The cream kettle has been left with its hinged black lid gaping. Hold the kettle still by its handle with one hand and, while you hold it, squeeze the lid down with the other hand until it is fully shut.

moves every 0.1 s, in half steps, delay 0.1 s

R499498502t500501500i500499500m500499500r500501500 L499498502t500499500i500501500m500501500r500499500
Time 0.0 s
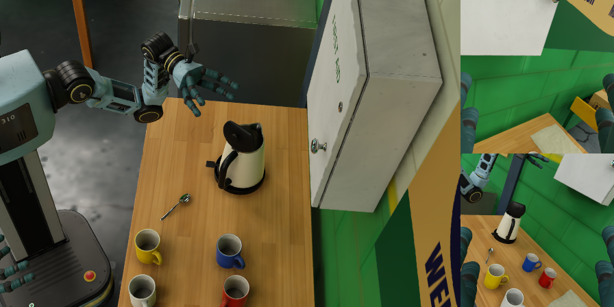C554 R403805394574507567564459435112t519434631i519566631m481566631r481434631e299789399 L511783499572507431435471429112t519566631i519434631m481434631r481566631e459853550

R507502513500502502500t500505501i500493502m500493502r500507502 L502500510504502501500t500495502i500507503m500507503r500493503
R521506530503504503500t500517504i500474505m500474505r500526505 L511504520511506502500t500483505i500526506m500526506r500474506
R540510550505506505500t500504500i500496500m500496500r500504500 L523508536519508504500t500496500i500504500m500504500r500496500
R557514569508508506500i500502499m500502499r500498499 L534510548526512504500t500500498
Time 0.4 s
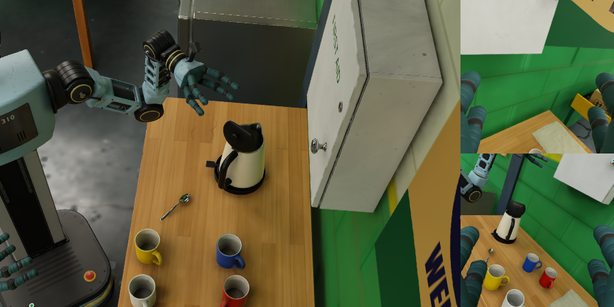C554 R406805396574507567564461434094t519444634i519554634m481554634r481446634e300789399 L512783500571510430434473429095t519557634i519446635m481446635r481554635e460852550

R571518584508510508500t500504500i500494500m500494500r500506500 L540512558532514505500t500504497i500492496m500492496r500508496
R579522595509512510500t500501499i500502498m500502498r500498498 L543512564534516506500t500499498i500498497m500498497r500502497
R585522601510514510500t500502499i500501498m500501498r500499498 L546514567538518506500t500497500i500502499m500502499r500498499
R585524603511514512500t500500498i500502497m500502497r500498497 L547514569539518507500t500496499i500504499m500504499r500496499
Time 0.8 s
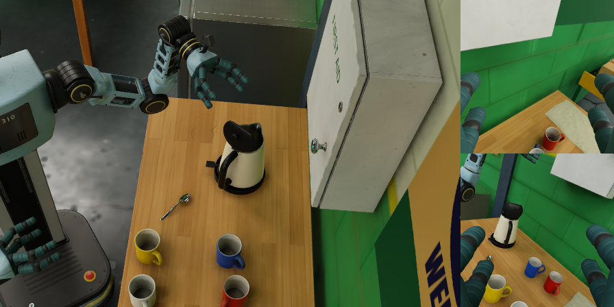C554 R417808409577508563561467428092t519445632i519553633m481553633r481447633e302789398 L519786509564525428429483431100t519558631i519442631m481442631r481558631e463847554

R586524605511514512500t500502499 L547514569541518507500t500495500i500505500m500505500r500495500
R585524603511514512500t500504499i500496499m500496499r500504499 L547514569541516507500t500494500i500506500m500506500r500494500
R585524603511514512500t500505500i500495500m500495500r500505500 L547512569541516507500t500495500i500505500m500505500r500495500
R585524603511514512500t500505500i500494500m500494500r500506500 L549514569541516507500t500495500i500506500m500506500r500494500
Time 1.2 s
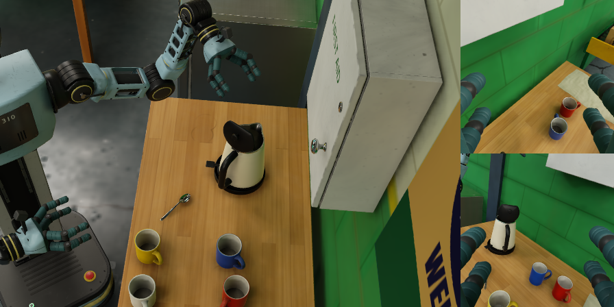C554 R432812426581509557558476422090t519448631i519553631m481553631r481447631e311789397 L527789521555543429422495437089t519552631i519447631m481447631r481553631e467837559

R586526605511514512500t500506500i500495500m500495500r500505500 L549514569541518507500t500495500i500505500m500505500r500495500
R588524605510514510500t500505500i500494500m500494500r500506500 L549514569541518507500t500495500i500506500m500506500r500494500
R588524605510514510500t500505500i500495500m500495500r500505500 L546514567541518507500t500495500i500505500m500505500r500495500
R585524603510516510500t500506500i500494500m500494500r500506500 L546514567540516505500t500495500i500506500m500506500r500494500
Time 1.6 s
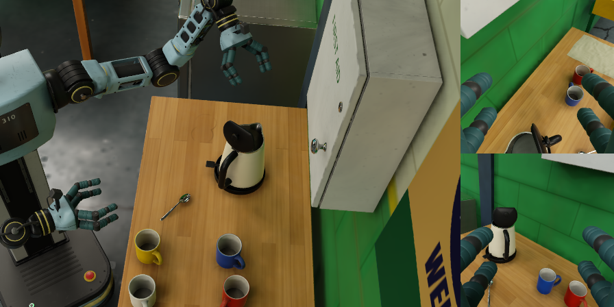C554 R447817443585512552553484417077t519454631i519547631m481547631r481453631e325793397 L535792532545561435416505446077t519546631i519453631m481453631r481547631e470825563

R585522603511516512500t500505500i500495500m500495500r500505500 L546514567540516505500t500495500i500505500m500505500r500495500
R585522603511516512500t500505500i500494500m500494500r500506500 L548514567540516505500t500495500i500506500m500506500r500494500
R583520602510514510500t500505500i500495500m500495500r500505500 L545514563540514505500t500495500i500505500m500505500r500495500
R580520597510512510500t500505500i500495500m500495500r500505500 L543514560538514506500t500494500i500506500m500506500r500494500
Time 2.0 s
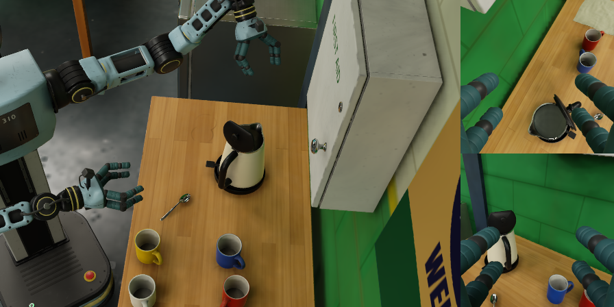C554 R462821459588515546547492412065t519460631i519541631m481541631r481459631e342803400 L543795543536576445410512457065t519540631i519459631m481459631r481541631e472811564

R571518586508512508500t500505500i500495500m500495500r500505500 L535512554534512504500t500495500i500505500m500505500r500495500
R560516572508510506500i500495500m500495500r500505500 L529510545530510503500t500495500i500505500m500505500r500495500
R541510552505508505500t500509499i500486499m500486499r500514499 L520506532521506501500t500495500i500505500m500505500r500495500
Rt500519496i500471493m500471493r500529493 Lt500496500i500505500m500505500r500495500
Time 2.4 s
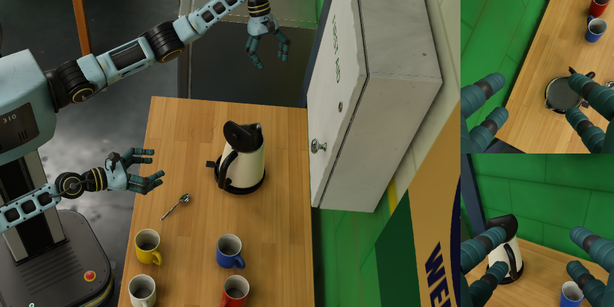C554 R474824473589517541542499409054t519465631i519536631m481536631r481464631e357812410 L550798552530585457407516467054t519534631i519464631m481464631r481536631e473797562

Rt500506500i500490499m500490499r500510499 Lt500495499i500508499m500508499r500492499
Rt500493501i500508501m500508501r500492501 Lt500484496i500524494m500524494r500476494
Rt500488502 Lt500493499i500510498m500510498r500490498
Lt500504501i500496501m500496501r500504501
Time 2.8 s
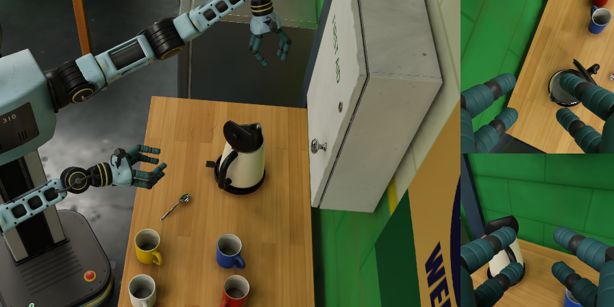C554 R476824475590518540541500409038t519471631i519525630m481525630r481475630e360815413 L551798553529587460407517468029t519523629i519478629m481478629r481522629e473793560

R499500502
hold
L492498502
hold
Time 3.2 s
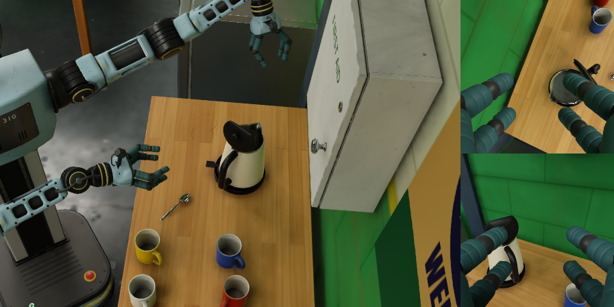C554 R476824475590518540541500409051t519466631i519534631m481534631r481466631e360815413 L551798553530587460407517468044t519531631i519471631m481471631r481529631e473793560

hold
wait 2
R496500501 L494500501
R496506501e502504501 L494506501e500508500
R496516501e502514501 L494516501e500518498
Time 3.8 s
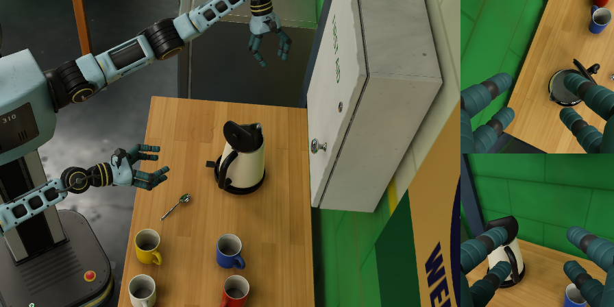C554 R476825475590518540541500409051t519466631i519534631m481534631r481466631e360815413 L551798553530587460407517468045t519531631i519470631m481470631r481530631e473794561

R496528501e502528501 L494528499e500528498
R496540501e502540501 L494540499e500540498
R496550501e502550501 L496550499e500550498
R496560501e503560503 L496560501e500560500
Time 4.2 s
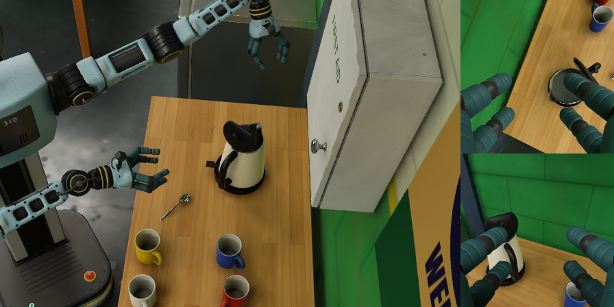C554 R476829475590518540541500409051t519466631i519534631m481534631r481466631e360819413 L550802553530587460407517468045t519531631i519470631m481470631r481530631e473798561

R496568501e503566503 L496568501e500568502
R496566501e503566503 L494566501e500568502
R496560501e503560503 L494560499e500562500
R496556501e503556503 L494556499e500556500
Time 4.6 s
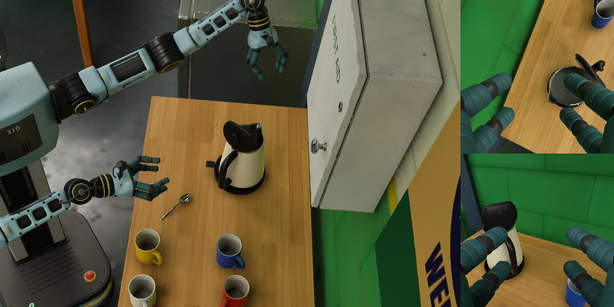C554 R476839475590518540541500409051t519466631i519534631m481534631r481466631e360829413 L550812553530587460407517468045t519531631i519470631m481470631r481530631e473809561

R496554501e503554503 L496554499e500554500
R496546501e503546503 L496546501e500544498
R498544500e503544503 L496544501e500542498
R498544500e502544501 L494544501e500542498
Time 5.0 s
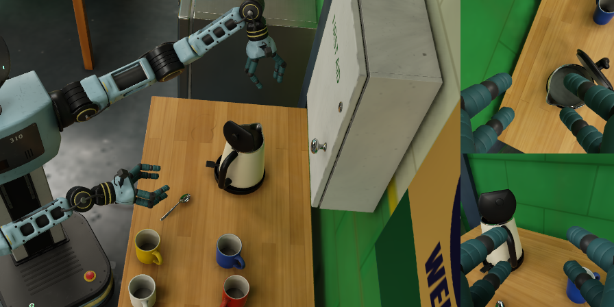C554 R476848475590518540541500409051t519466631i519534631m481534631r481466631e360839413 L550822553530587460407517468045t519531631i519470631m481470631r481530631e473818561

R496550501e502550501 L494550501e500550498
R496556501e502556501 L496554501e500554498
R496554501e502554501 L496554501e501554498
R498552500e502552501 L496552499e500552498
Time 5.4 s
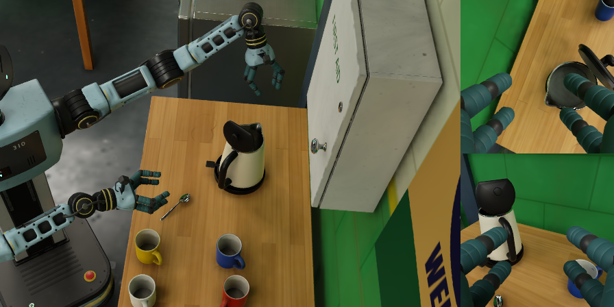C554 R476856475590518540541500409051t519466631i519534631m481534631r481466631e360847413 L550830553530587460407517468045t519531631i519470631m481470631r481530631e473826561

R496552501e502552501 L496554499e500552498
R496554501e502556501 L496554501e500554498
R496556501e502556501 L496554501e500554500
R498552500e502552501 L496552501e500552500
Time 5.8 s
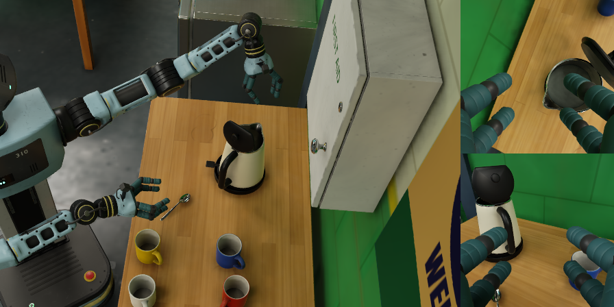C554 R476865475590518540541500409051t519466631i519534631m481534631r481466631e360856413 L550839553530587460407517468045t519531631i519470631m481470631r481530631e473835561

R498552500e502550501 L496550501e500552500
R496544501e502544501 L494544501e500544498
R496548501e502550501 L494548501e500548498
R496552501e502554501 L496552499e500552498
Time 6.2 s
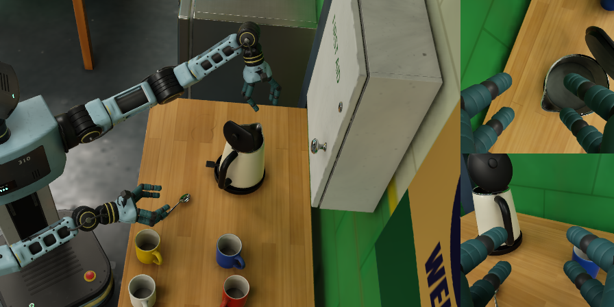C554 R476874475590518540541500409051t519466631i519534631m481534631r481466631e360864413 L550847553530587460407517468045t519531631i519470631m481470631r481530631e473844561

R496556501e502556501 L496556499e500556498
R498556500e502556501 L496556501e500556498
R498552500e502552501 L496552501e500552498
R498546500e502546501 L496544501e499544496
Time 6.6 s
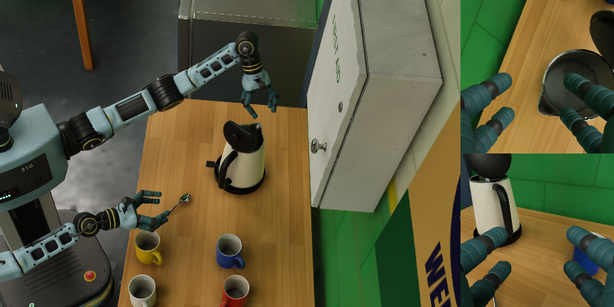C554 R476883475590518540541500409051t519466631i519534631m481534631r481466631e360873413 L550856553530587460407517468045t519531631i519470631m481470631r481530631e473853561

R496534501e502536501 L496534501e501532494
R496524501e502526501 L496524501e499522496
Re502514501
hold
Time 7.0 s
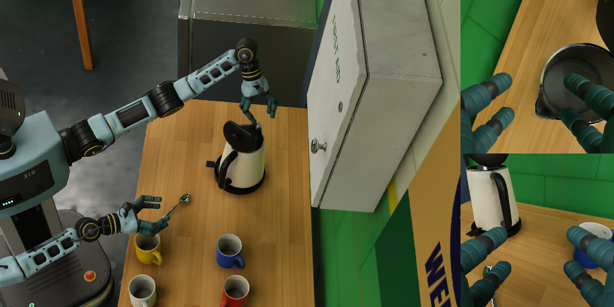C554 R476890475590518540541500409051t519466631i519534631m481534631r481466631e360880413 L550863553530587460407517468045t519531631i519470631m481470631r481530631e473859561

hold
hold
L496502499t500499500i500501500m500501500r500499500
L499516496t500496499i500506499m500506499r500494499
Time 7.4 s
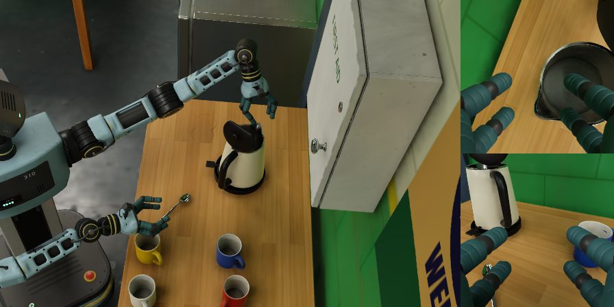C554 R476890475590518540541500409051t519466631i519534631m481534631r481466631e360881413 L550864553530587460407517468045t519531631i519470631m481470631r481530631e473860561

L501534494500502500500t500488497i500519495m500519495r500481495
L504550491t500495500i500505500m500505500r500495500
L504558489500504500500t500497501i500503501m500503501r500497501
L506560488t500498502i500500502m500500502r500500502
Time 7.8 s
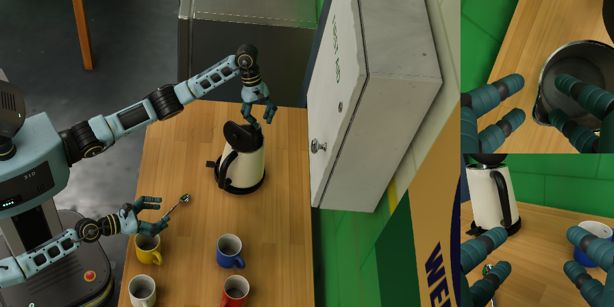C554 R476890475590518540541500409051t519466631i519534631m481534631r481466631e361881413 L551869552529587460407517469027t519523630i519480629m481480629r481520629e473864561

L503560487i500503501m500503501r500497501
L504558489t500496500
L504556489t500495499i500507498m500507498r500493498
L502548491t500486495i500520492m500520492r500480492
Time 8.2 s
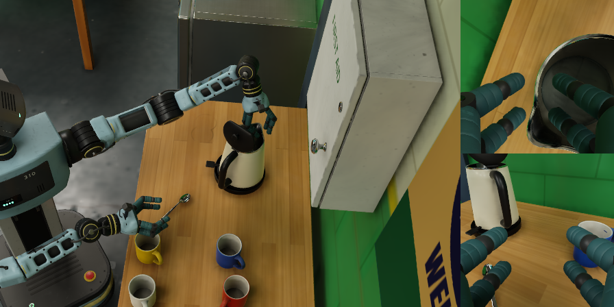C554 R476890475590518540541500409051t519466631i519534631m481534631r481466631e361881413 L552879550529587460406517470023t519520631i519482631m481482631r481518631e473872563

L501538494t500495499i500507498m500507498r500493498
L499522496t500502501i500495502m500495502r500505502
Li500489504m500489504r500510504
Li500489504r500509503
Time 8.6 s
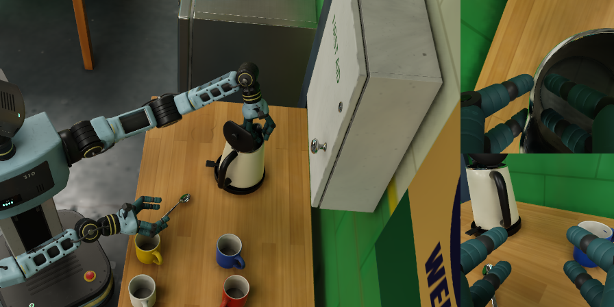C554 R475890475590518540541500409051t519466631i519534631m481534631r481466631e360881413 L553885549529587460406517470012t519515630i519487629m481488629r481513629e472877564

Lt500497500i500501501m500502501r500498501
Lt500496500i500504500r500495500
Li500506500
Lt500496501i500506500m500505500r500494500
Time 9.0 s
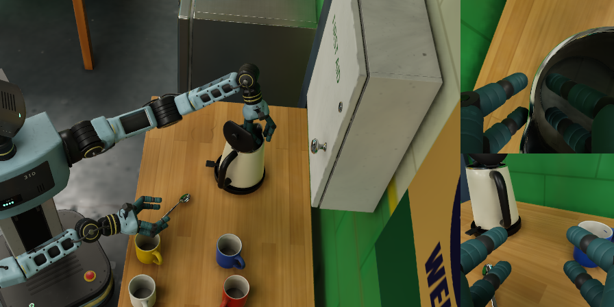C554 R476890475590518540541500409051t519466631i519534631m481534631r481466631e360881413 L553885549529587460406517470014t519514631i519485631m481486631r481515631e472878564

Lt500496501i500505500m500505500r500495500
Lt500496500i500506500m500505500r500495500
L496498501t500494500i500506500m500505500r500494500
Lt500494500i500506500m500505500r500499500
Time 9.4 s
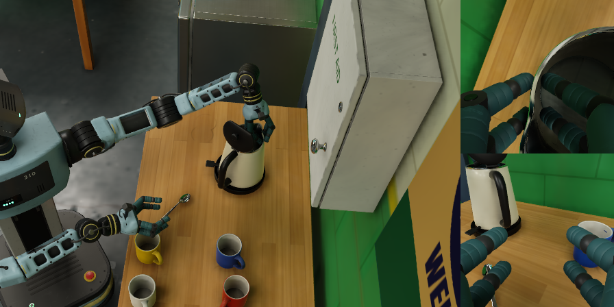C554 R476890475590518540541500409051t519466631i519534631m481534631r481466631e361881413 L553885549529587460406517470004t519510631i519490631m481491631r481510632e472878564

Lt500495498i500509496m500508497r500491496
Lt500484490i500526484m500525485r500474484
Lt500478486i500534476m500532477r500466477
Lt500479487i500532477
Lt500480488i500531478m500529479r500468478
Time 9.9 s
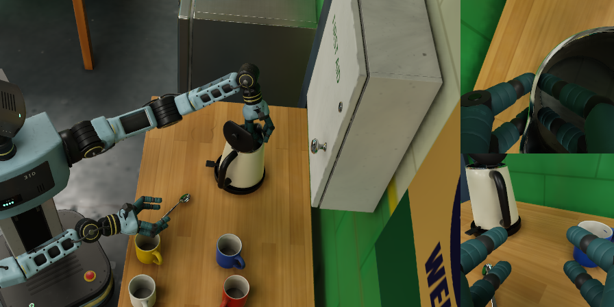C554 R476890475590518540541500409051t519466631i519534631m481534631r481466631e361881413 L553886549529587460406517470000t518507630i519493631m481494630r481508631e472878564

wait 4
L497494503
hold
hold
Lt501480488i500533476m500531478r500466476
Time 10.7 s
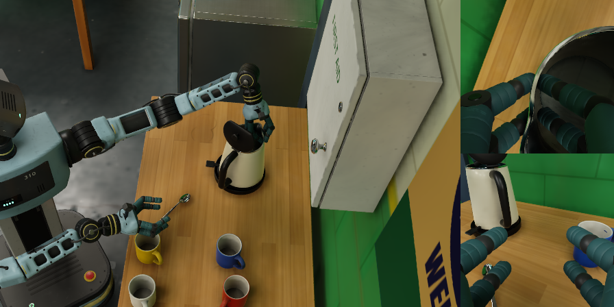C554 R476890475590518540541500409051t519466631i519534631m481534631r481466631e360881413 L553886549529587460406517470000t518507630i519493631m481494630r481508631e472877564

Lt501477485i500536471m500534473r500463471
Lt501475483i500539466m500537469r500460467
Lt501474482i500540464m500538467r500459465
L492496492500502498500
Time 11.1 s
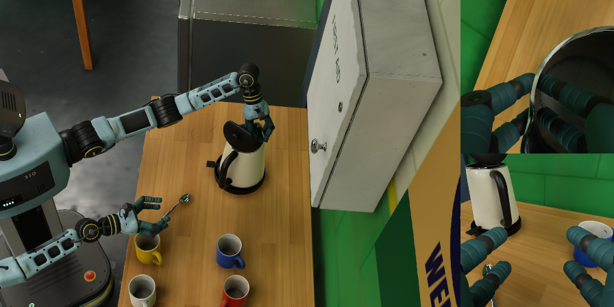C554 R476890475590518540541500409051t519466631i519534631m481534631r481466631e360881413 L553885549529587460406517470000t518506630i519493631m481494630r481508631e472877564

L484496477500504498500
L476496458500508500500
L466496442500510500500
L463500428500512500500
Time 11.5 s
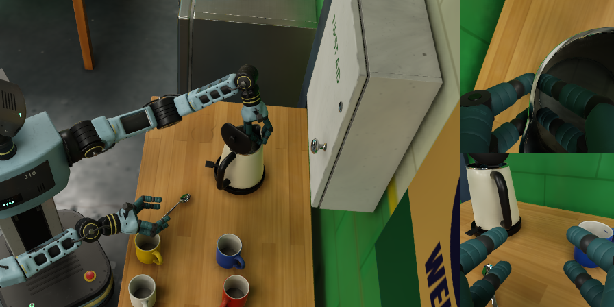C554 R476890476590518540541500409051t519466631i519534631m481534631r481466631e360881413 L551885546529587460406518472000t518506630i519493631m481494630r481507630e472879564

L461506419498514500500r500461467
R500500498 L460510415497514503500r500463468
L456510416497514503500
L456512416497514503500
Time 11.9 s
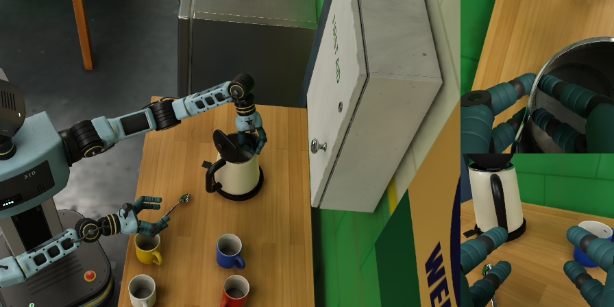C554 R476890475590518540541500409051t519466631i519534631m481534631r481466631e360881413 L546884534526587459404519480000t518507630i519494631m481490630r481503629e472882564

L456510416495514503500e495514505
L458510415495514503500e499508502
L457510413495512505500
L458510415497512505500
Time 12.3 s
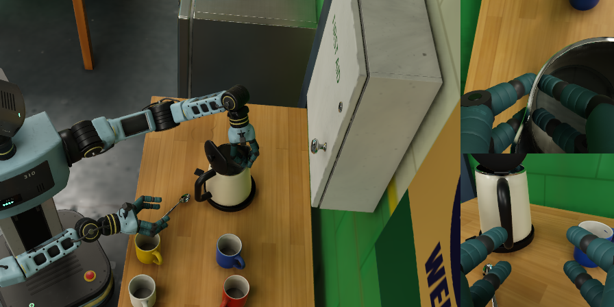C554 R475890475590518540541500409051t519466631i519534631m481534631r481466631e361881413 L539884521523587457403520488000t518508630i519494631m481490630r481503629e471884564

L458514415497512505500
L462514423495510503500
L466516432495510503500
L474516449
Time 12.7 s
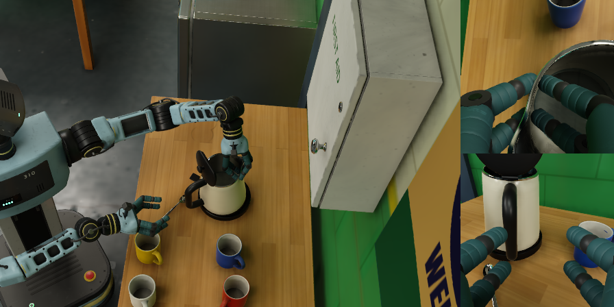C554 R475890476590518540541500409051t519466631i519534631m481534631r481466631e361881413 L533883509520588456402520495000t517508630i519494631m481489630r481502628e472883563

hold
hold
L495522487
hold
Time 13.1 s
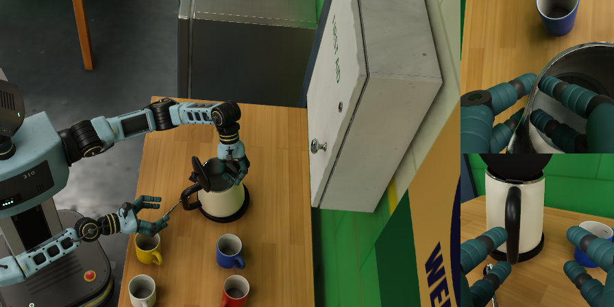C554 R475890476590518540541500409051t519466631i519534631m481534631r481466631e361881413 L531882505520588456402521498000t517508630i519494631m481489629r481501627e472882563

hold
L502520500492500508500
L507518511489500507500
L511516522487500507500
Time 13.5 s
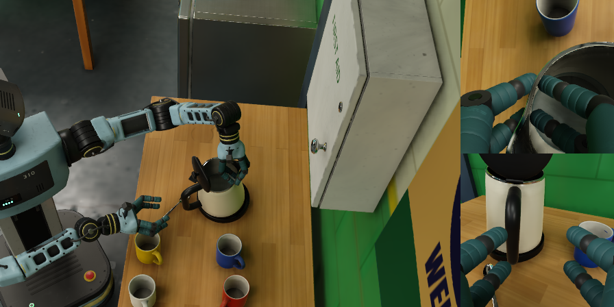C554 R475890476590518540541500409051t519466631i519534631m481534631r481466631e361881413 L531882505519588456402520498000t517508630i519494631m481489629r481501627e472882563

R500500498 L513514530485500506500
L514512534485500506500
L512510534486500503500
L512510536488498501500
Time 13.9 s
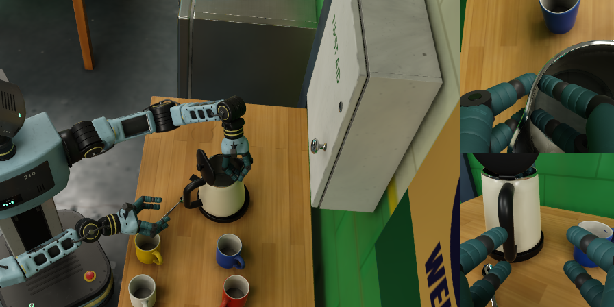C554 R476890475590518540541500409051t519466631i519534631m481534631r481466631e361881413 L534884510516585451402518499000t517508630i519494631m481489630r481502628e471884563

R496498499 L512508534490498500500
R496498499 L509506531492498500500t501472482i500539466r500465469
L506504527
L502500518496498499500t501473482r500464467
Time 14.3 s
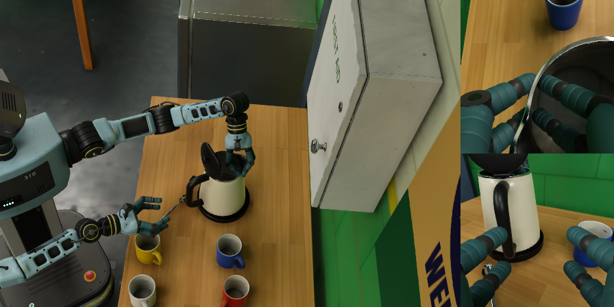C554 R476890475590518540541500409051t519466631i519534631m481534631r481466631e360881413 L536886515516583446402518498000t518507629i519493631m481491630r481503629e471887564

hold
L499498506
hold
L497498503498502500500
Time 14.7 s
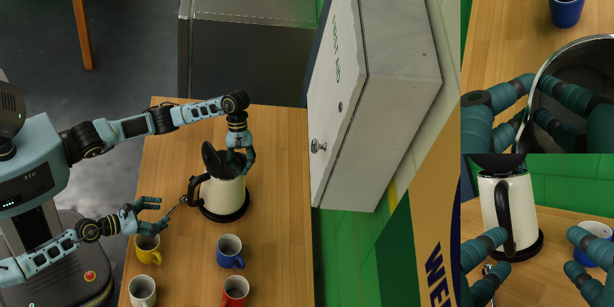C554 R476890475590518540541500409051t519466631i519534631m481534631r481466631e360881413 L537886517517583446402518497000t518507629i519493631m481491630r481504629e470888564

hold
hold
L497498503
L495498497496500501500
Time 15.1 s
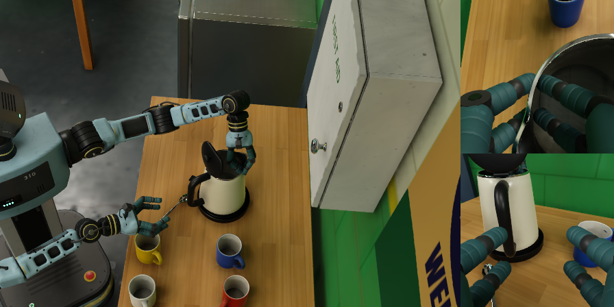C554 R476890475590518540541500409051t519466631i519534631m481534631r481466631e360881413 L537886517516583446402517497000t518507629i519493631m481492630r481504629e470887564

L489498488492496502500
L485496479487494505500
L479498470483492506500t501474483i500540465r500462464
R496498501 L475498461483492506500
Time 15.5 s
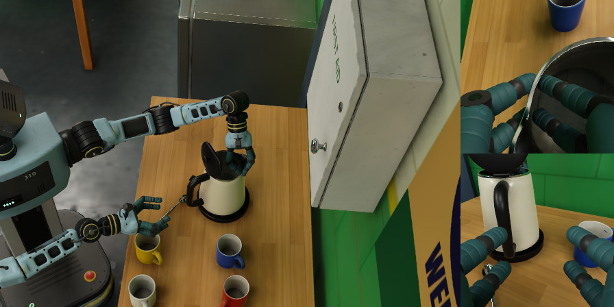C554 R476890475590518540541500409051t519466631i519534631m481534631r481466631e360881413 L536886515516581444401516495000t517508630i519494631m481490630r481502629e470888564

L470500449485492506500i500539466m500543466r500465467
L467500446
L469504446t503472482i500538467m500545465r500467469
L475502454t503471481i500539466r500468472
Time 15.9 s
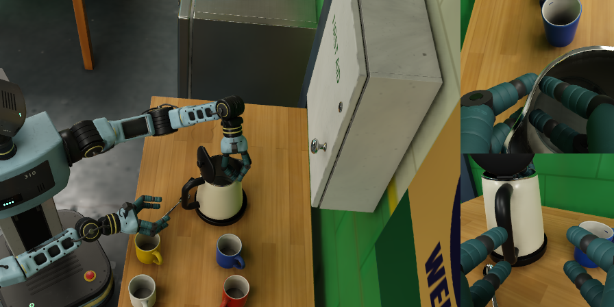C554 R476890476590518540541500409051t519466631i519534631m481534631r481466631e361881413 L533885508517579441401514491000t516509630i519495631m481488631r481500627e470891564

L484502473
L491498488i500539465r500467470
hold
L495498497
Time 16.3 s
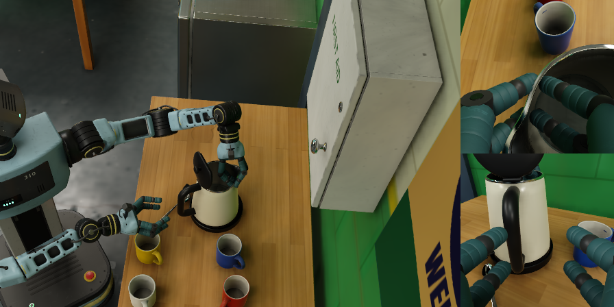C554 R476890475590518540541500409051t519466631i519534631m481534631r481466631e360881413 L531886504516579441401514491000t516509630i519494631m481488630r481500628e469892563

hold
R496500501i500499500m500499500r500501500 Lt502477487i500532476m500536477r500473479
R499508513t500509499i500487498m500487498r500513498 L496498499498500500500t501492496i500512493m500514494r500490494
R502520526t500505500i500495500m500495500r500505500 L496498501500500500500t500501500i500499500m500499500r500501500
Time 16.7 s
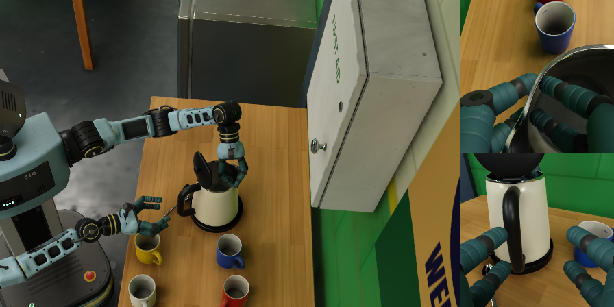C554 R476890475590518540541500409051t519466631i519533631m481533631r481467631e360881413 L531886504516579441401513491000t516509630i519494631m481488630r481501628e469892563

R509528537500498500500t500505500i500495500m500495500r500505500 Lt500503500i500497500m500497500r500503500
R512530544502496500500t500505500i500492499m500492499r500508499 L497496503t500505500i500496500m500495500r500505500
R519530547t500513497i500479494m500479494r500521494 L497484503496500501500t501512500i500487499m500491500r500517501
R523532546500496498500t500504499i500494499m500494499r500506499 L497466507496502501500t502509501i500486499m500490500r500516502
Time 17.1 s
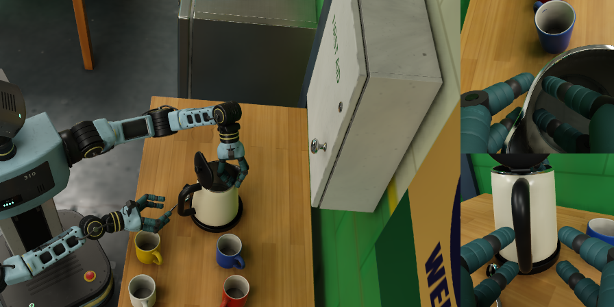C554 R478895481589518541542500409034t519474631i519524630m481524630r481476630e363885416 L531886504516579441401514491007t516513630i519489632m481483631r481504628e470891563

R530526542t500496501i500506502m500506502r500493502 L498442509495504503500i500490499m500493500
R535520537e535500545 L496422511495506505500i500497500m500501500
R538514530r500491502 L488402509493506506500t501500500r500503501
R534512525500500500500 L477386507493508506500t501496500i500504500m500505500r500499501
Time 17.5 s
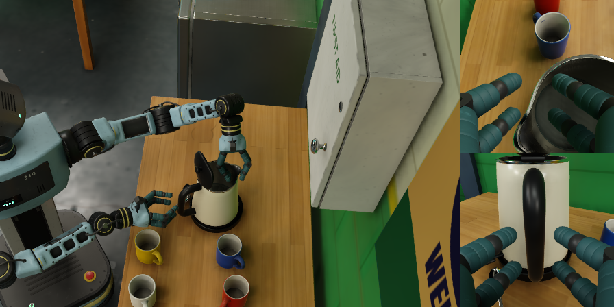C554 R483899488589517543543500410034t519474631i519524631m481524631r481475631e368889423 L530876505513578438401511493026t518521631i519479631m481477631r481518630e471886563

R529508520i500502500m500502500 L462378503491508506500i500504500m500505500r500498501
R524504517t500505500i500494500m500494500r500505500 L446378496489508507500t500495500i500505500m500504500r500496500
R517502510 L428386490489508507500t500496500i500505500m500505500r500495500
Rt500505500r500505500 L414398483489508507500t500495500i500505500m500505500r500495500
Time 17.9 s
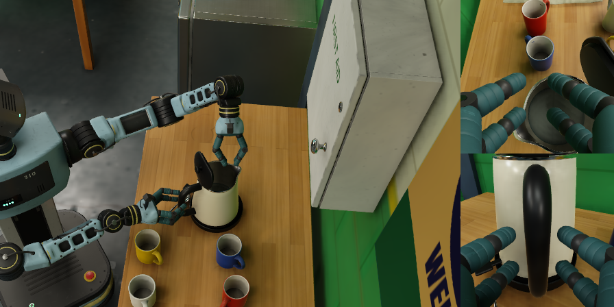C554 R489901491589517543543500410033t519475631i519524631m481524631r481475631e372887429 L524857506507575434400507497017t519516631i519483631m481482631r481517631e473874562

Rt500505500i500494500m500494500r500505500 L398418474489508507500t500495500i500505500r500495500
Rt500505500i500494500m500494500r500505500 L386438467487508507500t500495500i500505500m500505500r500495500
R496498501t500505500i500494500m500494500r500505500 L379468464487508507500t500495500i500505500m500504500r500495500
Rt500505500i500499500m500499500r500505500 L380496462487508507500t500495500i500505500m500505500r500495500
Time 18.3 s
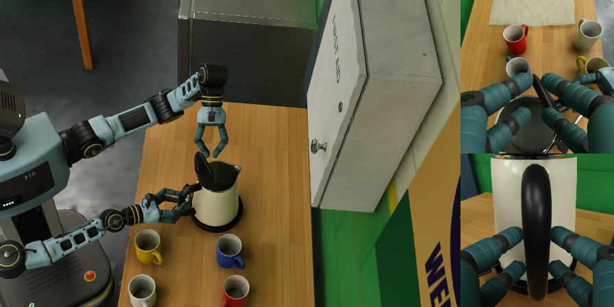C554 R489901491589517543543500410021t519481631i519518632m481518632r481481631e373887431 L508844501503571430400504501005t519510631i519489631m481487631r481511631e473869562

Rt500506498i500490496m500489496r500509497 L396524467487508507500t500495500i500505500m500505500r500495500
Rt500517492i500471485m500471485r500526487 L413542471489506505500t500496500i500505500m500505500r500495500e493570504
Rt500527485i500457471m500457471r500539474 L437550478491506504500m500505500e490570502
Rt500529483i500455467m500455467r500542470 L458546485493504504500t500498499i500503499m500502499r500498499
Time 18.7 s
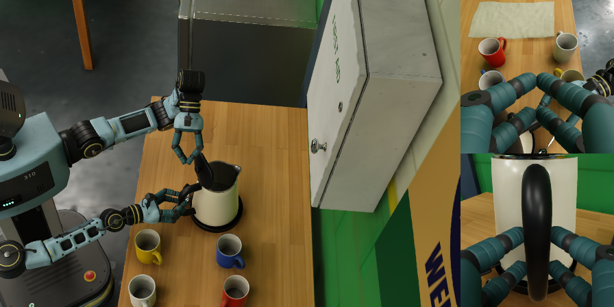C554 R490901492589517543543500410017t519484630i519516631m481517631r481484631e373887431 L492847495498566425400502504000t519506632i519492632m481492631r481506631e473878562

L475532491t500495498i500507497m500505498r500494498
Ri500457468 Lm500505497r500494497
Lm500505498
hold
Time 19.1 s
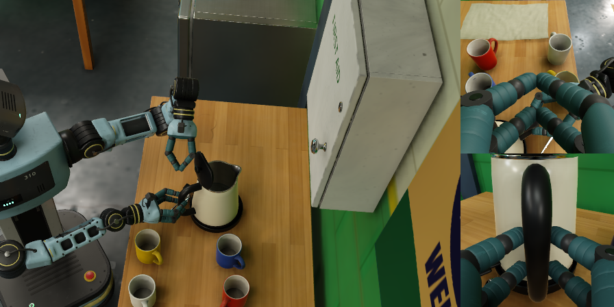C554 R490901492589518542543500410015t519484630i519516631m481516631r481484631e374887431 L489853494496564423400500505000t519505631i519493632m481493631r481505631e472886562

Lr500495498
Lt500496498i500506497
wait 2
L496500499t500497498r500496498
Li500505498
hold
L498498499m500504498
Lt500497499
hold
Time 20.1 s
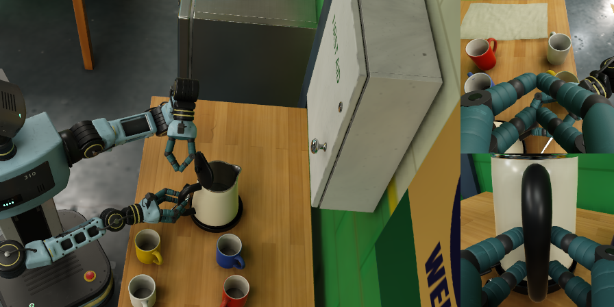C554 R490901492589518542543500410015t519484630i519516631m481516631r481484631e374887431 L489853493496564424400500505000t519505631i519493631m481493631r481505631e472886562

L496498501
L506500507t500497499
L524502515i500504498
L545502527
L562502537
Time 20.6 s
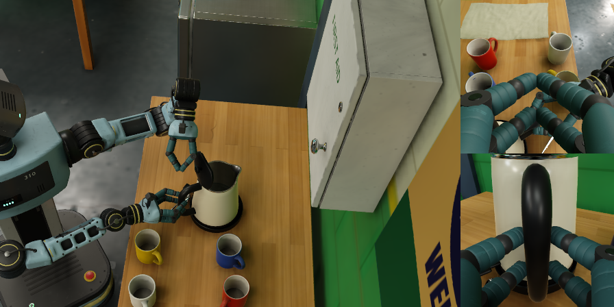C554 R490901492589518542543500410015t519484630i519516631m481516631r481484631e374887431 L490853494496564423400500505000t519506631i519493631m481493631r481505631e472886562

L572504545t500498499
L577510550
L577522550
L573536549i500504498
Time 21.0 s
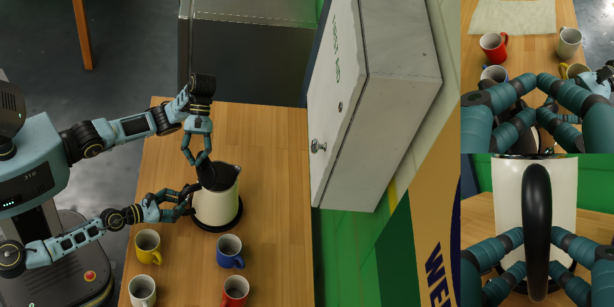C554 R490901492589518542543500410015t519484630i519516631m481516631r481484631e373887431 L501854501496564423400500506000t519506631i519493631m481493631r481505631e472885562

L564550547r500497498e494512508
L555562543m500503498e487518515
L542566538e481520523
L530564530e479522523
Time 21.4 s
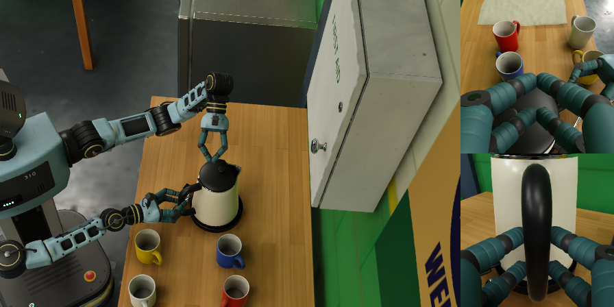C554 R490901492589518542543500410015t519484630i519516631m481516631r481484631e373887431 L513861508495564423400500506000t519506631i519493631m481493631r481506631e471887563

L517554521e480520521
L507544513e483518516
L502534508e487514513
L499528504e487510513
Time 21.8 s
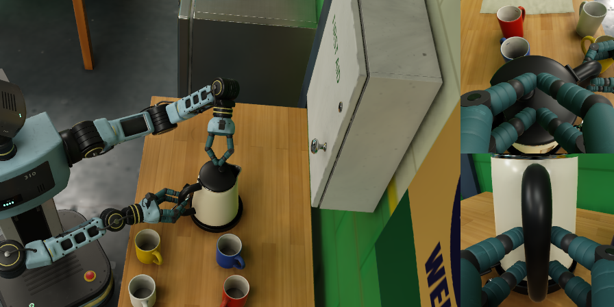C554 R490901492589518542543500410015t519484630i519516631m481516631r481484631e373887431 L517871512496564423400500505000t519506631i519493631m481492630r481505630e468891566

L497520503
hold
hold
Li500503498
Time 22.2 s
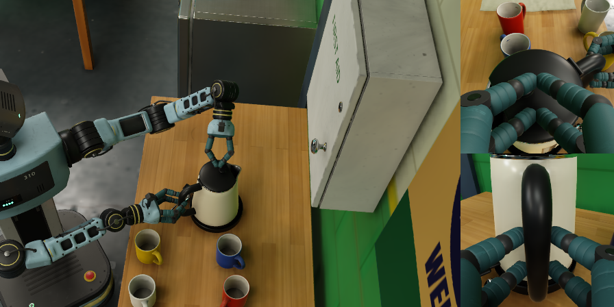C554 R490901491589518542543500410015t519484630i519516631m481516631r481484630e374887431 L517874513497564423400501505000t519506631i519493631m481492630r481505630e466892568

L499512502
hold
Rt500521489i500464478m500464478r500533480 L499510502502500501500
Rt500508497i500486495m500486495r500512495 L499504502506504499500t500499499
Rt500499500i500501500m500501500r500499500 L496494501508508492500r500498499
Rt500497500i500503500m500503500r500497500 L494480499513514485500t500501499i500501499m500501500r500501500
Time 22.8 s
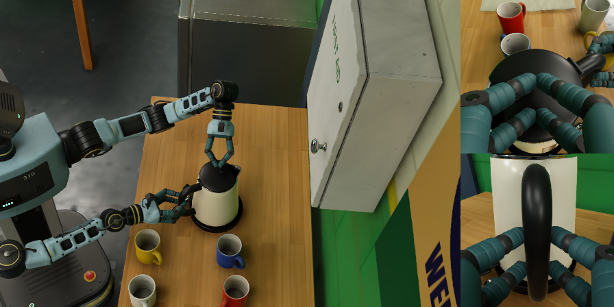C554 R490901491589518542543500410016t519484630i519516631m481517631r481484631e374887431 L517874513497564424400502506000t519506631i519492630m481492630r481505630e466892568

R496498499t500495500i500505500m500505500r500495500 L488468494516518480500t500507500i500495500m500495501r500507501
R488496494t500482500i500518499m500517499r500483500 L480458492517522476500t500511501i500490501m500492501r500510501
R477494491t500480500i500521499m500521499r500480500 L473456490518524473500t500510501m500491501r500510501
R461490484t500485500i500516499m500516499r500484500 L467462489520524471500t500508501i500491501m500492501r500509501
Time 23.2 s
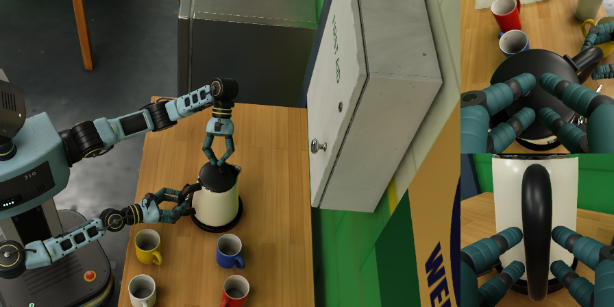C554 R489901491589517543543500410030t519477630i519523632m481523631r481478631e373887430 L516870513497571429402510515006t519512631i519489630m481489630r481510631e468887567

R450484479i500507500m500508500 L462468486520524473500t500506500i500493500m500493500r500508500e506466501
R436474472i500502500m500502500r500497500 L457476483520524473500t500505500m500494500e499476506
R427466468 L455484482518524473500t500505500i500494500m500494500r500506500e498476509
R424456466t500500501 L453492482518524473500t500504500m500495500e496484509
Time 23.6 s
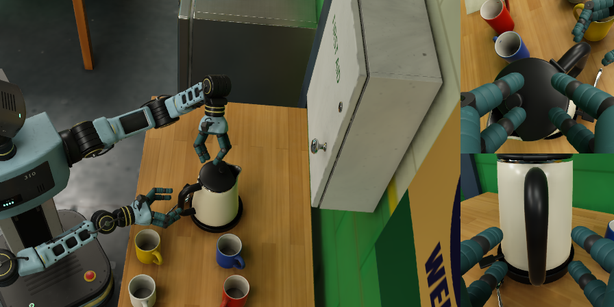C554 R482899488589517542543500410060t519462630i519538631m481538631r481462631e368889424 L511865511499579438407523530025t519521631i519480631m481480631r481520631e470882567

R427452468 L452498480518524473500t500505500i500494500m500494500r500506500e496484509
R438452473 L454504480520524473500t500504500
R450456479 L456510479520524473500t500504500i500496500m500496500r500504500
R468468487 L458514479518526473500
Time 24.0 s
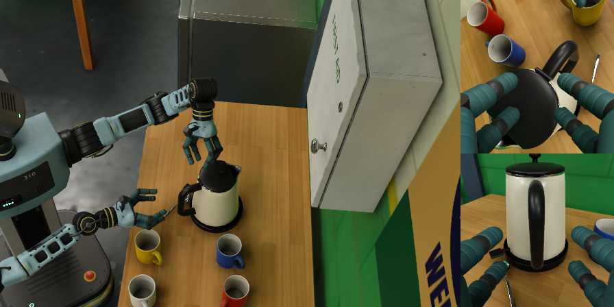C554 R471892483589517542543500410060t519462631i519538631m481538631r481462631e360886414 L504865507505585447417533545036t519526631i519474631m481474631r481525631e469879568

L460520478518526473500
L464526479518524473500r500501500
L468530479518524473500
L472532478518524473500
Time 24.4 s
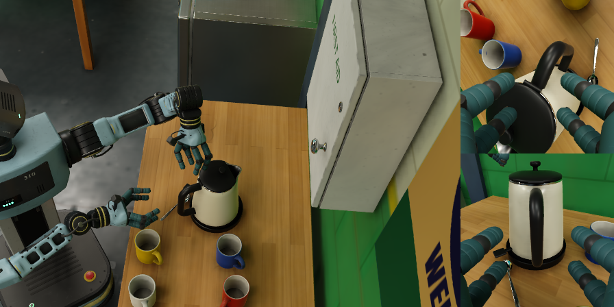C554 R467888481589517542543500410060t519462631i519538631m481538631r481462631e358884411 L498868504511589456430539560040t519528631i519472631m481472631r481527631e469880569

L479536478520524473500
L483538479520524471500
L489540480518524473500
L495546479515522476500
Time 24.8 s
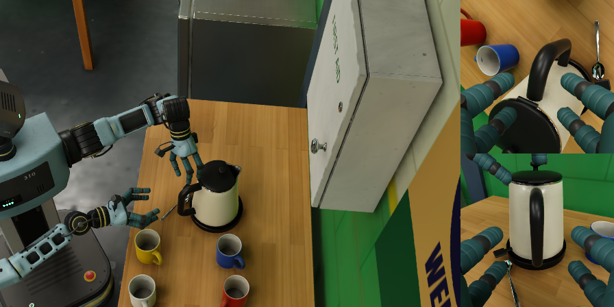C554 R467888481589517543543500410060t519462631i519538631m481538631r481462631e358884411 L495874500520591464445541573040t519528631i519472631m481472631r481528631e468881569

L499552480512516483500
L504552481507510488500e488508511
L507546484
L506532488
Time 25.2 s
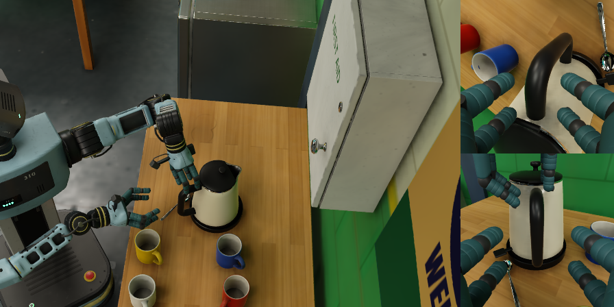C554 R467888481589517543543500410060t519462631i519538631m481538631r481462631e358884411 L495882497527591469458541581040t519528631i519472631m481472631r481528631e467882570

hold
hold
Lt500494500i500505500m500505500r500495500
hold
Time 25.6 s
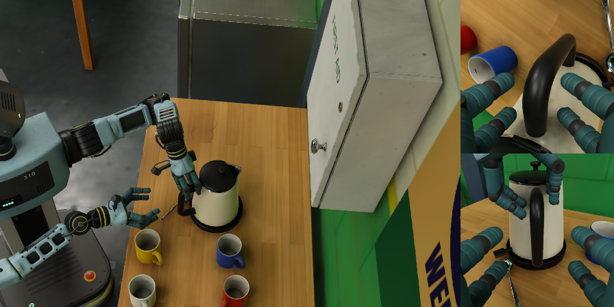C554 R467888481589517543543500410060t519462631i519538631m481538631r481462631e358884411 L496886496528591469459541581040t519528631i519472631m481472631r481528631e466883571

Lt500494500i500505500m500505500r500495500
Lt500494500i500505500m500505500r500495500
Lt500494500i500505500m500505500r500495500
Lt500499500i500505500m500505500r500495500
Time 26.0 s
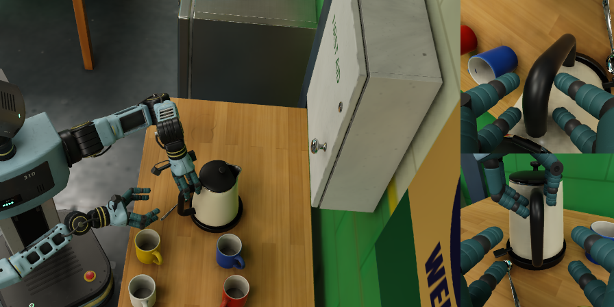C554 R467888481589517543543500410060t519462631i519538631m481538631r481462631e358884411 L496886496528591469459541581029t519522631i519477631m481477631r481523631e466883571

Li500505500m500502500r500495500
Li500505500m500500499r500495500
Li500501500r500495500
Lt500492498i500509497m500510497r500491497
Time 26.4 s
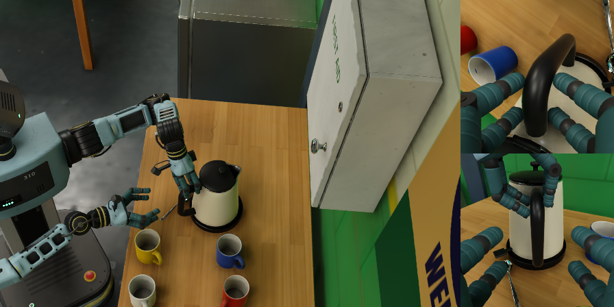C554 R467888481589517543543500410060t519462631i519538631m481538631r481462631e358884411 L496886495528591469459541581024t519522632i519482631m481479631r481518631e466883571

Lt500480492i500527487m500528488r500474487
Lt500470485i500541473m500542475r500460473
Lt500469482i500544468m500544470r500458468
Lt500470483
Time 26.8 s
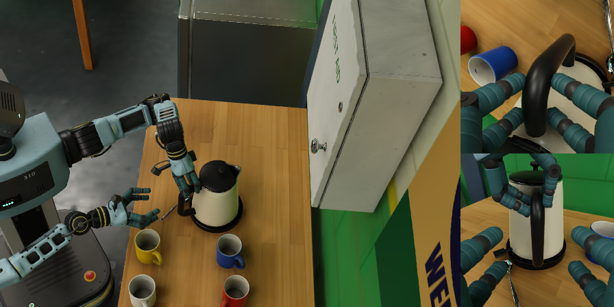C554 R467888481589517543543500410060t519462631i519538631m481538631r481462631e358884411 L496886495528591469459541581019t519518631i519483631m481481630r481515631e466883571

Lt500471484
hold
Lr500459469
hold
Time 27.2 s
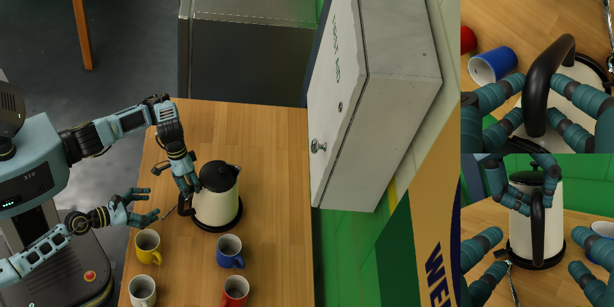C554 R467888481589517543543500410060t519462631i519538631m481538631r481462631e358884411 L496886495528591469459541582018t519518630i519483631m481482630r481515631e466883571

hold
hold
R496498501
R494498501
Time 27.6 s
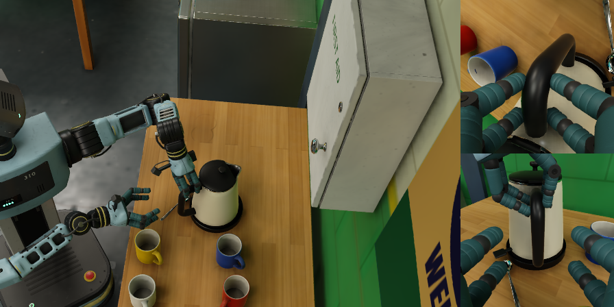C554 R467888481589517543543500410060t519462631i519538631m481538631r481462631e358884411 L496886496528591469459541581018t519517630i519483631m481482630r481515631e466883571

hold
hold
R496498501
hold
hold
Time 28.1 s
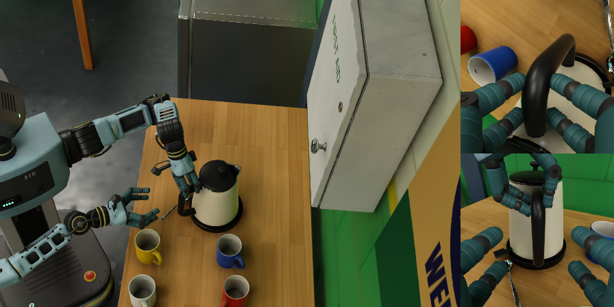C554 R467888481589517543543500410060t519462631i519538631m481538631r481462631e357884411 L496886495528591469459541581018t519517630i519483631m481482630r481515631e466883571

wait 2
L499498496500492500500
L504496491500484500500
L507496486500476500500
L511496485500472498500
L513496485501470498500
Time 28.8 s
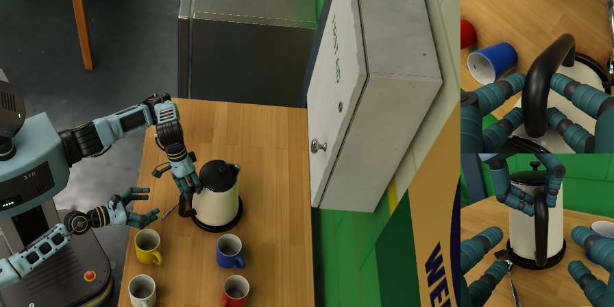C554 R467888481589517542543500410060t519462631i519538631m481538631r481462631e357884411 L497886494530591471453541579018t519518630i519483631m481482630r481515631e467882570

R496498501 L513496485501470498500
L515496484501470498500
L515496486501470496500
L518496490503470495500
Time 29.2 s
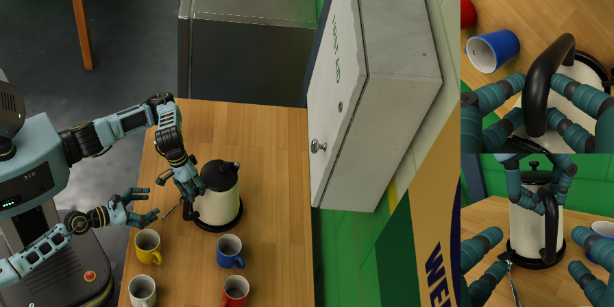C554 R467888481589517543543500410060t519462631i519538631m481538631r481462631e357884411 L500886492535591477441540570018t519518630i519484631m481482630r481515631e470878567

L521496493503470495500t500472485m500544469
L525496494503470495500
L526496498505468495500
L531496503505468495500
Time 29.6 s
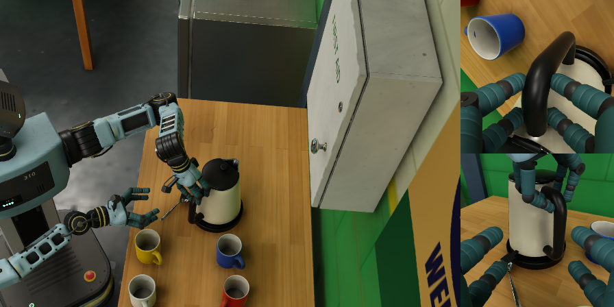C554 R467888481589517542543500410060t519462631i519538631m481538631r481462631e357884411 L504886490539591484431540560018t519518630i519484631m481482630r481515631e472874564

L536496512505468495500
L542498523505470497500
L549500534505470497500
L553502551
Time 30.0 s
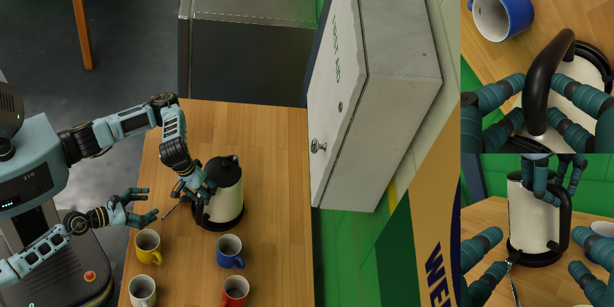C554 R466888480589517542543500410060t519462631i519538631m481538631r481462631e357884411 L509885490542590492423541549018t519518630i519484631m481482630r481515631e474871562

L550500566503488497500
R496498501 L542496576
L539496579
L538498584503498497500
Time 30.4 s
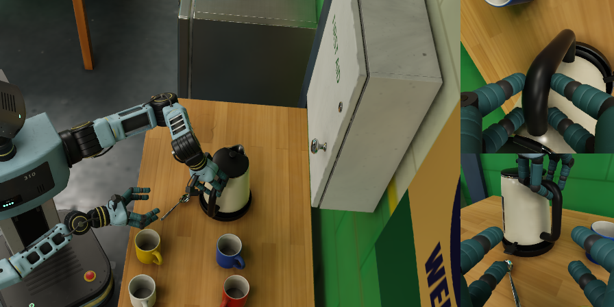C554 R467888481589517543543500410060t519462631i519538631m481538631r481462631e358884411 L517886499543590496418540541018t519518630i519484631m481482630r481516631e472874564

L538498584e478524530
L538498584e479522525
L537498582
L534496574
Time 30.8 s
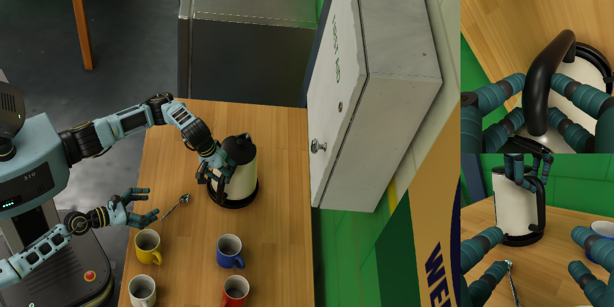C554 R467888481589517543543500410060t519462631i519538631m481538631r481462631e357884411 L524886512543590497418540541018t519518630i519484631m481482630r481516631e469879569

L528498561
L518496541
L509496522t500473487
hold
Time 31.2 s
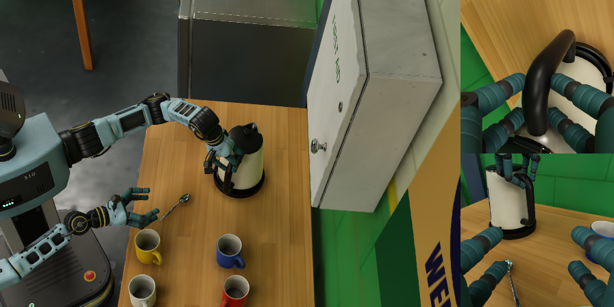C554 R467888481589517543543500410060t519462631i519538631m481538631r481462631e357884411 L529886522543590497418540541018t519518630i519484631m481482630r481516631e466882571

hold
hold
Lt499479491i500535479m500535479r500465479
Lt500493498i500513495m500513495r500487495
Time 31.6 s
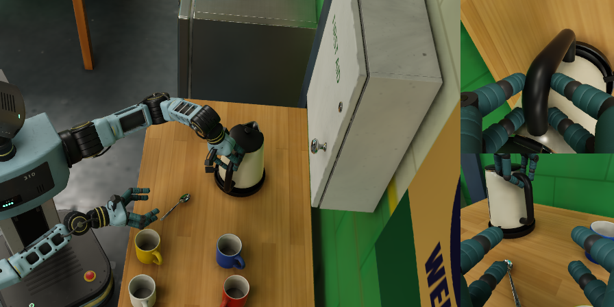C554 R467888481589517543543500410060t519462631i519538631m481538631r481462631e357884411 L529886522543590497418540541018t519518630i519484631m481483630r481516631e466882571

Lt500501500i500499500m500499500r500501500
Lt500503500i500497500m500497500r500503500
Lt500504500i500495500m500495500r500504500
Lt500509500i500490500m500491500r500511499
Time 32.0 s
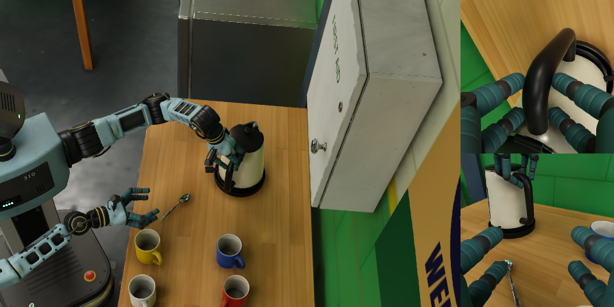C554 R467888481589517543543500410060t519462631i519538631m481538631r481462631e357884411 L529886523543590498418540541023t519520630i519481631m481480631r481519632e466882571

Lt500508501i500490500r500511499
L496498499t500504501i500494500m500495500r500507499
hold
hold
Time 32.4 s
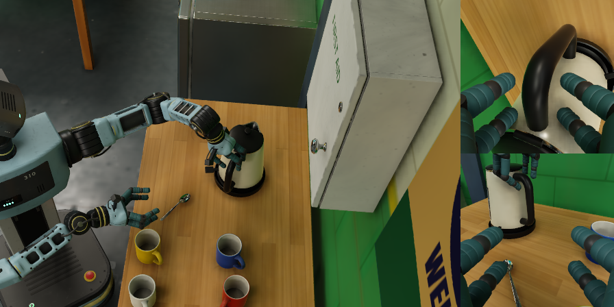C554 R467888481589517543543500410060t519462631i519538631m481538631r481462631e357884411 L530886523544590498418541541040t519528631i519472631m481473631r481528631e466882571

Lt499500500
hold
Lt500504500i500497500m500496500r500503500
L494492501496500501500t500504500
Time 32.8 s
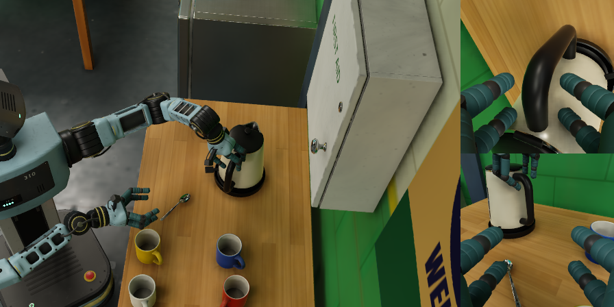C554 R467888481589517542543500410060t519462631i519538631m481538631r481462631e357884411 L529886523544590498419541541040t518528631i519472631m481472631r481528631e466882571

L492486502491498504500t500506500i500494500m500494500r500505500
L490478502483494508500t500505500i500495500m500495500r500505500
L486470503478490511500t500505500i500494500m500494500r500506500
L484462504473488515500t500505500i500495500m500495500r500506500
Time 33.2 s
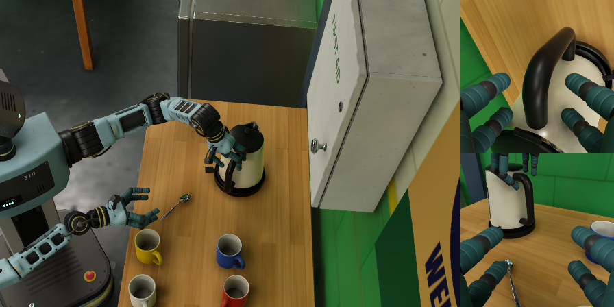C554 R467888481589517543543500410060t519462631i519538631m481538631r481462631e357884411 L529885523542591495417541539050t519533631i519467631m481467631r481532631e466882571

L482456504467486518500i500496500m500496500
L482452504463486519500
L482448504461484519500
L484446502461484519500e505482497
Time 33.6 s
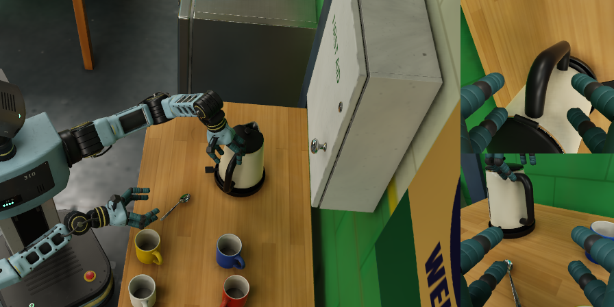C554 R467888481589517543543500410060t519462631i519538631m481538631r481462631e357884411 L526878523535592482411538526059t519538631i519463631m481463631r481538631e467881570

L484446504461484519500e500482502
L486450503463484519500e502478501
L486452503465486518500e500484502
L490460502471488515500
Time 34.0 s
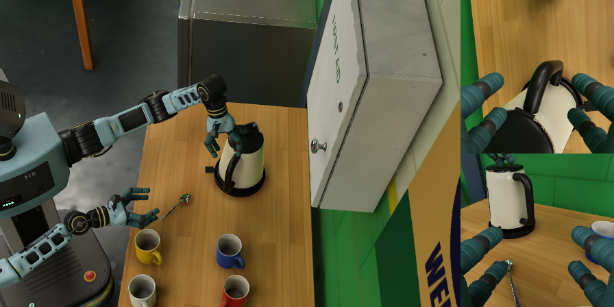C554 R467888481589517543543500410060t519462631i519538631m481538631r481462631e357884411 L524870523527589465406532509060t519538631i519462631m481462631r481538631e468879570

L492468502476490512500
L495478503485494507500
hold
hold
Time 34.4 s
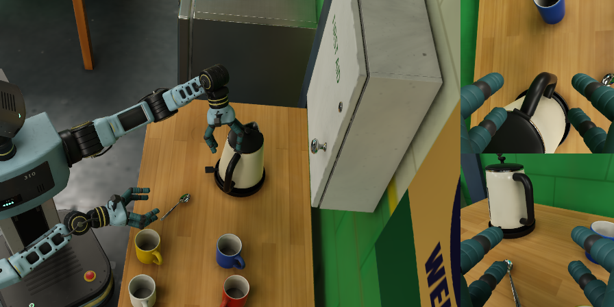C554 R467888481589517543543500410060t519462631i519538631m481538631r481462631e357884411 L523864523523585453403525499060t519538631i519462631m481462631r481538631e468877570

hold
hold
hold
hold
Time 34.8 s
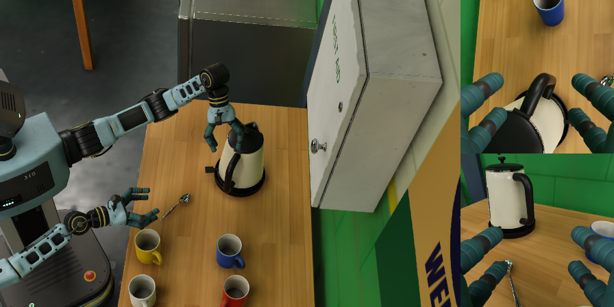C554 R467888481589517543543500410060t519462631i519538631m481538631r481462631e357884411 L523864523522585453403525499060t519538631i519462631m481462631r481538631e468877569

hold
hold
hold
hold
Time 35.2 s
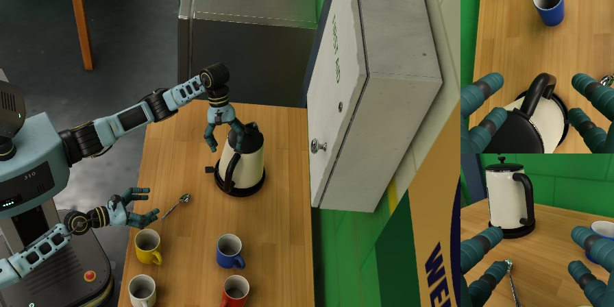C554 R467888481589517543543500410060t519462631i519538631m481538631r481462631e357884411 L523864523522585453403525499060t519538631i519462631m481462631r481538631e468877569

done
